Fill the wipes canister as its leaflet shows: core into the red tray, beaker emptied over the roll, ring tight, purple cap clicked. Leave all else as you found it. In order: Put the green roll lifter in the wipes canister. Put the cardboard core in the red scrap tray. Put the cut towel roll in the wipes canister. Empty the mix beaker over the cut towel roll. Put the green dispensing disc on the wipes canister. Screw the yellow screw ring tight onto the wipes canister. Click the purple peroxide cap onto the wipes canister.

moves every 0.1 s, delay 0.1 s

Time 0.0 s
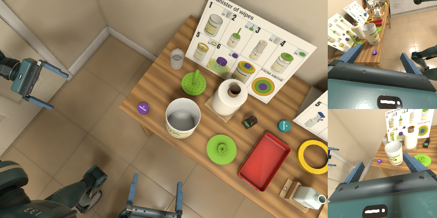C575 R498671246511537592597515482110e524705153 L418687314585537463449542425110e322711300

hold
R500498500 L500498500
R500493500e500494500 L500494500e500494500
R500487500e500487499 L500487500e500487500
R500481500e500481500 L500481500e500481500
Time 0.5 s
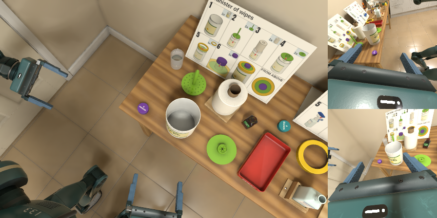C575 R498669246511537592597515482110e524704153 L418685314585537463449542425110e322710300

R500477500e500477502 L500476500e500476501
R500472500e501474503 L500473500e500473501
R500475500e500476501 L500475500e500475500
R500477500e500477500 L500476500e500477500
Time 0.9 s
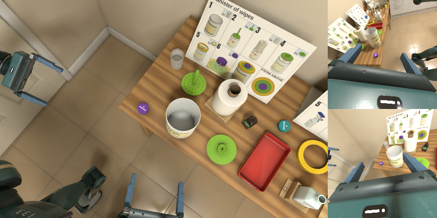C575 R498659246511537592597515482110e524694154 L418674314585537463449542425110e322701301

R500478500e500478500 L500478500e500478500
R500478500e500478500 L500478500e500478500
R500479500e500479500 L500479500e500479500
R500479500e500479500 L500479500e500479500
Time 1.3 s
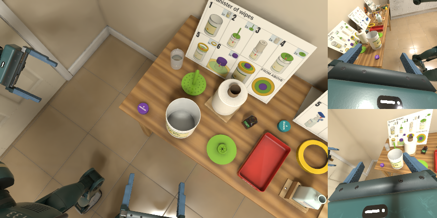C575 R498648246511537592597515482110e524683154 L418664314585537463449542425110e321689301

R500479500e500479500 L500479500e500480500
R500480500e500479499 L500480500e500480500
R500481500e500481499 L500481500e500481500
R500481500e500481500 L500481500e500481500
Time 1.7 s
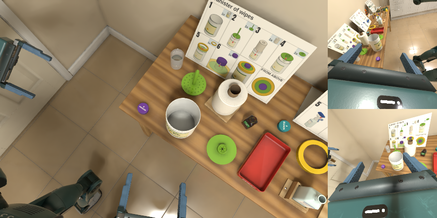C575 R498641246511537592597515482110e524676154 L418656314585537463449542425110e322682301

R500481500e500481500 L500481500e500481500
R500481500e500481500 L500481500e500481500
R500484500e499483498 L500484500e500484499
R500490500e499488496 L500490500e501489498
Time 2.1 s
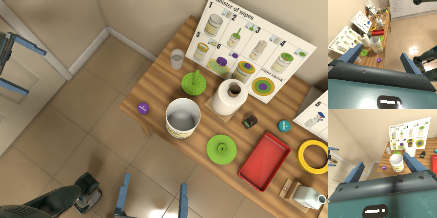C575 R498633246511537592597515482110e524668154 L418648314585537463449542425110e321674301

hold
R500499500
hold
hold
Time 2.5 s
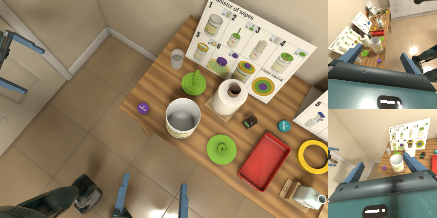C575 R498631246511537592597515482110e524665153 L418647314585537463449542425110e322672300

hold
L500499500
B502497503
B504494506
B507489511
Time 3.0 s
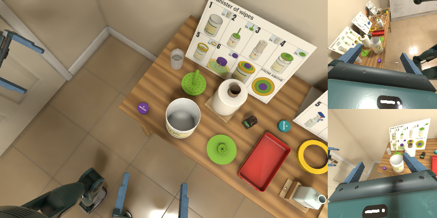C575 R498631246511537592597515483110e524665153 L418647314585537463450542424110e322672300

B510485515
B513481519
B515478522
B517476525
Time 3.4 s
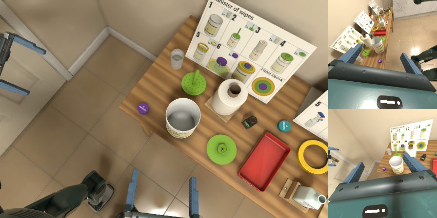C575 R504631249506537593598515487110e532665157 L420647313587537467453542422110e324672295

B519472529
B521469532
B523467534
B524466536
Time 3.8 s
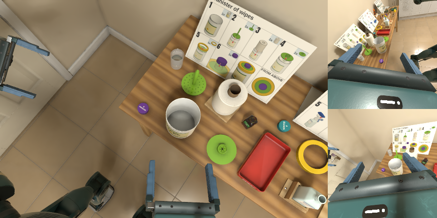C575 R514631255497537593599515497110e553665168 L425647311590537476461542418110e331672283

B525464537
B526462539
B527461540
B527461540
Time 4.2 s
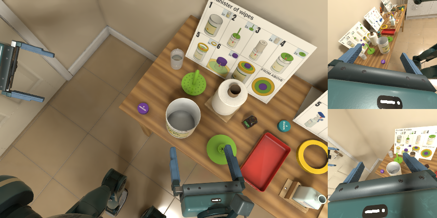C575 R523631263488537592599515507110e568665178 L429647309592537485469542415110e338672274

B528461540
B527462539
B526463539
B525464538
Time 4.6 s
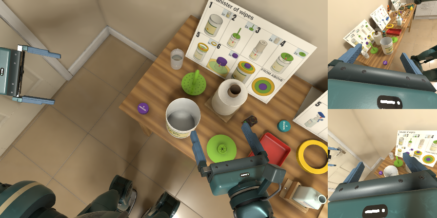C575 R535631275476537590597515520110e593665198 L435647308593537497481542411110e351672260

B524465536
B523467533
B521470531
B519473528
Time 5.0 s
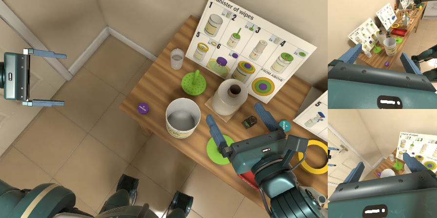C575 R543631284467537587594515529110e608665214 L440647308593537507490542410110e361672252

B516476525
B514479521
B512483518
B509487514
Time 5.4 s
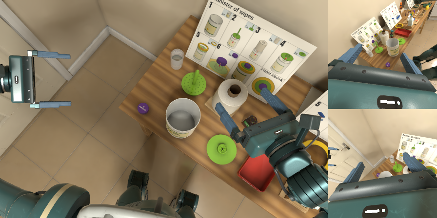C575 R547631291462537585592515535110e617665225 L443647308592537513496542409110e368672247

B506491510
B503494505
hold
hold
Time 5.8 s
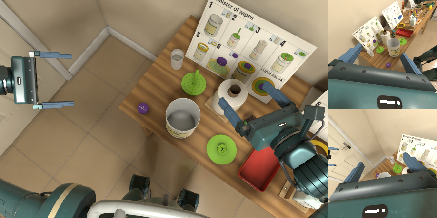C575 R548631293460537584592515537110e619665229 L444647308592537514497542409110e370671245

hold
hold
hold
hold
Le503506504
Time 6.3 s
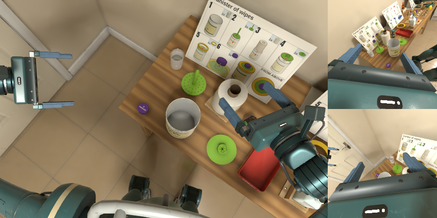C575 R548631293460537584592515537110e619665228 L444647308592537514497542409110e370671245

Le507513509
Le510518512
Le512520513
L499501500e515520516
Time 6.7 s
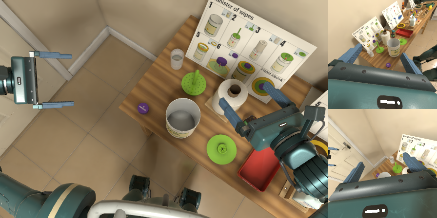C575 R548631293460537584592515537110e619665228 L444647308592537514497542409110e374678250

Le517521517
Le518520518
Le520518519
L504503502499499501460e519516517
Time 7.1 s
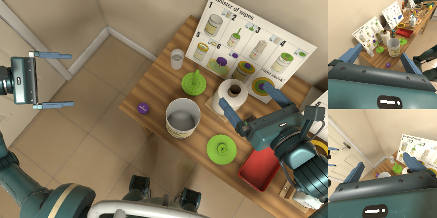C575 R548631293460537584592515537110e619665228 L444647308592537514497542409110e379684255

L515510507498495503460e511508509
L529518513496490506460e503502503
L542526519493486508460e500496504
L549531523491484508460e501492510
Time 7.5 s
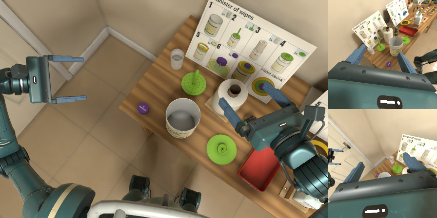C575 R548631293460537584592515537110e619665228 L455654313586545522505536407080e384688260

L552533524490483508500e510495519
L552533524490483507500e522500528
L552532523489483507500e531503533
L550532521489483507500e537503534
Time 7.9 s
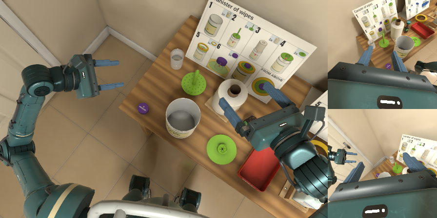C575 R548631293460537584592515537110e619665228 L474666321576557533521526406050e389687267

L542527518491485506500
L534522515493488504500e542514521
L530520514494489504500e560529515
L534524515492488505500e581537510
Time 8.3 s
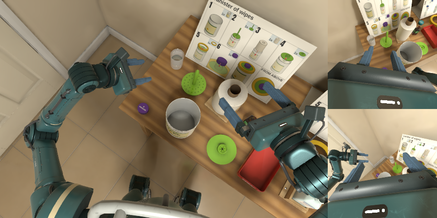C575 R548631293460537584592515537110e619665228 L493678329562568539539516410049e412693281

L540528517491487506500e589532503
L546532519489485506500e590522497
L549533520489483507500e587511492
L551533520489483507500e582501487
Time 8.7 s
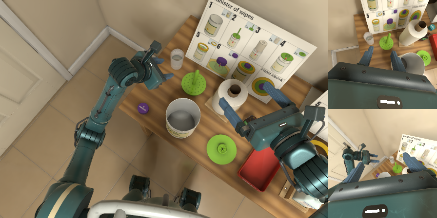C575 R548631293460537584592515537110e619665228 L508688335550577540554509416049e440702281

L552534519488483506500e579492483
L546530516489485504500e568486482
L537525512491488503500e553484484
L523516508495492502500e533488489
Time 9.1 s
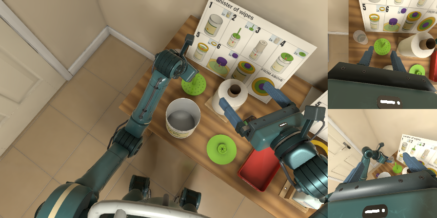C575 R548631293460537584592515537110e619665228 L528701342535586536571501429049e472699275

L511508504e515494494
hold
hold
hold
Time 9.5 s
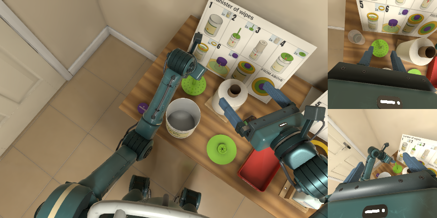C575 R548631293460537584592515537110e619665228 L533703344532588536574500433049e481696272

hold
L503511503
L505521505
L507528506
L507527507
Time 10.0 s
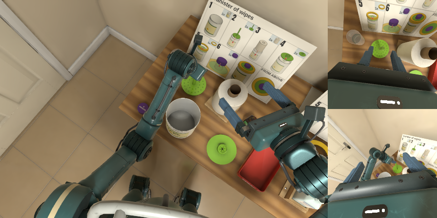C575 R548631293460537584592515537110e619665228 L534709345532588536574500433049e480697271

L506526506
L504523505
L503518503
L502513502500500500460
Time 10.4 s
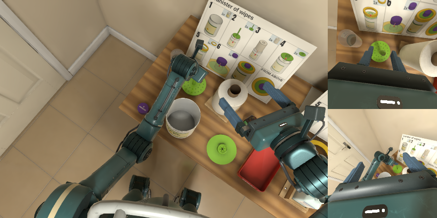C575 R548631293460537584592515537110e619665228 L536720347532588536574500433049e480698270

L501508501500500500460
L500504501500500500463
hold
hold
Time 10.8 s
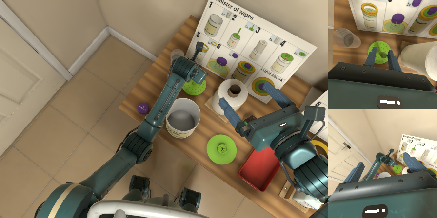C575 R548631293460537584592515537110e619665228 L537723348532588535574500433027e480699269

hold
hold
L500490500
L500478499500501500500
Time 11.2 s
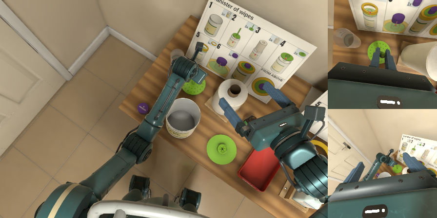C575 R548631293460537584592515537110e619665228 L537723348532588535574500433015e480699269

L500463497500506500500
L499452493500513500500
L497445490500520499500e497482518
L495444487500526499500e494478521
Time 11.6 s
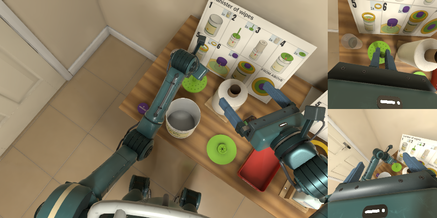C575 R548631293460537584592515537110e619665228 L537709347535588533568500427015e481694272

L494444486500529500500e489473525
L494445484500529500500e485469527
L492448481500529500500e481469527
L489454477500530500500e476471525
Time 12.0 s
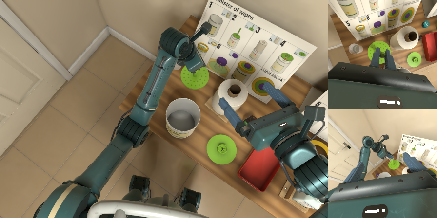C575 R548631293460537584592515537110e619665228 L534686341544588517535500406015e477684282

L482470468500529499500e464485522
L477487460500528499500e452498518
L477499461500523500500e454504513
L482503469499517501500e467503507
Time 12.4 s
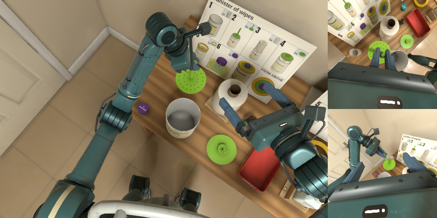C575 R548631293460537584592515537110e619665228 L528673328548588499495501400015e463677292

L490503481498510500500e480501504
L497502492499504500500e489499502
Le495499501
hold
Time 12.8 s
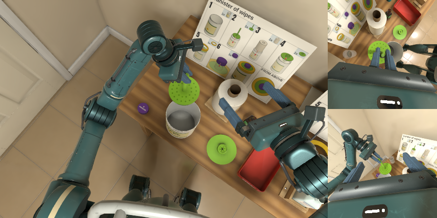C575 R548631293460537584592515537110e619665228 L523674319547588490479500402015e453678294

L500501500499500500500
hold
L500500499
L500501492e494502500
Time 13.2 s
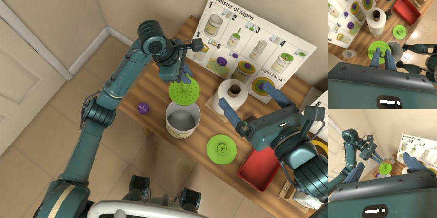C575 R548631293460537584592515537110e619665228 L523674319546588490479500402015e453677294

L499502482e488503501
L499503472e482503501
L499504466e480502501
L499507466e478501501
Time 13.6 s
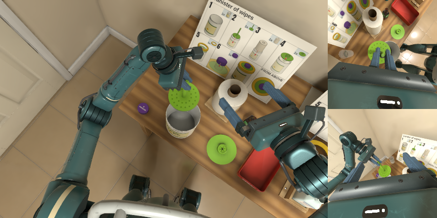C575 R548631293460537584592515537110e619665228 L522674313547588490479500402015e449679294

L499510470500500500500e478499501
L500512481e480497501
L500514492e483498500
L500516499e488501499
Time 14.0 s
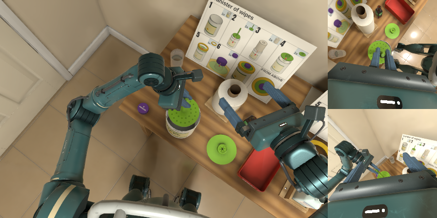C575 R548631293460537584592515537110e619665228 L522679300547588490479500402015e438678295

L500519500
L500530501
L500543501
L500550501
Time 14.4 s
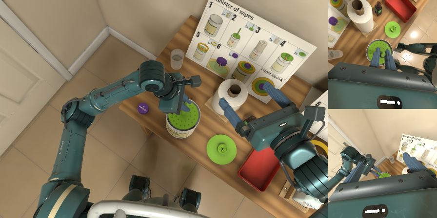C575 R548631293460537584592515537110e619665228 L522687300547588490479500402015e436681293

L500551500e491529483
L500549500
L500546500
L500536501
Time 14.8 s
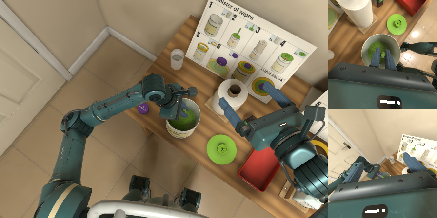C575 R548631293460537584592515537110e619665228 L522711300547588490479500402015e431695285

L500525501
L500517500
L500511500
L499506500
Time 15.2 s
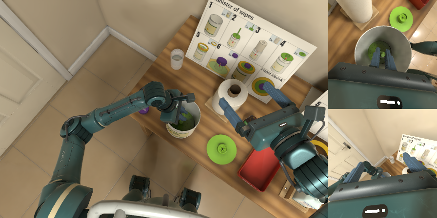C575 R548631293460537584592515537110e619665228 L522721300547588490478500402015e430698283

hold
L500500500
hold
L501500500500500500519
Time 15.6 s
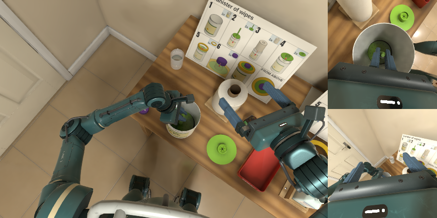C575 R548631293460537584592515537110e619665228 L522722300547588490479500402015e429699282

hold
L500500500
hold
hold
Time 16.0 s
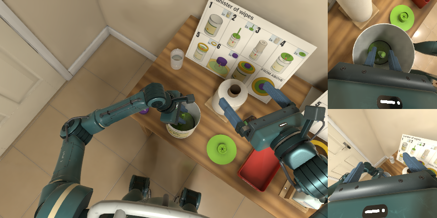C575 R548631293460537584592515537110e619665228 L522722300547588490479500402034e429699282

hold
R504515507496502498460 L500490500
R509531515491505496460 L500479500
R514546522487507495460 L500468500
R517554525485509494460 L497463501500499500500
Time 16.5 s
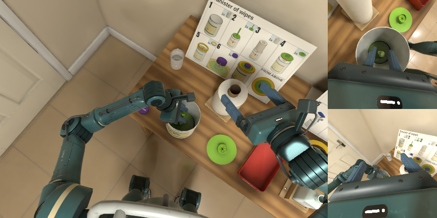C575 R551639297465545582594514532094e619666228 L522717300547588490479500402034e430697283

R518558526483509493465 L484464506500495500500
R518560527482510493500 L467468514500490499500
R517558527483509493500 L452478521500485499500
R517558526483509493500 L444487524500482499500
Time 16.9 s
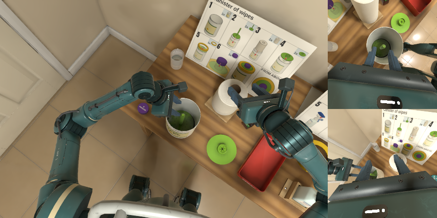C575 R558664308481567572598511516058e617670230 L513702304548587495489501401034e427692286

R518558525483510492500 L440491525500481498500e449491484
R517556524484510492500 L439490526500481498500
R514545520487508494500 L439490526500481498500
R510531514491505496500 L440490525500481499500
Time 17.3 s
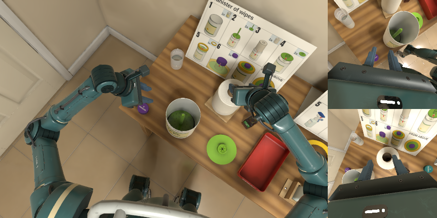C575 R566690320499584554600502500055e611675237 L485697317550586510520500402034e401687278

R505516507495503498500 L440490525500481499500
R502506503 L439490526501480499500
L439491526501480498500
L439490526501481499500
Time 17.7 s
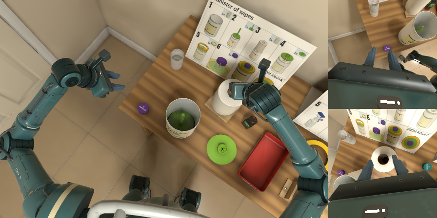C575 R567694322501587550600500497055e609675239 L462694326547585523544500410034e389683270

L439490526501481499500
L439490526501481499500
L438490525501481499500
L438489525501481499500
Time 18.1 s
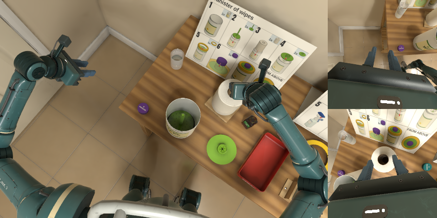C575 R567694322501587550600500497055e609675239 L437689338541584537567500425034e378675261

L437489526501480499500
L440491525501481499500
L449492521501484499500
L462494515501488500500
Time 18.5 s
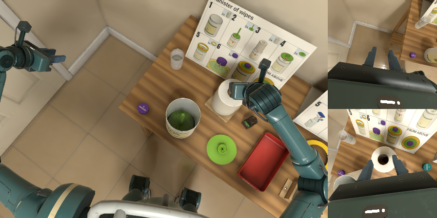C575 R567694322501587550600500497055e609675239 L411685348531582548584499446034e374670256

L480496508501493501500
L493499503
hold
L500501500500500500500
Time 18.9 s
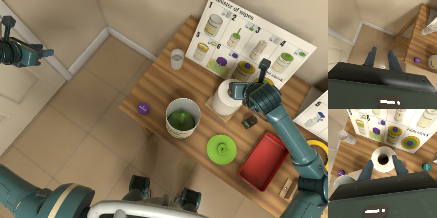C575 R567694321501587550600500497055e609675239 L403684352526582551589500454034e374668256

R499502500
R499509501
R500517501
R500526502
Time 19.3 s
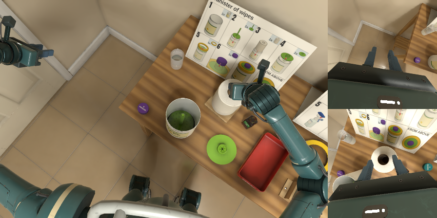C575 R567697322501587550600500497055e609677238 L403684351526582551589500454034e374668256

R500530503
R500526504
R500519505
R500513504
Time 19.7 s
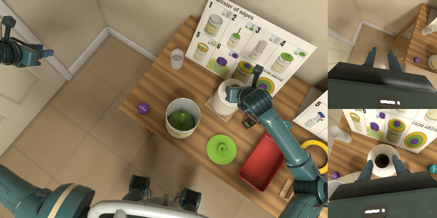C575 R567708323501587550600500497055e608681237 L403684351526582551589500454034e374668256

R500510503500500500497
R500506502500500500496
R499504500
R499501500500500500497
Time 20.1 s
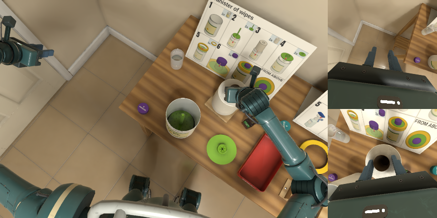C575 R567711324501587550600500497051e608682237 L403684351526582551589500454034e374668256

hold
R500500500500500500497
R500500500
R500500500500500500497
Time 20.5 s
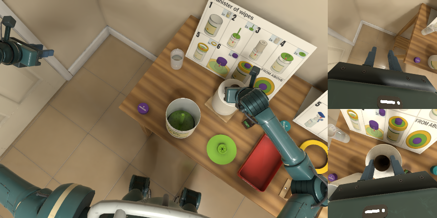C575 R567711324501587550600500497045e607682237 L403684351526582551589500454034e374668256

hold
R500500500500500500497
hold
R500498500
R500490500
R500480500
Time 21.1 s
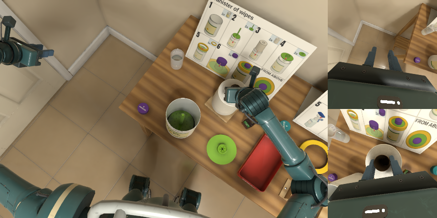C575 R567711324501587550600500497040e607682237 L403684351526582551589500454034e374668256

R500469500
R500462500
R500460500
R500460500
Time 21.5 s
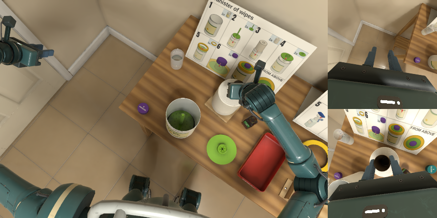C575 R567697324501587550600500497040e608676240 L403684351526582551589500454034e374668256

R500460500
R501461502
R508466514500502500500
R516473529500504500500
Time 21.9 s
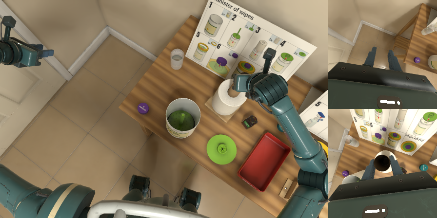C575 R567683324501587550600500497040e607669244 L403684351526582551589500454034e374668256

R523483541500506500500
R527491547500507500500
R532496547501509500500
R537497540501510499500
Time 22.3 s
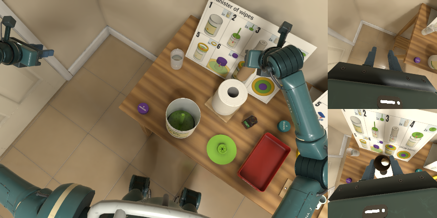C575 R577674342506587549599500488040e598659254 L403684351526582551589500454034e374668256

R540498511501510499500
R542498482501511499500
R540499460501510500500
R533500451501508500500
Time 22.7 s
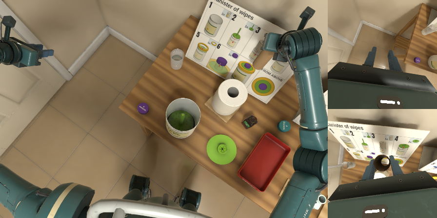C575 R592673345513587548597500475040e600657252 L403684352526582551589500454034e374668256

R528502449500508500500
R526504447499508500500
R521508447499508500500
R515513445499508500500
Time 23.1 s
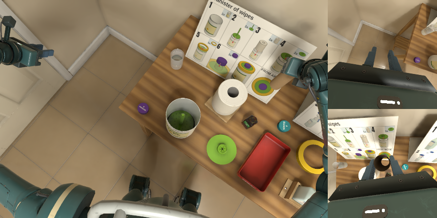C575 R604674324518586547593500464040e615662236 L403684351526582551589500454034e374668256

R507520446499508500500
R500525447500508500500
R495528449499507500500
R493529450499507501500
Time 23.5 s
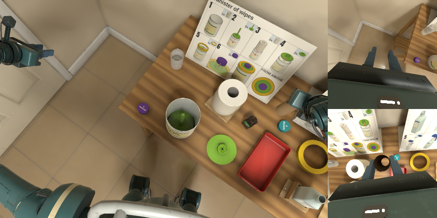C575 R608681302524586545588500453040e624666216 L403684351526582551589500454034e374668256

R492530450499507501500
R492530449499508500500
R492529449500508500500
R493528452500507501500
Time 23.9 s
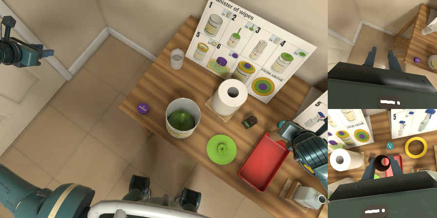C575 R605693281529586541583500444040e628664196 L403684351526582551589500454034e374668256

R494523461499505501500
R496517471499504500500
R497509484
R499503494
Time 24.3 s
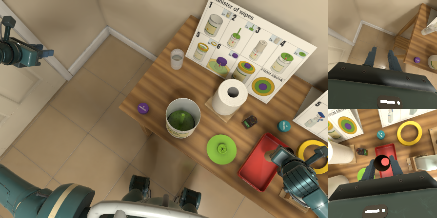C575 R602702264532586539578500437040e629656181 L403684351526582551589500454034e374668256

hold
hold
R499507497495500505500
R497515494489500509500
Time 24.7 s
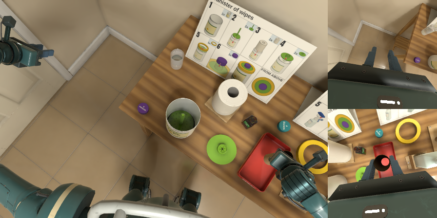C575 R602703263532587539577500437040e628655180 L403684351526582551589500454034e374668256

R496522490484500513500
R494526488481500515500
R494529489481500515500
R495530491483500514500
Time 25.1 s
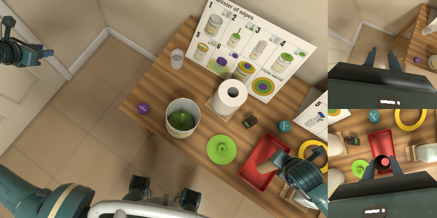C575 R600712259516597520577500437040e629658182 L403684351526582551589500454034e374668256

R497526494487500510500
R499520498492500506500
R504515504
R509512511500500500500
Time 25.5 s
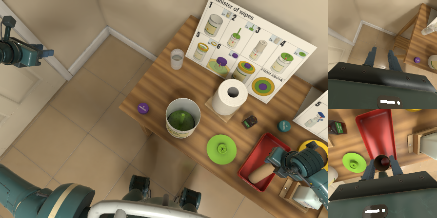C575 R599722256501600501577500437040e628664187 L403684351526582551589500454034e374668256

R514514517502500498500
R517518520504500497500
R517522520505500496500
R515525519506500495500
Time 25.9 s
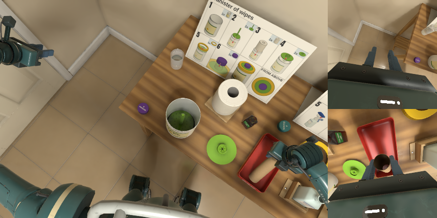C575 R605730264503600503577500437040e627669191 L403684352526582551589500454034e374668256

R513528516507500495497
R511529513507500495508
R508526510506500495500
R506522508504500496500
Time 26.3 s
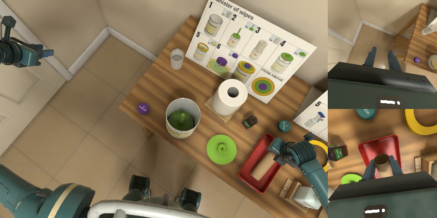C575 R610741270509599512577500437040e626674192 L403684351526582551589500454034e374668256

R504516505503500497500
R502512503503500498500
R501507502
R501503501
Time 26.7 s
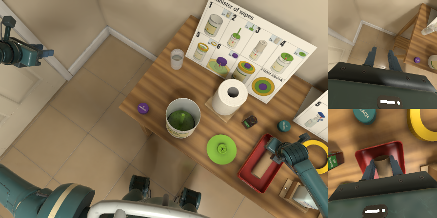C575 R611748272513598516577500437040e625676193 L403684351526582551589500454034e374668256

hold
hold
R500500500500500500516
hold
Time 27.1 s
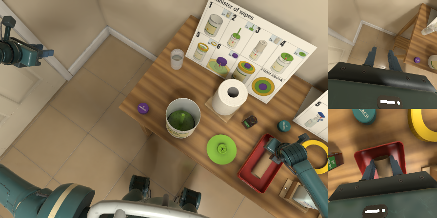C575 R612748272513598516577500437042e625676193 L403684351526582551589500454034e374668256

hold
hold
hold
hold
R500491500
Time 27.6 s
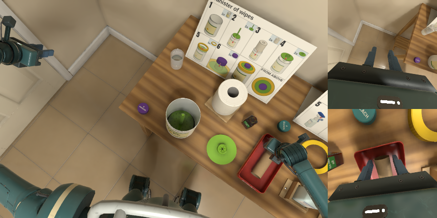C575 R612748272513598516577500437056e625676193 L403684351526582551589500454034e374668256

R500482500
R500474500
R499470501
R494462508499497500500
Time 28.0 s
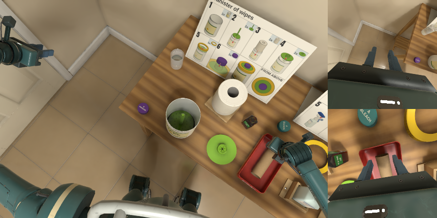C575 R611740272513598516577500437056e626674192 L403684351526582551589500454034e374668256

R486458515498494501500
R477458524497489502500
R472461530496487503460
R469465536496485503460
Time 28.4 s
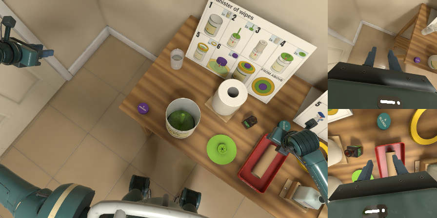C575 R603721281509599514585500448055e625674203 L403684351526582551589500454034e374668256

R467469538495485502460
R464474540495485501461
R462479541496485501500e478490556
R462484542496485501500e476483553
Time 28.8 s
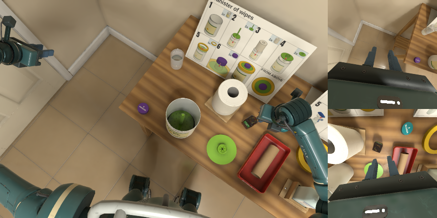C575 R588710298504600508595499468019e617675227 L403684352526582551589500454034e374668256

R463486543496485501500e473478551 Le499497499
R461487544495485502500e466479550
R464487542496486501500
R470489534497489501500
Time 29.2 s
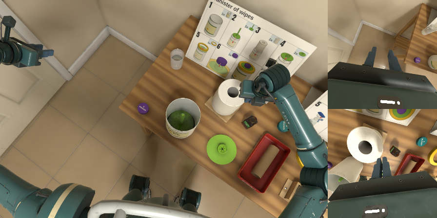C575 R575704314501600502599499487004e608668244 L403684351526582551589500454034e373668256

R479493524498492501500
R489497513
hold
R500500501501500500500
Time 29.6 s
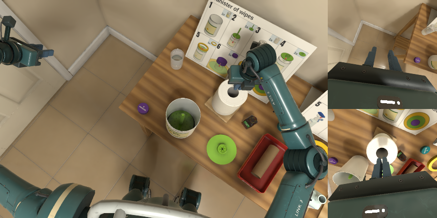C575 R567701323500600499600500497004e596663255 L403684351526582551589500454034e373668256

hold
hold
R500510500
R500520500
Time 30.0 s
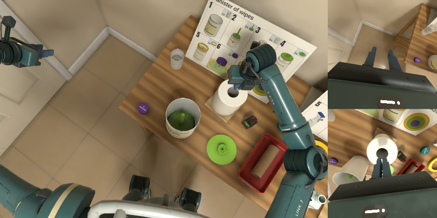C575 R567703323500600500600500497004e596664255 L403684351526582551589500454034e373668256

R500528500
R500528500
R500523500
R501514500
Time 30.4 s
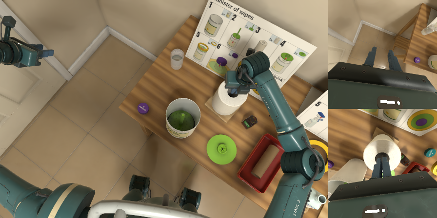C575 R567713323500600500600500497004e596668254 L403684351526582551589500454034e373668256

R500506500
R500502500500500500519
hold
hold
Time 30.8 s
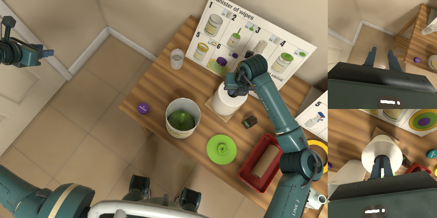C575 R567715323500600500600500497014e596670254 L403684351526582551589500454034e373668256

hold
hold
R500500500
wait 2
R500493500500500500509
R500485500
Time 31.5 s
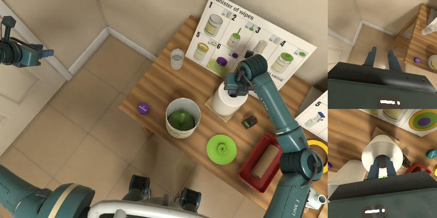C575 R567715323500600500600500497020e596670254 L403684351526582551589500454034e373668256

R500476500
R499470500
R497461498500498500500
R494454496500497500500e503466503
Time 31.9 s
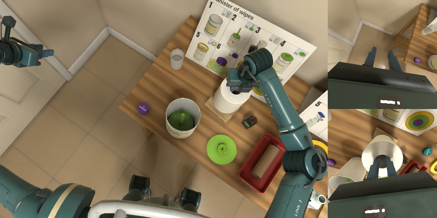C575 R567702323500600500600500498021e596664255 L403684352526582551589500454034e373668256

R491450494500496500500e504456502
R489449492500495500500e502452500
R487449491500494500500e500452497
R486449490500494500500e496451497
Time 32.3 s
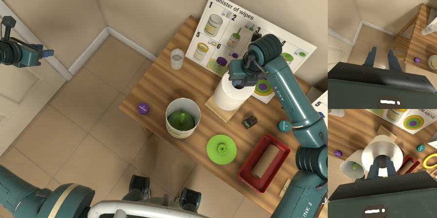C575 R562682320500600500600500505021e597644255 L403684352526582551589500454034e373668256

R480453487500494500500e494453494
R474461482500493500500e493463495
R466482477500493500500e496482497
R462501474500494501500e498497501
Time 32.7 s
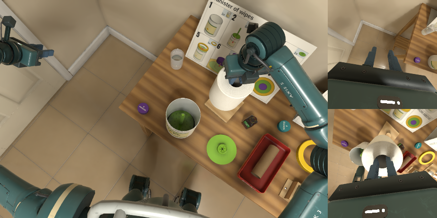C575 R554666314501600501599499513021e595631253 L403684351526582551589500454034e373668256

R468511478499496501500e499503502
R477511485499497500500
R488507492500498500500
R495503497
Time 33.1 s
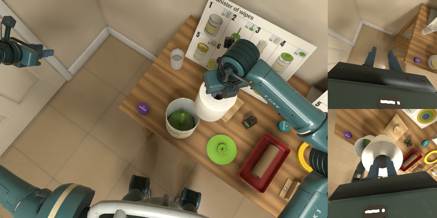C575 R542670306501600500598500519021e594630254 L403684351526582551589500454034e373667256

hold
hold
hold
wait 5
R490501498
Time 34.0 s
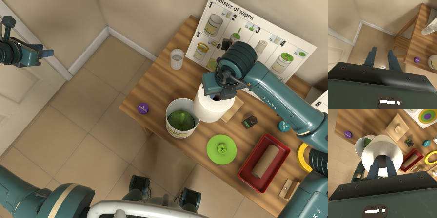C575 R541670305500600500598500519021e594631254 L403684351526582551589500454034e373667256

R478501495
R467502493
R462502492
R461505492
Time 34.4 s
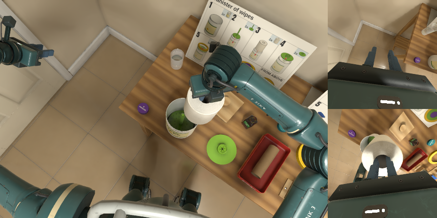C575 R531671303500600500598500519021e590630256 L403684351526582551589500454034e373667256

R466508492
R479512495
R491516498
R498522500
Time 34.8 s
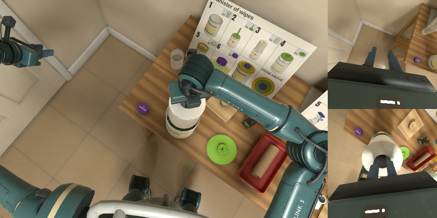C575 R519676301500600500598500519021e583632261 L403684351526582551589500454034e373667256

R500529500
R501540500
R501550500
R501556500
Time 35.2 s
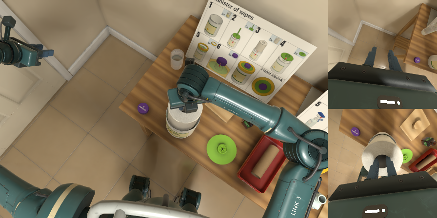C575 R519689301500600500598500520021e584637261 L403684351526582551589500454034e373667256

R500555500
R500544500
R500529500
R500518500
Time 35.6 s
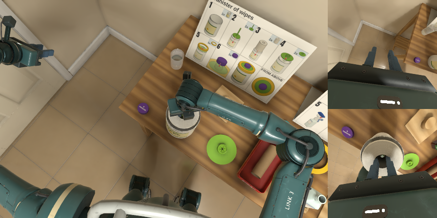C575 R519710301500600500598500519021e584648263 L403684352526582551589500454034e373667256

R500513500
R500507500
hold
hold
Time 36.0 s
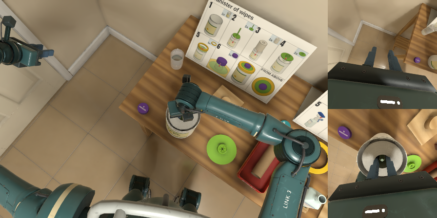C575 R519715301500600500598500519021e584651263 L403684351526582551589500454034e373667256

R500499500
hold
hold
R500499500
hold
R500499500
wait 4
R500500500500500500490
hold
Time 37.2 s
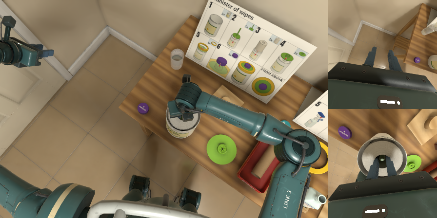C575 R519714301500600500598500520021e584651263 L403684351526582551589500454034e373667256

hold
hold
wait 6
R500488500 L515506503501502499540
R502475498500499500500 L532513505503504498540
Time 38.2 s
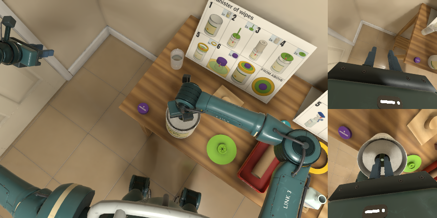C575 R519713301500600500598500520011e584650263 L405685352527582551588500453035e374668256

R514469492503496501500 L548521508505507497540
R528472483505491502500 L556524509506508496540
R541480476508487502500 L561525509506508495535e522535514
R549490470509484503540e556494456 L561525509506508495500
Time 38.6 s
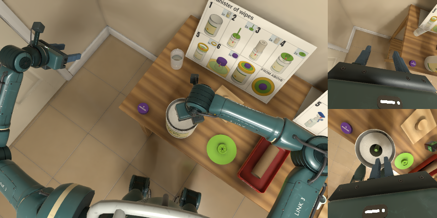C575 R530701295497600507595500531011e597645255 L428694355537576554583499444071e380679261

R552501468510483504540 L561526509506509496500
R550510469510482505540 L561525509506509496500
R543526472509482506540 L561526509506508495500
R536540476508482506533 L561526510506508495500
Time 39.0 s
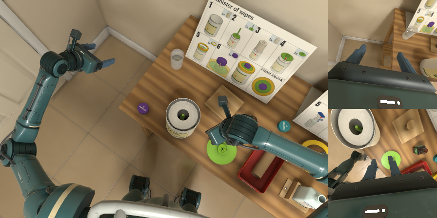C575 R548703283488597519586500551038e616646236 L451704358547570554576499435088e389689266

R530550480508482507500 L561526510506508495500
R526551483508483507500 L561526509506509495500
R521544486507487505500 L562526508505509495500
R514530491505491503500 L560525508505508495500
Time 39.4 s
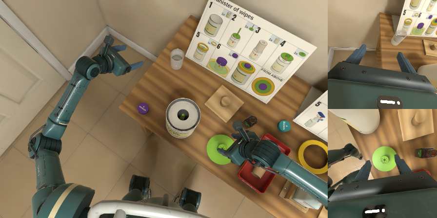C575 R560724275473593526571501571066e627657211 L477715361559561552567500425088e404699270

R507516495502495502500 L560526509505508494500e540512510
R503506498 L558526508505508494500e540508510
R501501500500500500500 L547520507504506495500
L534515504502505497500
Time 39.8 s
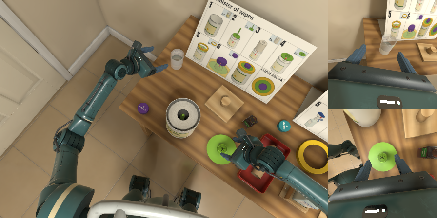C575 R563730273469591527566500575066e628659204 L502725364570553549557500418088e421705275

L517508503501503498500
L506503501
hold
hold
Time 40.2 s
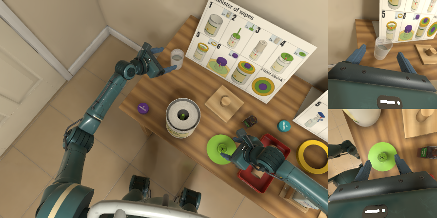C575 R563730273470591527566500575066e628659204 L509728365573550547554500416088e429705276

hold
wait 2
L505509503
L511517506
L517522508
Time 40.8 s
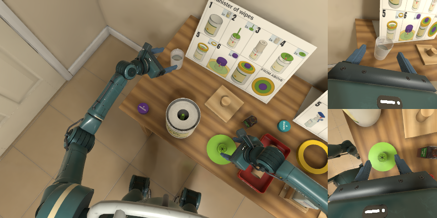C575 R563730273470591527566500575066e628659204 L511732367573550547554500416088e432705277

L518522509
L518520510
L517516511
L514512509
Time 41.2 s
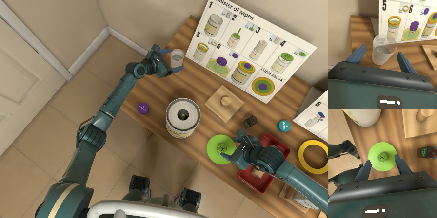C575 R563730273470591527566500575066e628659204 L518740371573550547554500416088e443703279

L511509506500499500463
L506506504
L503503502500500500500
hold
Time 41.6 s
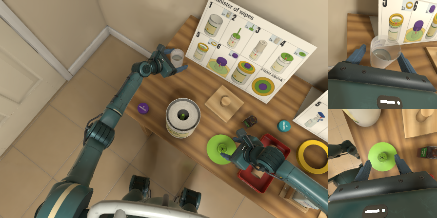C575 R563730273470591527566500575066e628659204 L521743373572550547555500416088e448702281

hold
hold
hold
hold
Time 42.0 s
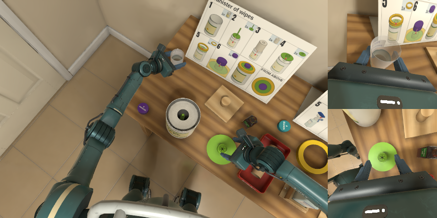C575 R563730273470591527566500575066e628659204 L521742373573550547554500416056e448701281

hold
hold
L500500500500500500493
L500500500500500500504
hold
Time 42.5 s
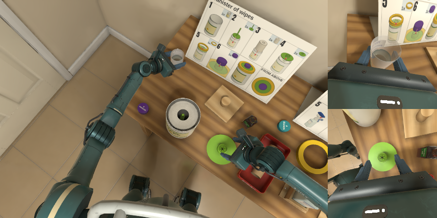C575 R563730273470591527566500575066e628659204 L521742373573550547554500416056e448701281

hold
L500491500
L499480498
L494471488502501503500
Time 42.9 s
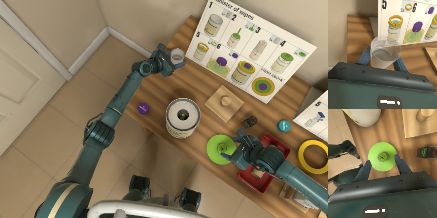C575 R563730273470591527566500575066e628659204 L521740373573550547555500416056e448701281

L490469475503503505500
L487470465504504506500e458510489
L486473462504505506500
L486474460504505507500
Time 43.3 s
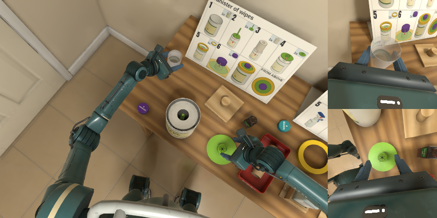C575 R563730273470591527566500575066e628659204 L517728362571553547551508414056e434705278

L486474460504505507500
L486474459505506507500e475504487
L485474460505506507500e485510483
L485474460504505507500e492512482
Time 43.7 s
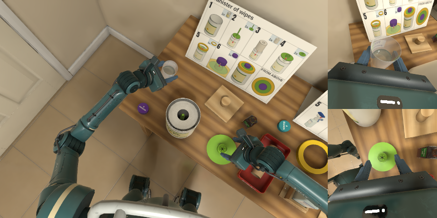C575 R563730273470591527566500575066e628659204 L511717345569557545543518412056e421707272

L486475461504505507500e497512483
L486475461505505508500e499511485
L486476462504505507500e499509488
L488480469503504506500e497504493
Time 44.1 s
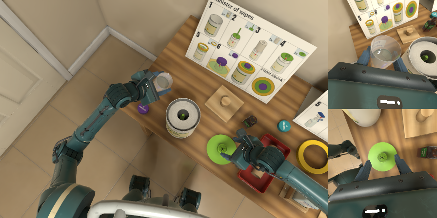C575 R563730273470591527566500575066e628659204 L505706329566561545535528411056e418712265

L492485477502503504500e501503496
L496492488501502503500e506504497
L499497495e508505496
Le505503498
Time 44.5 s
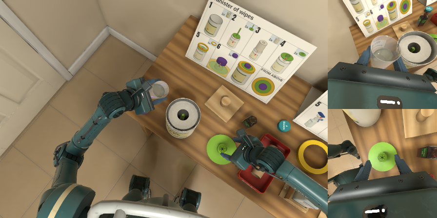C575 R563730273470591527566500575066e628659204 L501701321564563544530532410056e419714263

L500500500
hold
hold
L502500499503501503500
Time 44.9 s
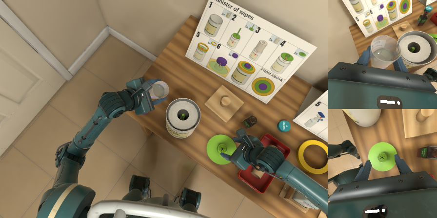C575 R563730273470591527566500575066e628659204 L501701321564563544530532410056e420714262

L505500498507502507500
L507499497510502511500
L508499496511502513500
L508499496512503514500
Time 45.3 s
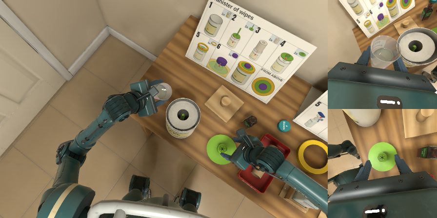C575 R563730273470591527566500575066e628659204 L504701319556565551522547415056e422713265

L508499496512503514500
L507498498512503514500
L505498499511503513500
L503498500511503512500
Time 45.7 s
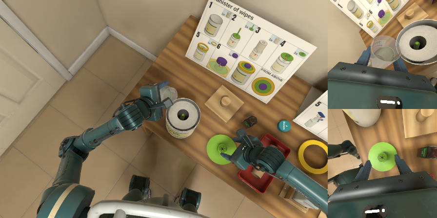C575 R563730273470591527566500575066e628659204 L507700318547566559509563423056e424711269

L502498500511503511500
L502497500511502511500
L502497501510502511500
L502497501509502509500e500493508
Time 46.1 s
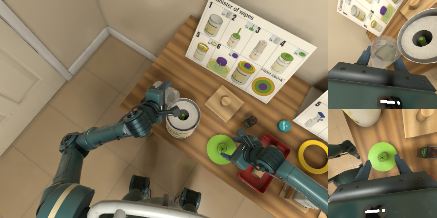C575 R563730273470591527566500575066e628659204 L507699318539562568495575434056e425709272

L501497501508502508500
L501497500508502508500
L502497500508502508500
L502497500508502507500
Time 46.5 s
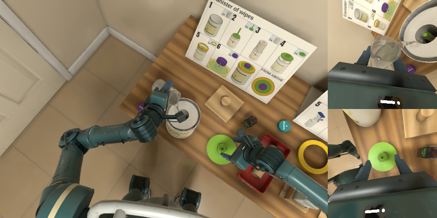C575 R563730273470591527566500575066e628659204 L508698319533558574483581444056e426706275

L501497500508502507500
L501497500508502507500
L502496500509502508500
L502496500509502508500
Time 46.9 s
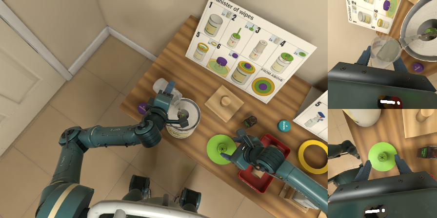C575 R563730273470591527566500575066e628659204 L509697319530551581472586457056e427705277

L503496499509502508500
L503496499509501507500
L503496499509501507500e502494506
L503496498509502508500
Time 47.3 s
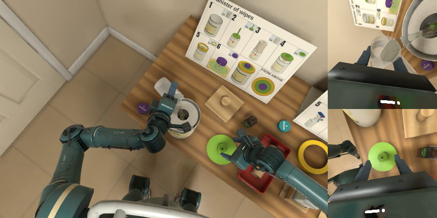C575 R563730273470591527566500575066e628659204 L510695318527544586463587467056e428704278

L503495498509502508500
L503495498510502508500
L504494498511502509500
L505494497512503510500
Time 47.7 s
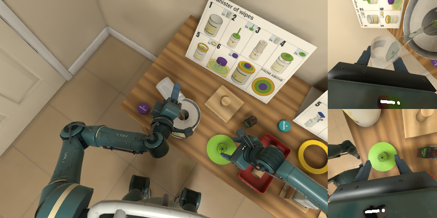C575 R563730273470591527566500575066e628659204 L511693318525532591450585483056e429701280

L505495496512503510500
L504496497510502508500
L503497498508501505500
L502498498504501503500
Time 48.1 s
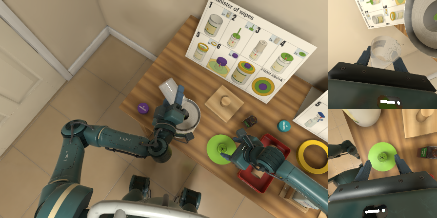C575 R563730273470591527566500575066e628659204 L513691316524522594441581496056e429700281

Le500497503
L500499500500500500500
hold
hold
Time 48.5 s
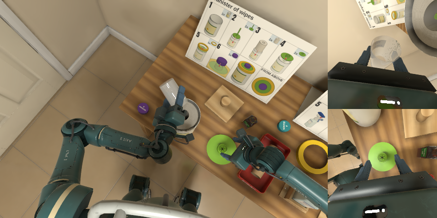C575 R563730273470591527566500575066e628659204 L513691316525520595440580499056e429699282

hold
L497503502494499495500
L494507504486497489500
L492510505479496484500e496507493
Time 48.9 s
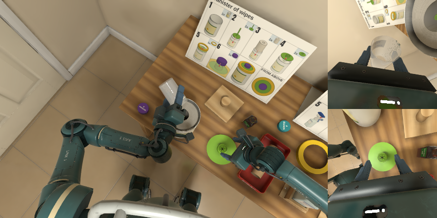C575 R563730273470591527566500575066e628659204 L513692317525525594444582493056e429700282

L492512505476495481500e495507492
L492512504475495479500e494509490
L493511503475495478500e494511488
L494510501475495477500e494512487
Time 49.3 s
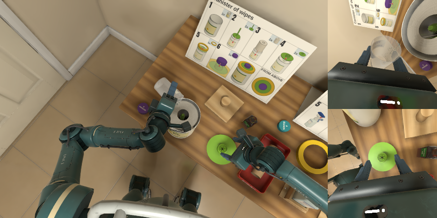C575 R563730273470591527566500575066e628659204 L509697319530551580473585455056e427704277

L495509499475495477500e494512486
L495507498476495476500e494512485
L495505499477494476500e494512484
L492504501477494476500e491512483
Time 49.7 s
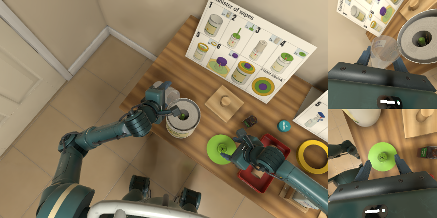C575 R563730273470591527566500575066e628659204 L507700318543564564501570429056e425708272

L490504505478495475500
L491508515479494475500
L496514526482494477500
L505522536487494482500
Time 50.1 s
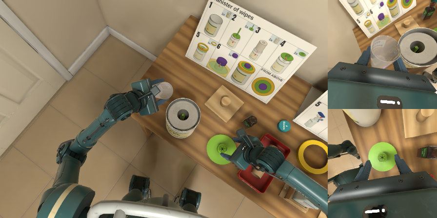C575 R563730273470591527566500575066e628659204 L504702323561564547528538412056e421713265

L512527541492494488500
L515529543495494492500
L516529544496495492500e521499509
L517530544496495492500e522496512
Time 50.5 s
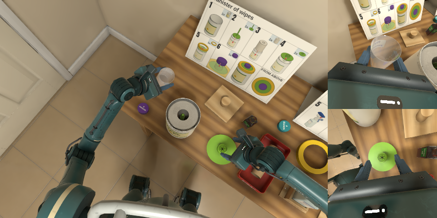C575 R563730273470591527566500575066e628659204 L509714340568558545540521411056e428716263

L517530544496494493500
L517529543496494493500
L517529543496495493500
L517529543496495493500
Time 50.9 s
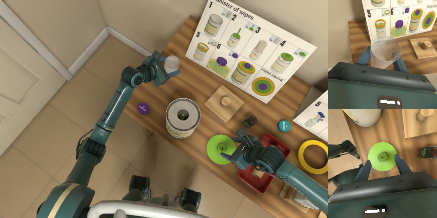C575 R563730273470591527566500575066e628659204 L516728360571553546550508414056e441712270

L517528541496495493500
L512525528497497495500
L507522514
L503517505
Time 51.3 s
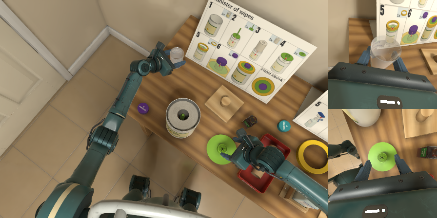C575 R563730273470591527566500575066e628659204 L521738372573550547554499416056e451705277

L501512502
L501507500
L500503500
hold
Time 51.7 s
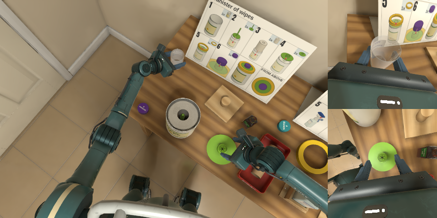C575 R563730273470591527566500575066e628659204 L521742373573550547554500416056e453704278

hold
hold
hold
L500501500500499500526
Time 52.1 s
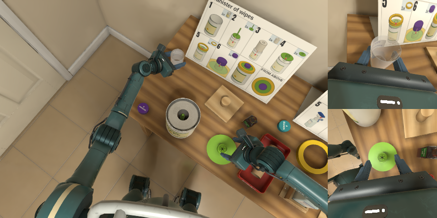C575 R563730273470591527566500575066e628659204 L521742373573550547554500416056e453703278

hold
L500500500500500500500
hold
hold
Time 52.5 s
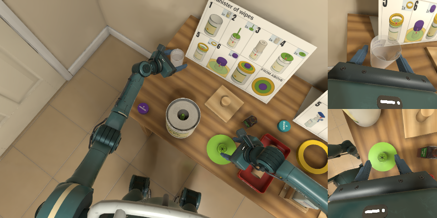C575 R563730273470591527566500575066e628659204 L521742373572550547555500416081e453704278

L500500500
hold
hold
R499509500
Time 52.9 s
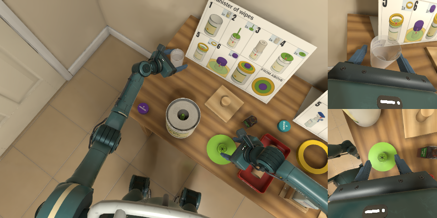C575 R563730273470591527566500575066e628659204 L521742373572550547555500416082e453704278

R498519499
R496528499e497507510
R496531500
R497527501
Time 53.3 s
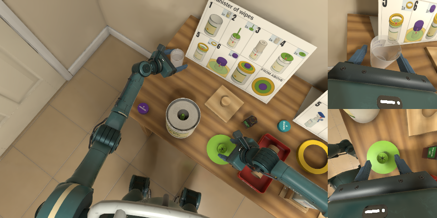C575 R562738273470591527566500575066e627661206 L521742373572550547555500416082e453704278

R497521501
R497515502
R498511502500500500464
R499507501
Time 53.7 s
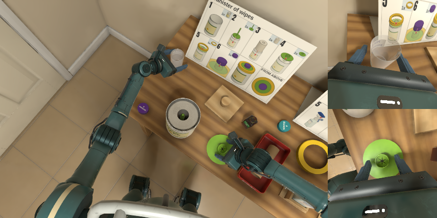C575 R560747273470591527566500575066e626665210 L521742373572550547555500416082e453704278

R499504500
hold
hold
hold
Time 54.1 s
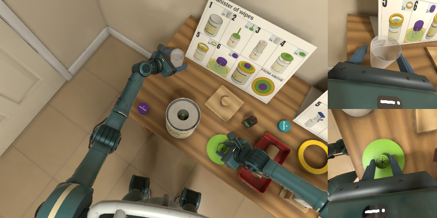C575 R560748274469591527566500575039e626666211 L521742373572550547555500416082e453704278

hold
hold
hold
R500490500 L495489498
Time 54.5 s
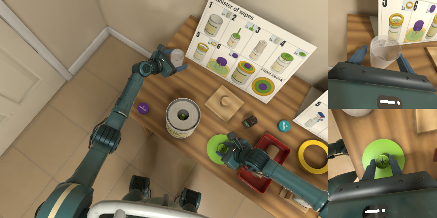C575 R560748274469591527566500575038e626666211 L521742373572550547555500416082e453704278

R500479501 L490477495
R499466506500501500500 L486466491
R498458511500503500500 L484459488e475509494
R497455518500505500500 L483456482500502500500
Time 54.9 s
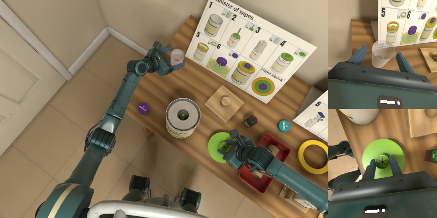C575 R560735276470591527568500574038e627662210 L516729369572550548555500416082e445708275

R497456524500507500500e499484513 L483456475500504499500
R496456527500508500500e497482518 L483457465501507497500
R496455527500508500500e496484518 L483457456502510496528
R495456527500508500500e494487520 L483462449502512496500
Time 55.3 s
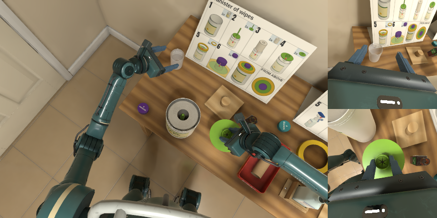C575 R558717286473591530575500566038e626655216 L509711356578547542548500412084e433711270

R494456527500508500500e493485523 L483468445502513497500
R487460527500508500500e489485527 L481480442502513496500
R480466525500508500500e485486531 L479489439502512496500
R477482517500507500500e486491527 L479502438501512496500
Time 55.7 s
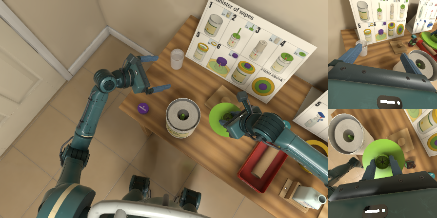C575 R555701296476591533582500558038e623651224 L502702335585543531534500406110e424715263

R479497509501505500500e488495520 L480511439501512496500
R488503504501503500500e493498511 L481520441501513496500
R495503501e498502504 L482526444501512496500
Re499500501 L484524454500510496500
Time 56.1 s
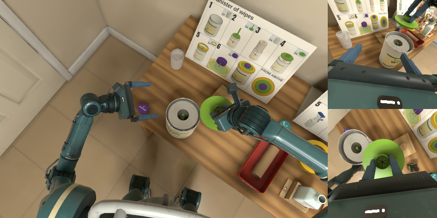C575 R548699300479591535585500552038e618648233 L492709307592537515516500401110e409720239

L488519466500507497500e488500466
L493512482500505498500
L498504494
R501501500
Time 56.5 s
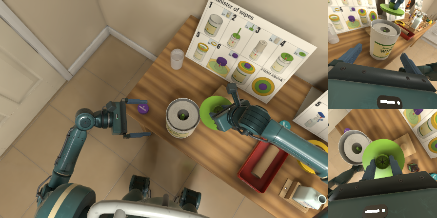C575 R548700300479591535585500552038e618647233 L489714298594534509509500400110e405720230

hold
R499500500 L500500500
R490501500
R479502501
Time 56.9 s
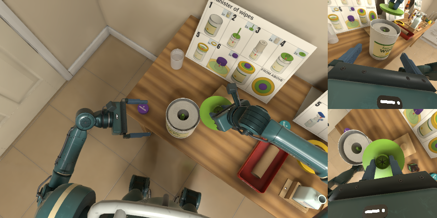C575 R546700300479591535585500552038e617648234 L489714298594534508509500400110e406720230

R468503501
R462503501
R459503501
R460504501
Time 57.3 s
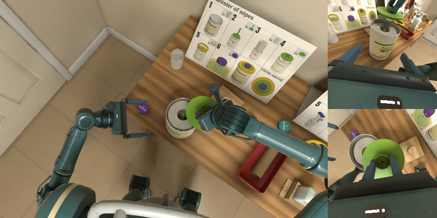C575 R533701300479591535585500552038e612648242 L489714298594534508509500400110e406720230

R465507501
R471509501
R484511500
R494513500
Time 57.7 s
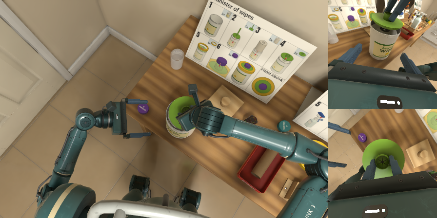C575 R520704301479591535585500552038e602649252 L489714298594534508509500400110e406720230

R500511500
R500508500
hold
hold
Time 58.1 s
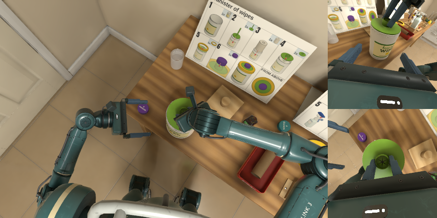C575 R519708301479591535585500552038e600652253 L489714298594534508509500400110e406720230

hold
R500500500500500500518
hold
hold
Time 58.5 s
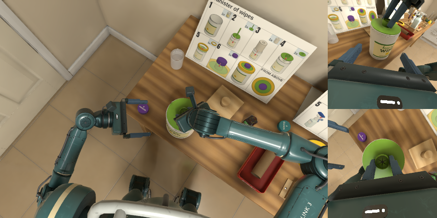C575 R519708301479591535585500552044e600652253 L489714298594534508509500400110e406720230

hold
hold
hold
hold
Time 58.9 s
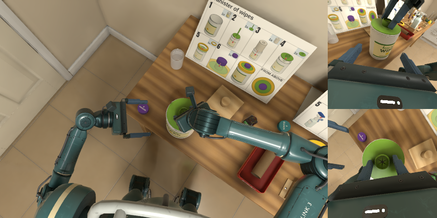C575 R519708301479591535585500552056e600652253 L489714298594534508509500400110e406720230

hold
R500490500
R503479499500499500500
R518471495499495499500
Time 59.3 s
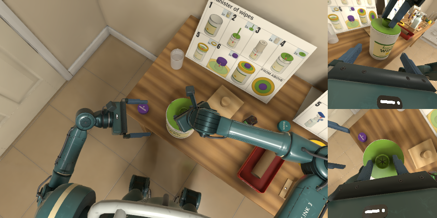C575 R520704301478591535585500553056e601650252 L489714298594534508509500400110e406720230

R536472490497491498500
R553480486496486497500
R562489484496483496506
R567496483497482496500e535498451
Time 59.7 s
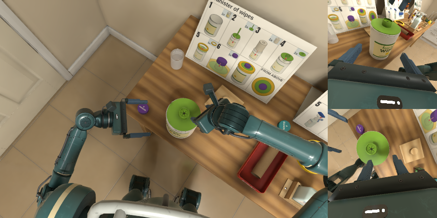C575 R536696296477593528576500565056e610646243 L489714298594534508509500400110e406720230

R567498482497483495500e530499451
R569500482497483495500
R569501482496482495500
R568502482496482494500
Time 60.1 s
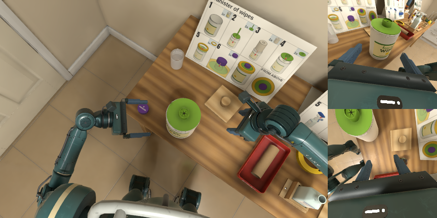C575 R568695288477596517555498584062e625648218 L489714298594534508509500400110e405720230

R568501483497482494500
R569501483497482494500
R569503482497482494500
R568510483497481494500e504501476
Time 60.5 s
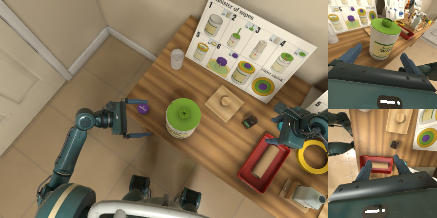C575 R593695281481598508534499594062e628649207 L489714298594534508509500400110e405720230

R565518484498481494500e503502480
R563528485499482493500e501503484
R560537485499482493500
R557541487500482494500
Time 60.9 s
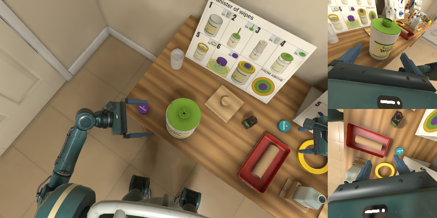C575 R620704274487599502508499600062e629650198 L489714298594534508509500400110e406720230

R556542487500482494500
R556543487501482493500
R553541488501482493500
R544534491500485494500
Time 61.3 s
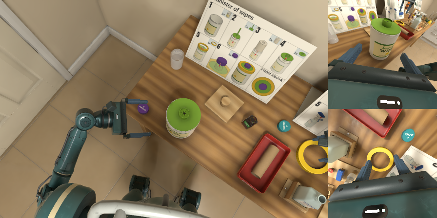C575 R646724268496600500479499598062e629654196 L489714298594534508509500400110e406720230

R531524494500490496500
R516513498501494498500
R506505499
R501501500500500499500
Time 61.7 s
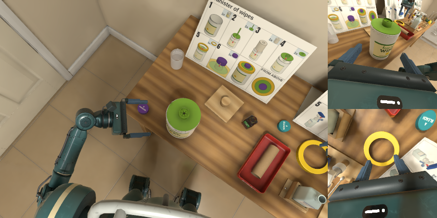C575 R654730266499600500469499595062e629656197 L489714298594534508509500400110e406720230

R500500500
hold
hold
R500508500
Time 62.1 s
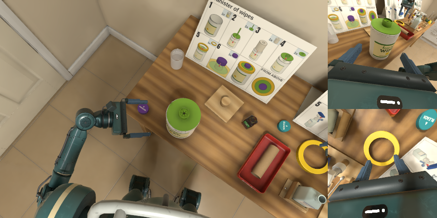C575 R654730266500600500470500595062e629656197 L489714298594534508509500400110e406720230

R501517500
R501526499
R501530499
R501529499
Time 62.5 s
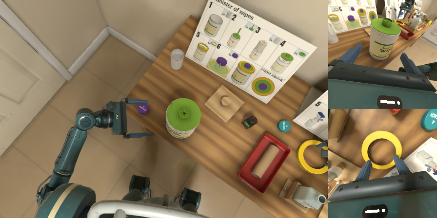C575 R655738266500600500470500595062e629658199 L489714298594534508509500400110e406720230

R501525499
R500518499
R500511499
R500505500
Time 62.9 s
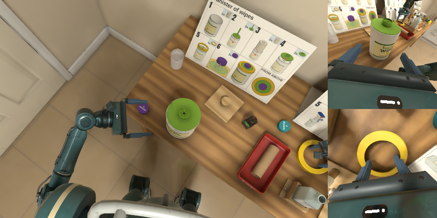C575 R655748265500600500470500595062e628661202 L489714298594534508509500400110e406720230

R500502501500499500518
R500500500500498500500
R500500500500498500500
R500500500500498500500
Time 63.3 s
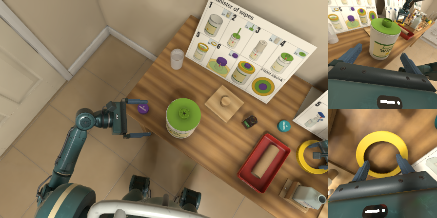C575 R655749265500600500468500595077e628662202 L489714298594534508509500400110e406720230

hold
hold
R500490500500500500509 L509499501
R499479500 L519498501
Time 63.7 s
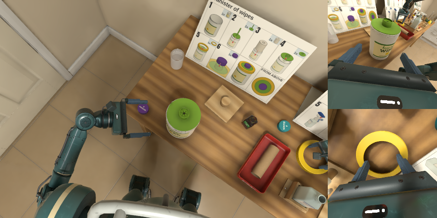C575 R655748265500600500467500594077e628662202 L489714298594534508509500400110e406720230

R491465502500496500500 L522497501
R481457505500491500500 L519497502
R471454508500487500500e502485487 L511498501
R465455509500484500500e502485492 L504499501
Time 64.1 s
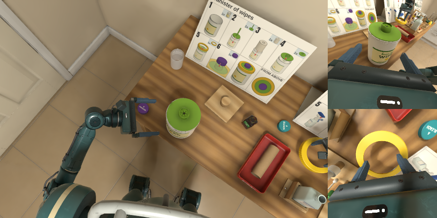C575 R648731267500600500456500590078e629656197 L498713298594534508509500400110e410722234

R462457509500482500500
R461457510500482501500
R461458510499482501500
R461458510499482500500
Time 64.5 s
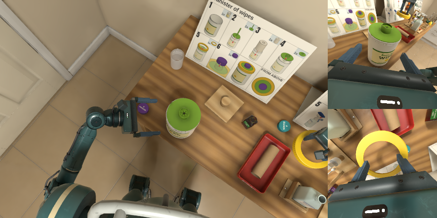C575 R634715271500600501438500578078e629653195 L498713298594534508509500400110e410722234

R460458510500482500500
R460459510500482501500
R457462511500481501500
R453468512499481500500
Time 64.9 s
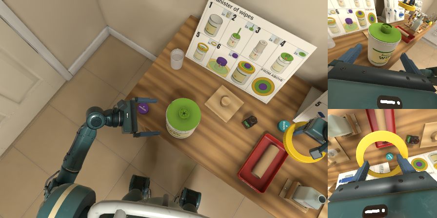C575 R615695276500600501417500556078e629648202 L498713298594534508509500400110e410722234

R449478513499481500500
R446486514500481500500e492490532
R445494514500482501500e490492534
R444498514500482501500e488493535
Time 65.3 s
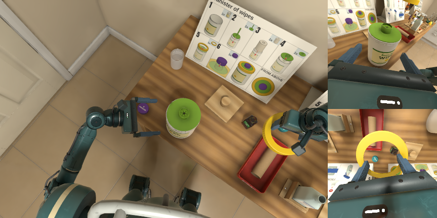C575 R593688281500600500405500531078e626645214 L498713298594534508509500400110e410722234

R443501515500482501500
R442500515500482500500
R443500514500482500500
R443500514500482500500
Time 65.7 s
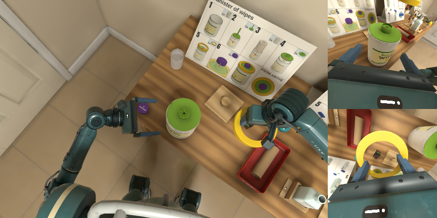C575 R569689288500600500400501505078e618643232 L498713298594534508509500400110e410722234

R444500515500482501500e471494539
R444501515500482501500
R444503515501482500500
R443507514501482500500
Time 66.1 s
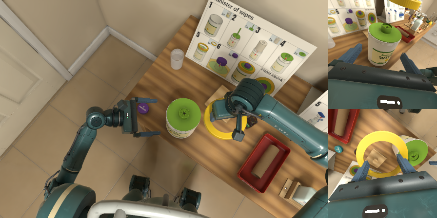C575 R548689293500600500402500482078e609641244 L498713298594534508509500400110e410722234

R445512514500482500500
R448515513500483501500
R457514511500486501500
R470511508501490500500
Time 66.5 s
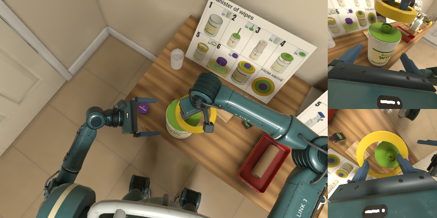C575 R526694299500600500409500458078e592643258 L498713298594534508509500400110e410722234

R485506504501495500500
R495502501
R499500500
R500500500
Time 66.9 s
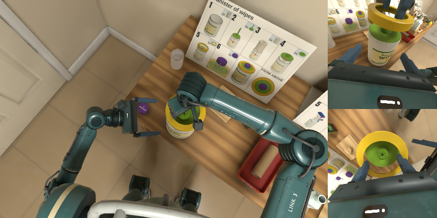C575 R520696300500600500412500452078e585645262 L498713298594534508509500400110e410722234

hold
hold
hold
hold
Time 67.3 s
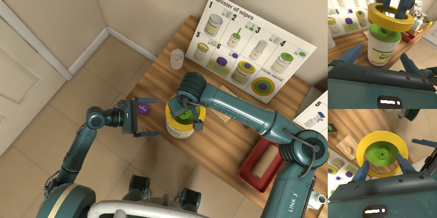C575 R520696300500600500412500452078e585645262 L498713298594534508509500400110e410722234

hold
hold
hold
hold
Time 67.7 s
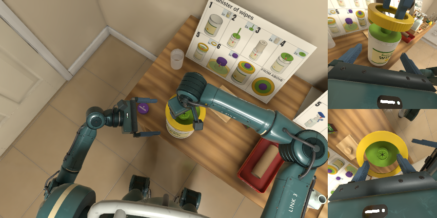C575 R520696300500600500412500452078e585645262 L498713298594534508509500400110e410722234

hold
hold
hold
hold
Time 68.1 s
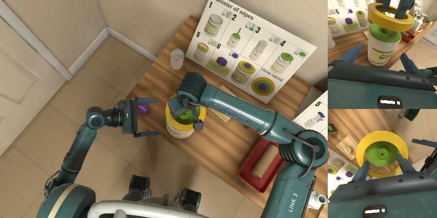C575 R520696300500600500412500452078e585645262 L498713298594534508509500400110e410722234

hold
hold
hold
hold
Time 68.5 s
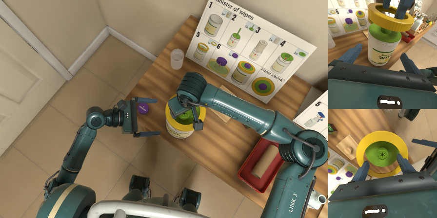C575 R520696300500600500412500452078e585645262 L498713298594534508509500400110e410722234

hold
hold
hold
hold
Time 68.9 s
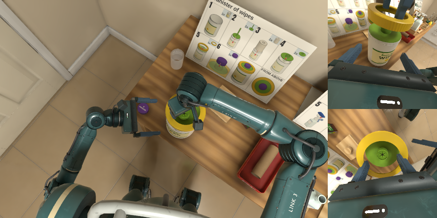C575 R520696300500600500412500452078e585645262 L498713298594534508509500400110e410722234

hold
hold
hold
hold
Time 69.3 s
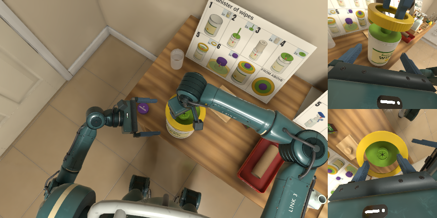C575 R520696300500600500412500452078e585645262 L498713298594534508509500400110e410722234

hold
hold
hold
hold
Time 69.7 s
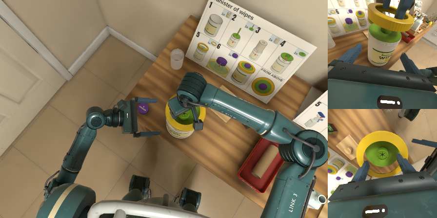C575 R520696300500600500412500452078e585645262 L498713298594534508509500400110e410722234

hold
hold
hold
hold
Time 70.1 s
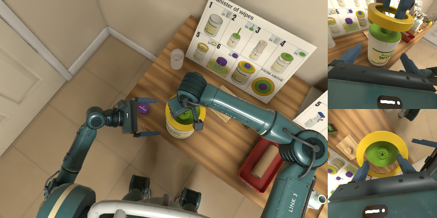C575 R520696300500600500412500452078e585645262 L498713298594534508509500400110e410722234

hold
hold
hold
hold
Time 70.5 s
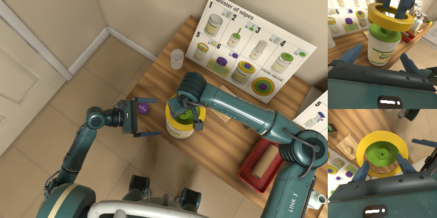C575 R520696300500600500412500452078e585645262 L498713298594534508509500400110e410722234

hold
hold
hold
hold
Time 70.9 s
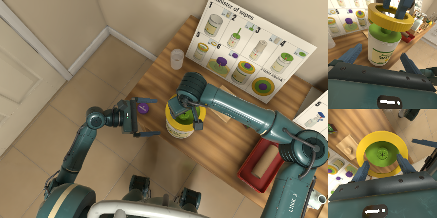C575 R520696300500600500412500452078e585645262 L498713298594534508509500400110e410722234

hold
hold
hold
hold
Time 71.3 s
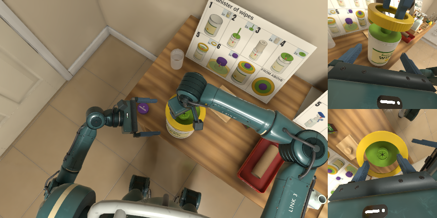C575 R520696300500600500412500452078e585645262 L498713298594534508509500400110e410722234

R499508501 L506505500
R499517502 L512510500
R499523502 L518515501
R500522501 L520517501
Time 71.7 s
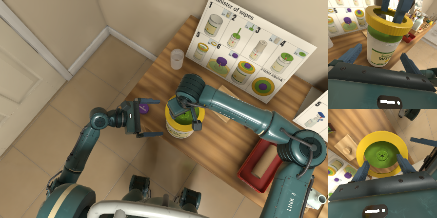C575 R519701301500600500412500452078e585647262 L501716298594534508509500400110e412722234

R500519501 L519513501
R500516500 L517508501
R500512500 L513503501
R500509500 L510501501
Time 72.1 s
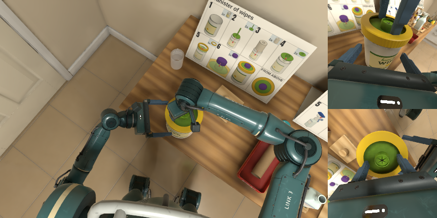C575 R519708301500600500412500452078e584651263 L509720299594534508509500400110e417724235

L506500501
L505500501
R501503500 L504500501
L505500501
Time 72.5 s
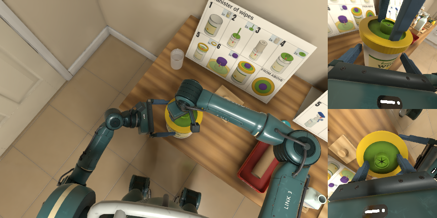C575 R519709301500600500412500452078e584652263 L512720299594534508509500400110e419725236

L505500501
L504500500
hold
hold
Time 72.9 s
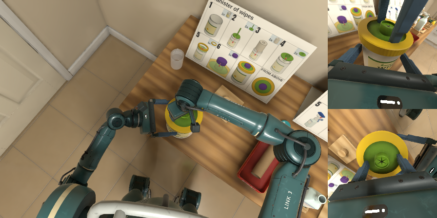C575 R519709301500600500412500452078e585652263 L513720299594534508509500400110e421725236

hold
hold
hold
hold
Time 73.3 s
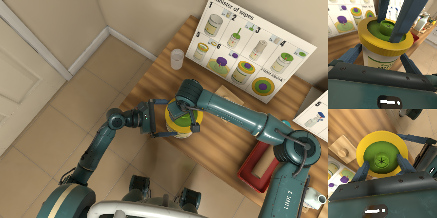C575 R519709301500600500412500452078e585652263 L513720299594534508509500400110e421725236

hold
hold
hold
hold
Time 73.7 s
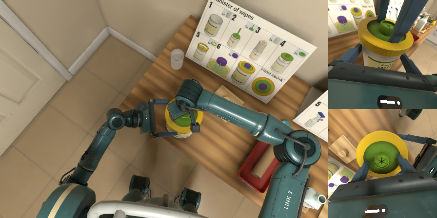C575 R519709301500600500412500452078e585652263 L513720299594534508509500400110e421725236

hold
hold
hold
hold
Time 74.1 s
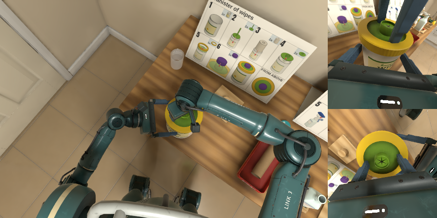C575 R519709301500600500412500452078e585652263 L513720299594534508509500400110e421725236

hold
hold
hold
R500502500499510500509 L503500501
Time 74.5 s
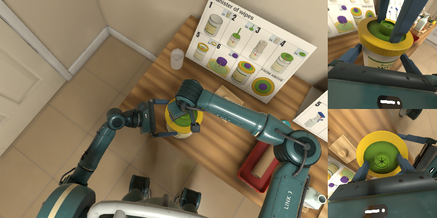C575 R519709301500600500412500452078e585652263 L513720299594534508509500400110e421725236

R500502500499523500500 L504500501
R500502500500537500500
R499502500500547500500
R499502500500553500500e499498501
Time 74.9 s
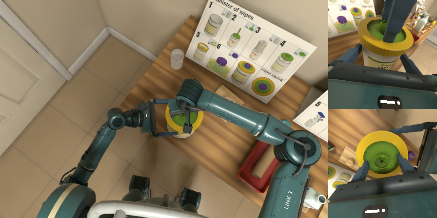C575 R520709301500600500400500497078e585652263 L513720299594534508509500400110e421725237

R499502500500554501500
R498502500500554501500
R498502501500555501500
R498502501500554501500 L504500500
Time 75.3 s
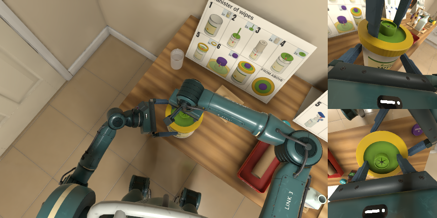C575 R520709301501600500421500561078e585651262 L513720299594534508509500400110e421725237

R498502501500553501500 L505500500
R498502500500554501500
R497502500500555501500
R497502500501554501500e500498501
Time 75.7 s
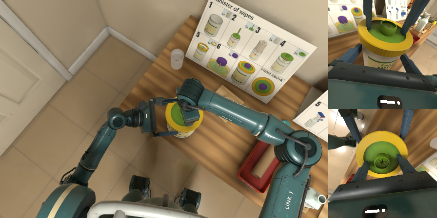C575 R521709301501600499495501600078e585652262 L514720300593535509509500400110e421725237

R497502501501554501500
R497502501501553501500
R498502501501554501500
R498502501501555501500
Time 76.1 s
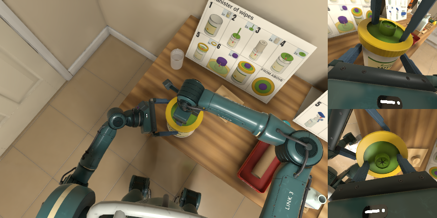C575 R521710301501600499557500582078e585651262 L514720300593535509509500400110e421724237

R498502501501555501500 L504500498
R498502501501555500500
R498502501501556500500
R498502501501556500500e499497501 Le502502499
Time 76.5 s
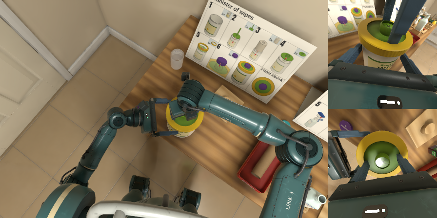C575 R521710300500600500599500511078e585651262 L514720300593535508509501400110e421724237

R498502501500556500500
R498502501500556500500
R497502501500556500500
R498502501500556500500
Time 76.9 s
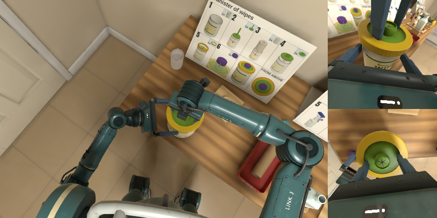C575 R520710300500600500585500447078e585650262 L514720300594534508508501400110e421725237

R498502501500557500500
R498502501500557500500
R498502501500555501500
R497502501500548501500
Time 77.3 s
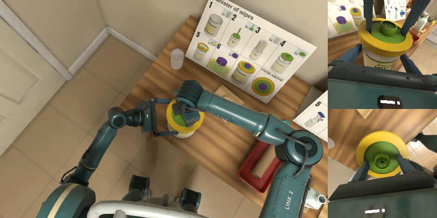C575 R520710300501600500524500403078e585650262 L514720299594534507508501400110e422725237

R497502501500537501500
R496503500500522501500
R497503500500510501500
hold
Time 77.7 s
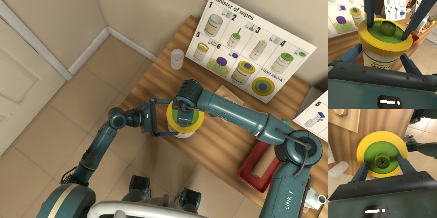C575 R520710301501600500482500402078e585651263 L514720299594534507508501400110e421725237

hold
hold
hold
hold
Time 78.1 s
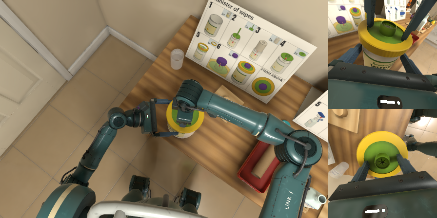C575 R520710301501600500482500402078e585651263 L514720299594534508508500400110e421725237

hold
hold
hold
hold
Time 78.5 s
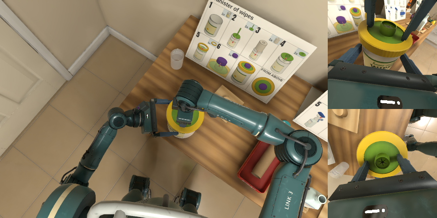C575 R520710301501600500481500402078e585651263 L514720299594534508508500400110e421725237

hold
hold
hold
hold
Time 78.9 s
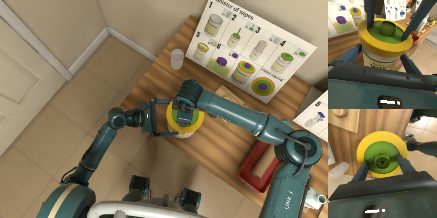C575 R520710301501600500481500402078e585651263 L514720299594534508508500400110e421725237

hold
hold
hold
hold
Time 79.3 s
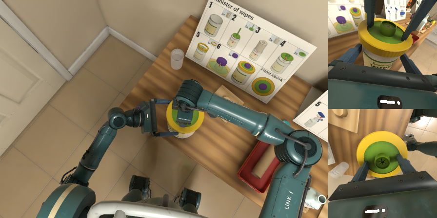C575 R520710301501600500481500402078e585651263 L514720299594534508508500400110e421725237

hold
hold
hold
hold
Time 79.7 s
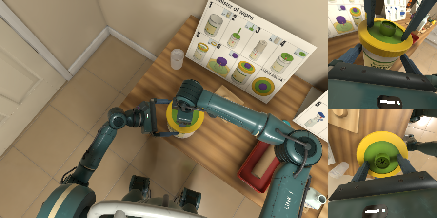C575 R520710301501600500481500402078e585651263 L514720299594534508508500400110e421725237

hold
hold
hold
hold
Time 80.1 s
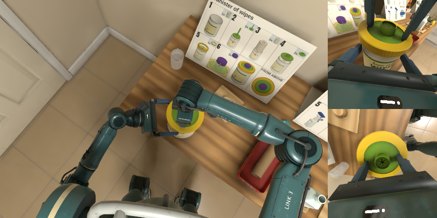C575 R520710301501600500481500402078e585651263 L514720299594534508508500400110e421725237

hold
hold
hold
hold
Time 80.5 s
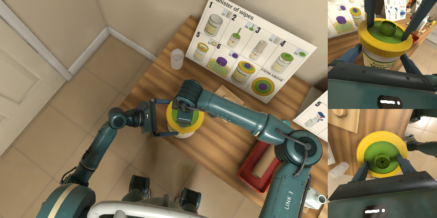C575 R520710301501600500481500402078e585651263 L514720299594534508508500400110e421725237

hold
hold
hold
hold
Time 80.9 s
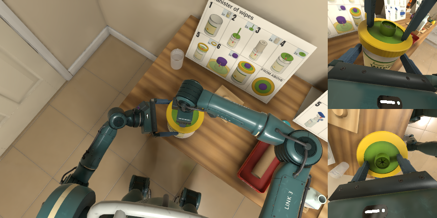C575 R520710301501600500481500402078e585651263 L514720299594534508508500400110e421725237

hold
hold
hold
hold
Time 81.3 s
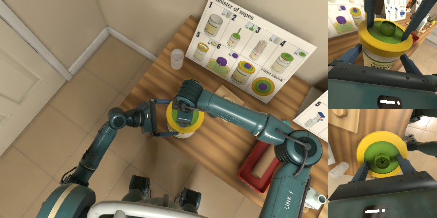C575 R520710301501600500481500402078e585651263 L514720299594534508508500400110e421725237

hold
hold
hold
hold
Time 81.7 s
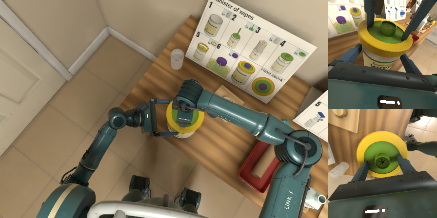C575 R520710301501600500481500402078e585651263 L514720299594534508508500400110e421725237

hold
hold
hold
L499500500
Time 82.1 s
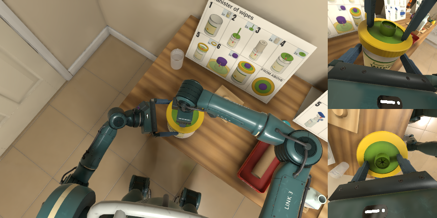C575 R520710301501600500481500402078e585651263 L514720299594534508508500400110e421725237

R498502500500501501490 L496500500
R498502500500500501490 L495500500
R499503500500500501490 L497500500
R499503500500500500495
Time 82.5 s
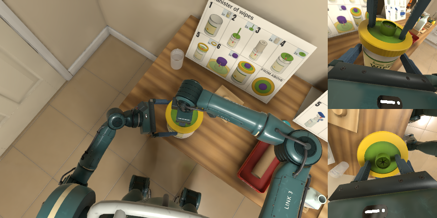C575 R520710301500600500481500402067e585651263 L513720299594534508509500400110e421725236

R500502500500499500496
R501500501500489500500
R502499502500477500500
R501498501500462500500
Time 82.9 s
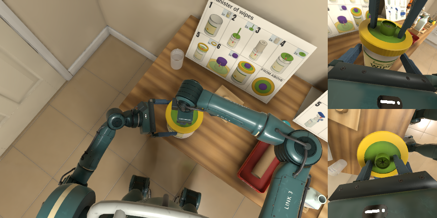C575 R520710301500600500492500400060e585651263 L513720299594534508509500400110e421725236

R500498501500450500500
R500499500500443500500
R500500500500443500500
R500500500500443500500
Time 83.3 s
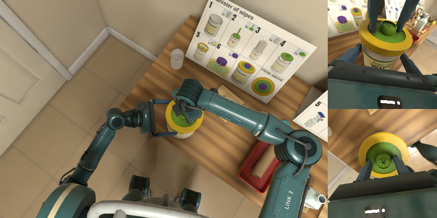C575 R520709301500600500567500426060e585651263 L513720299594534508509500400110e421725236

R500500500500442500500
R500500500500442500500
R500500500500443500500
R500500500500443500500
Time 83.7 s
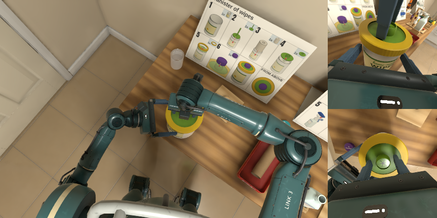C575 R520709301500600500599500489060e585651263 L513720299594534508509500400110e421725236

R500501500500442500500
R500501500500442500500
R500500500500443500500
R500500500500442500500
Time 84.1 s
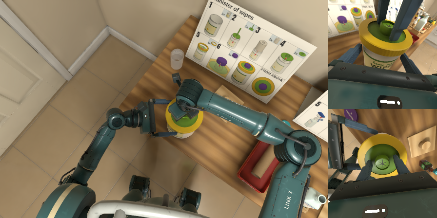C575 R520709301500600500567500574060e585651263 L513720299594534508509500400110e421725236

R500500500500443500500
R500500500500442500500
R500500500500443500506
R500501500500442500500
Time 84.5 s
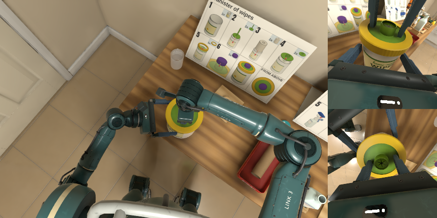C575 R520709301500600500491500600060e585651262 L513720299594534508509500400110e421725236

R500502500500443500500
R500502500500451500500
R500502500500462500506
R500501500500479500500
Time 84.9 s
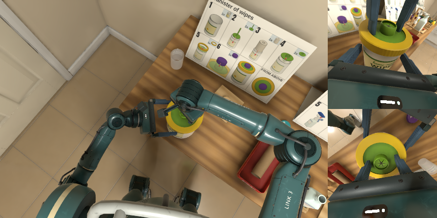C575 R520709301500600500433500574070e585652262 L513720299594534508509500400110e421725236

R500502500500494500515
R500502501500509500500 L502500500
R500502501500522500500 L504500500
R500502501500537500500e500498501 L505500500
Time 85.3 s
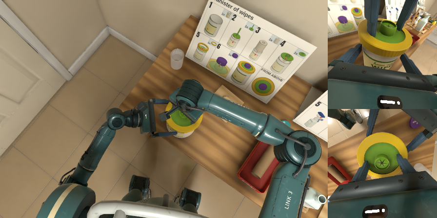C575 R520710301500600500434500575078e585652262 L513720299593534509509500400110e421725236

R500502500500548500500 L506500500
R499502500500553500500
R498502500500554500500
R497502500500555500500
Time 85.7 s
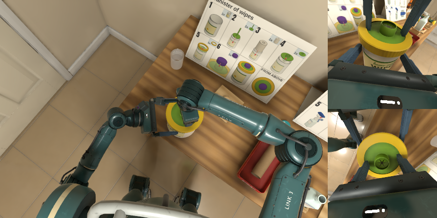C575 R520710301500600500488500599078e585651262 L514720300594534508508500400110e421725237

R497502500500556501500
R497503501501556501500
R497503501501556501500
R497503501501556501500
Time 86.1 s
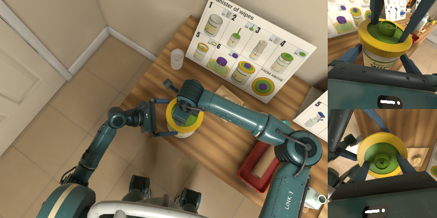C575 R520710301501600500559500580078e585652262 L514720299594535507508500400110e421725237

R497503501501556501500
R497503502501557500500e499499501 L505500500
R497503502500556500500
R497503502501552500500 L506500500
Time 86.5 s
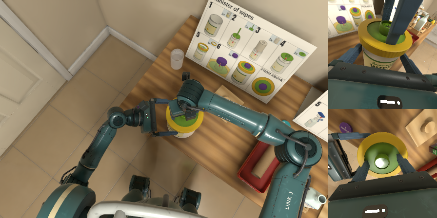C575 R520710301501600500598500518078e585652262 L514720300594535507508500400110e421725238

R497503501501548500500 L507500499
R497503501501545501500
R497503501500542501500
R497503501500540500500
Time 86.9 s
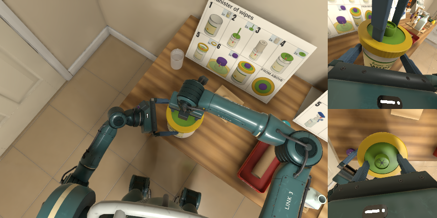C575 R521710301500600500587500451078e585652262 L514720300593535508508501400110e422725238

R496503501500537500500
R496503501500534501500
R496504501501532501500
R496504501501531501500
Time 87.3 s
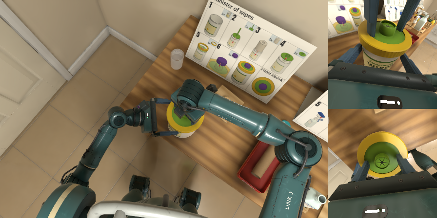C575 R521710301501600500559499419078e585652262 L514720300594535507507500400110e422725238

R496504502500529501500
R497504502500526501500
R498504502500523501500
R498504502500516501500
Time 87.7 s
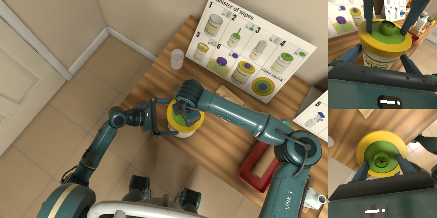C575 R520710301501600500534500406078e585652262 L514720300594535507507500400110e422725238

hold
hold
hold
hold
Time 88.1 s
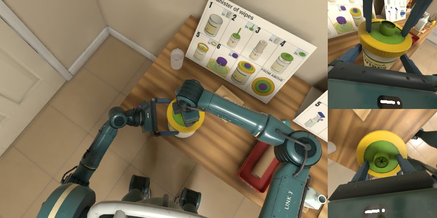C575 R520710301501600500527499404078e585652262 L515720300594535508508501400110e422725238

hold
hold
hold
hold
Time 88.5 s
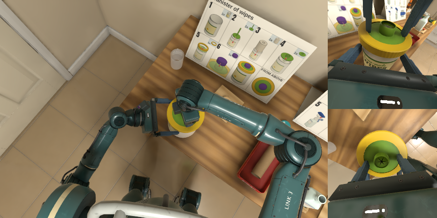C575 R520710301501600500527499404078e585652262 L515720300594535508508501400110e422725238

hold
hold
hold
hold
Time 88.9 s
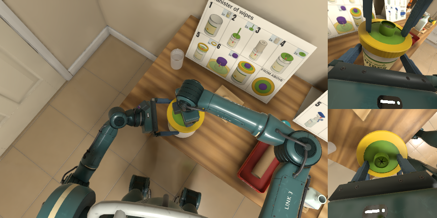C575 R520710301501600500527499404078e585652262 L515720300594534508508501400110e422725238

hold
hold
hold
hold
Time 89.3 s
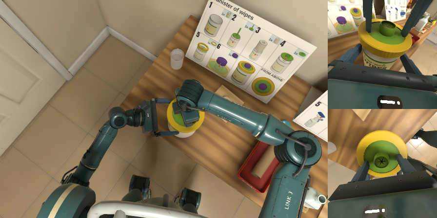C575 R520710301501600500526499404078e585652262 L515720300594534508508501400110e422725238

hold
hold
hold
hold
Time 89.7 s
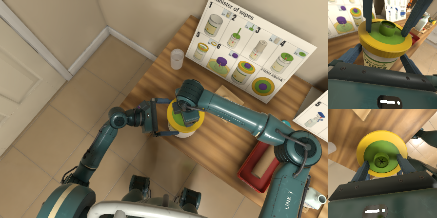C575 R520710301501600500526499404078e585652262 L515720300594534508508501400110e422725238

hold
hold
hold
hold
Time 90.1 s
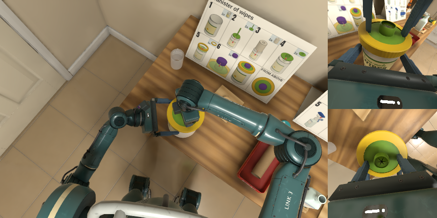C575 R520710301501600500526499404078e585652262 L515720300594534508508501400110e422725238

hold
hold
hold
hold
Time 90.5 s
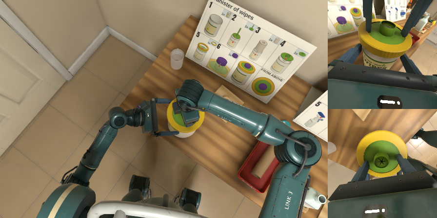C575 R520710301501600500526499404078e585652262 L515720300594534508508501400110e422725238

hold
hold
hold
hold
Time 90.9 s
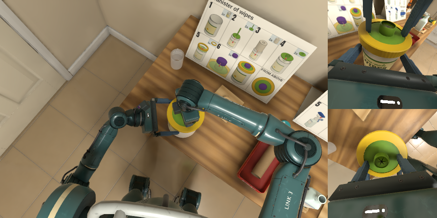C575 R520710301501600500526499404078e585652262 L515720300594534508508501400110e422725238

hold
hold
hold
hold
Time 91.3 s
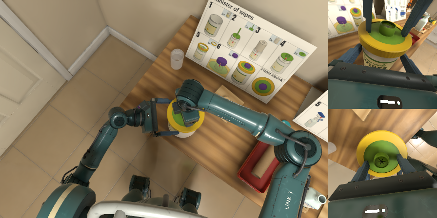C575 R520710301501600500526499404078e585652262 L515720300594534508508501400110e422725238

hold
R499503501500501500500 L496500498
R500501501500499500490 L490500497
R502501501500500500490 L490500497
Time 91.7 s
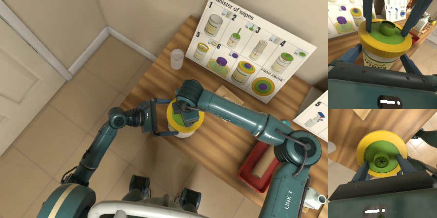C575 R520710301501600500528500404079e585652262 L514720300594534508508501400110e422725237

R502501500500501500490
R501501499500501500495
hold
hold
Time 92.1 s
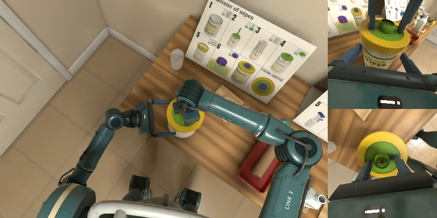C575 R521710301500600500527500404064e585652262 L512720299594534508509500400110e420725236

hold
hold
R500489500 L490498499
R502476500500499499500e499482500 L480495498
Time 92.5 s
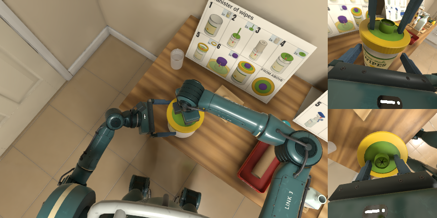C575 R521708301501600500527500404064e585651262 L511720299594534508509500400110e419725236

R509468501502491497500e504478497 L470486497
R519470502504483494500 L466480498500500501500
R528479504505477492500 L466481503499499506500
R532486505506474491500 L468488509498498512500
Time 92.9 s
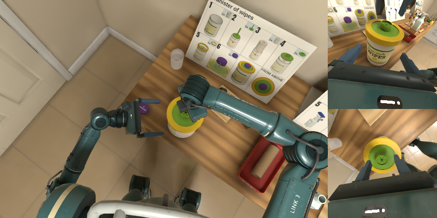C575 R528697301507600505547501412064e589643260 L497713299592537509510500400110e409721235

R533491505506472491500 L474504517498497518500
R532491505507472491500 L479521522497496523462
R532491505509472492500 L481529525496495525500
R531491505510472493500 L480530526495495525500
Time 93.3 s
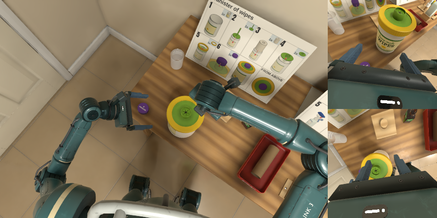C575 R540693303514597518575501434064e595640256 L488718306579560511514500401103e404716243

R531492505510472494500 L480529525495495525500
R530491506510472494500 L480527524495495525500
R529491506511472496500 L483521519496496520500
R528490505511472497500 L488515513497497514500
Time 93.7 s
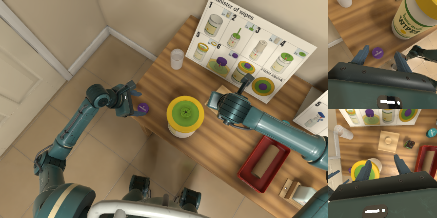C575 R554689306509591540597501474064e611640241 L479731317550586511521499402072e405710259

R528490504511472498500 L494508506499498508500
R527490504511473499500e527506457 L498503502
R522492504509477500500 L500501500500500501500
R517494503507483500500
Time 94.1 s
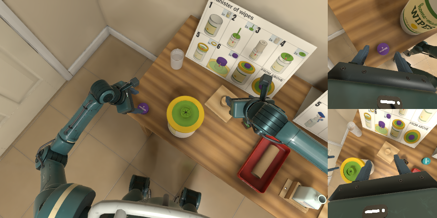C575 R564685307495585553600501509064e620642228 L478733319543589511523500403072e406709261

R509497502504491500500
hold
hold
hold
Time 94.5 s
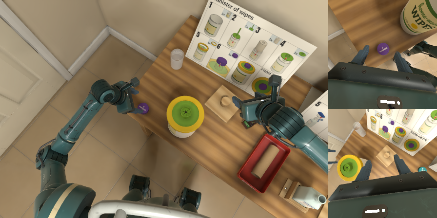C575 R567684308488582556598500520064e624644221 L478733319543590510523500403072e406709261

L501510498
L503520496
L504527495
L504528497
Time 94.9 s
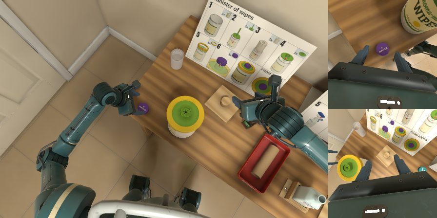C575 R567684308488582556598500520064e624644221 L479738318543590510523500403072e406710259

L504527499
L504522501
L504517500
L503513500500500500468
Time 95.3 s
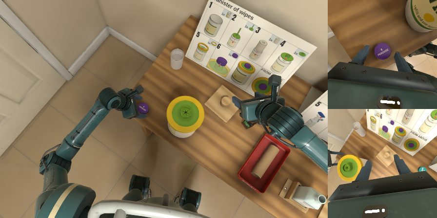C575 R567684308488582556598500520064e624644221 L480748317543590510523500403072e408713256

L502508500
L501504501
hold
hold
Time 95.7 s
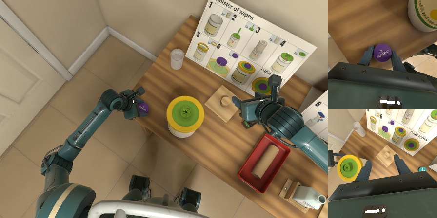C575 R567684308488582556598500520064e624644221 L481751317543590510523500403048e409714255

hold
L500490500
L500478500
L502463499500502500500
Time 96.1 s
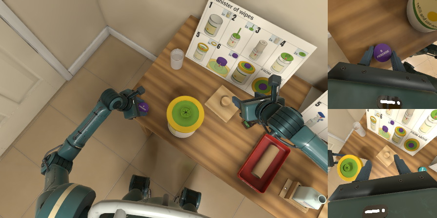C575 R567684308488582556598500520064e624644221 L481747317543590510523500403048e409713256

L506453496500505500500
L509447495500508500500
L511446494500510500500
L512445494500511500500
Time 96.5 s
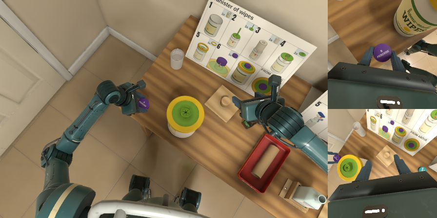C575 R567684308488582556598500520064e624644221 L484729316544590507515500401048e410710262

L514446493500511500500e514480530
L519447491500511500500e510471534
L525450488500512500500e507463536
L533460485499512500500e511463534
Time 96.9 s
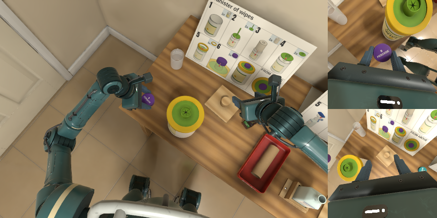C575 R567684308488582556598500520064e624644221 L492704312544590499497501400048e416697279

L539469483499511500500e523473528
L537479484500509499500e524481520
L528487488500506499500e516485514
L515494494e507491507
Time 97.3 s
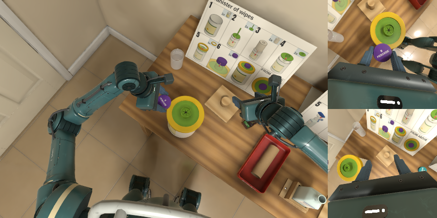C575 R567684308488582556598500520064e624644221 L505695306544590494485500401048e423689287

L505498498e503496503
hold
L500500500
hold
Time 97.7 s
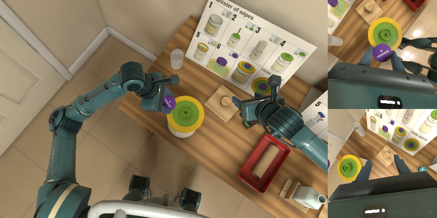C575 R567684308488582556598500520064e624644221 L507694305544590493484500401048e424687289

hold
L508503498500501500500
L517508496
L526512494
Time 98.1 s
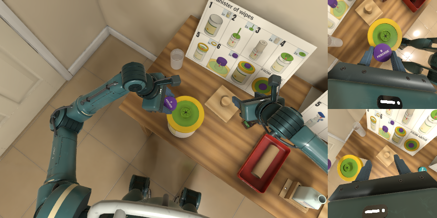C575 R567684308488582556598500520064e624644221 L510695304544589492483500401048e425687289

L530514493
L528515492
L523515494
L513515497
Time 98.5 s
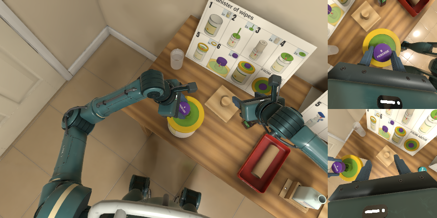C575 R567684308488582556598500520064e624644221 L521701301544590492483500402048e434689289

L504515499
L500514500
L499513500
L500512500
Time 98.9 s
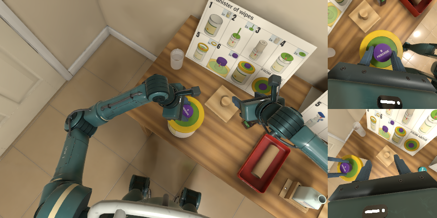C575 R567684308488582556598500520064e624644221 L523707301544589493483500402048e435692288

L500510500
L500510500
L500511501
hold
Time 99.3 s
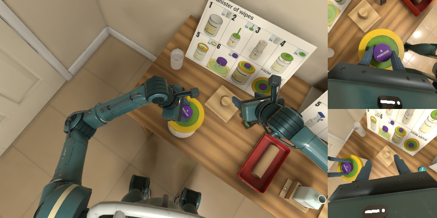C575 R567684308488582556598500520064e624644221 L523708301545589493483501402048e434693287

hold
L501509500
L501507500
L501503500
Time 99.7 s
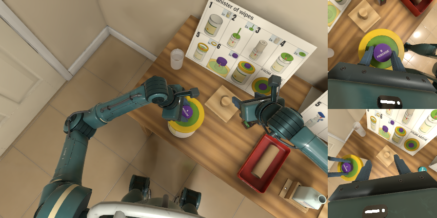C575 R567684308488582556598500520064e624644221 L523708301545589493483501402048e434694287

L500500500
L500498500
L500497500
L500496500
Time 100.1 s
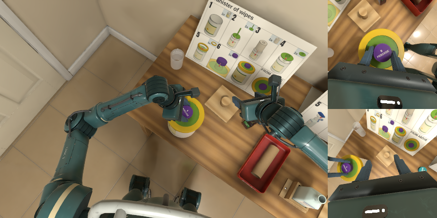C575 R567684308488582556598500520064e624644221 L523708301544589492483500402048e434693287

hold
hold
hold
L500501500
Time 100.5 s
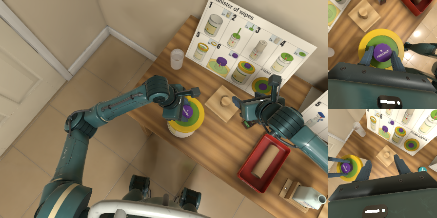C575 R567684308488582556598500520064e624644221 L523708301544590492483500402048e435693287

L500502500500500500522
L500502500
hold
hold
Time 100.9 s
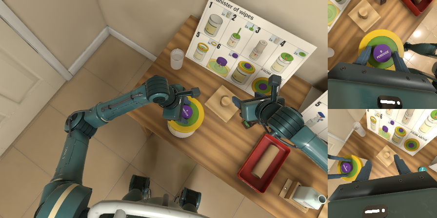C575 R567684308488582556598500520064e624644221 L523708301544590493483500402070e435693287

L500499500
L500491500
L499480500
L497469500
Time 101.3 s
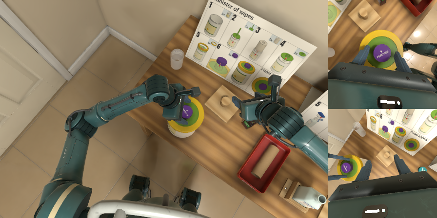C575 R567684308488582556598500520064e624644221 L523706301544590493483500402070e435693287

L493460501
L490456501
L489456501e497471513
L491464501e491469512
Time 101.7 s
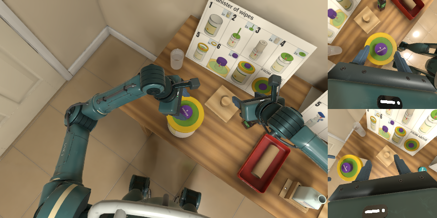C575 R567684308488582556598500520064e624644221 L520689301544590493483500402070e437685292

L493474501e489472509
L496486500e491482505
Le494489503
hold
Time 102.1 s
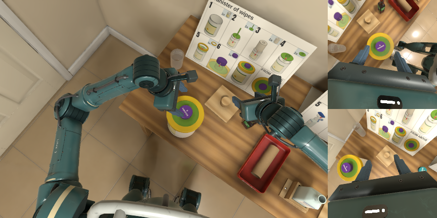C575 R567684308488582556598500520064e624644221 L518680302544590493483500401070e433674296

L500500501
hold
hold
hold
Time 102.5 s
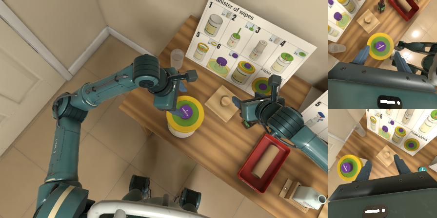C575 R567684308488582556598500520064e624644221 L517680302544590493483500401070e433673296

hold
hold
hold
hold
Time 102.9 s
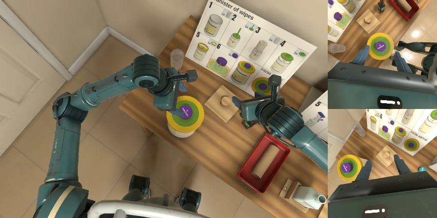C575 R567684308488582556598500520064e624644221 L517680302544590493483500401070e433673296

hold
hold
hold
hold
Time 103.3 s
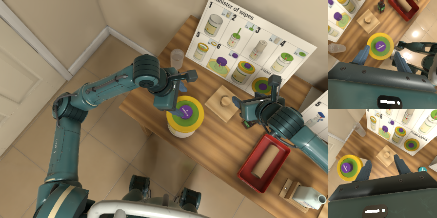C575 R567684308488582556598500520064e624644221 L517680302544590493483500401070e433673296

hold
hold
hold
hold
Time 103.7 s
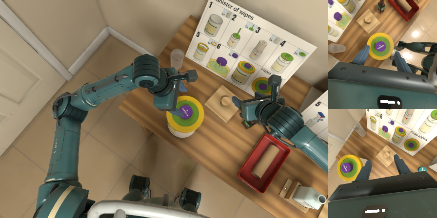C575 R567684308488582556598500520064e624644221 L517680302544590492483500401070e433673296

done
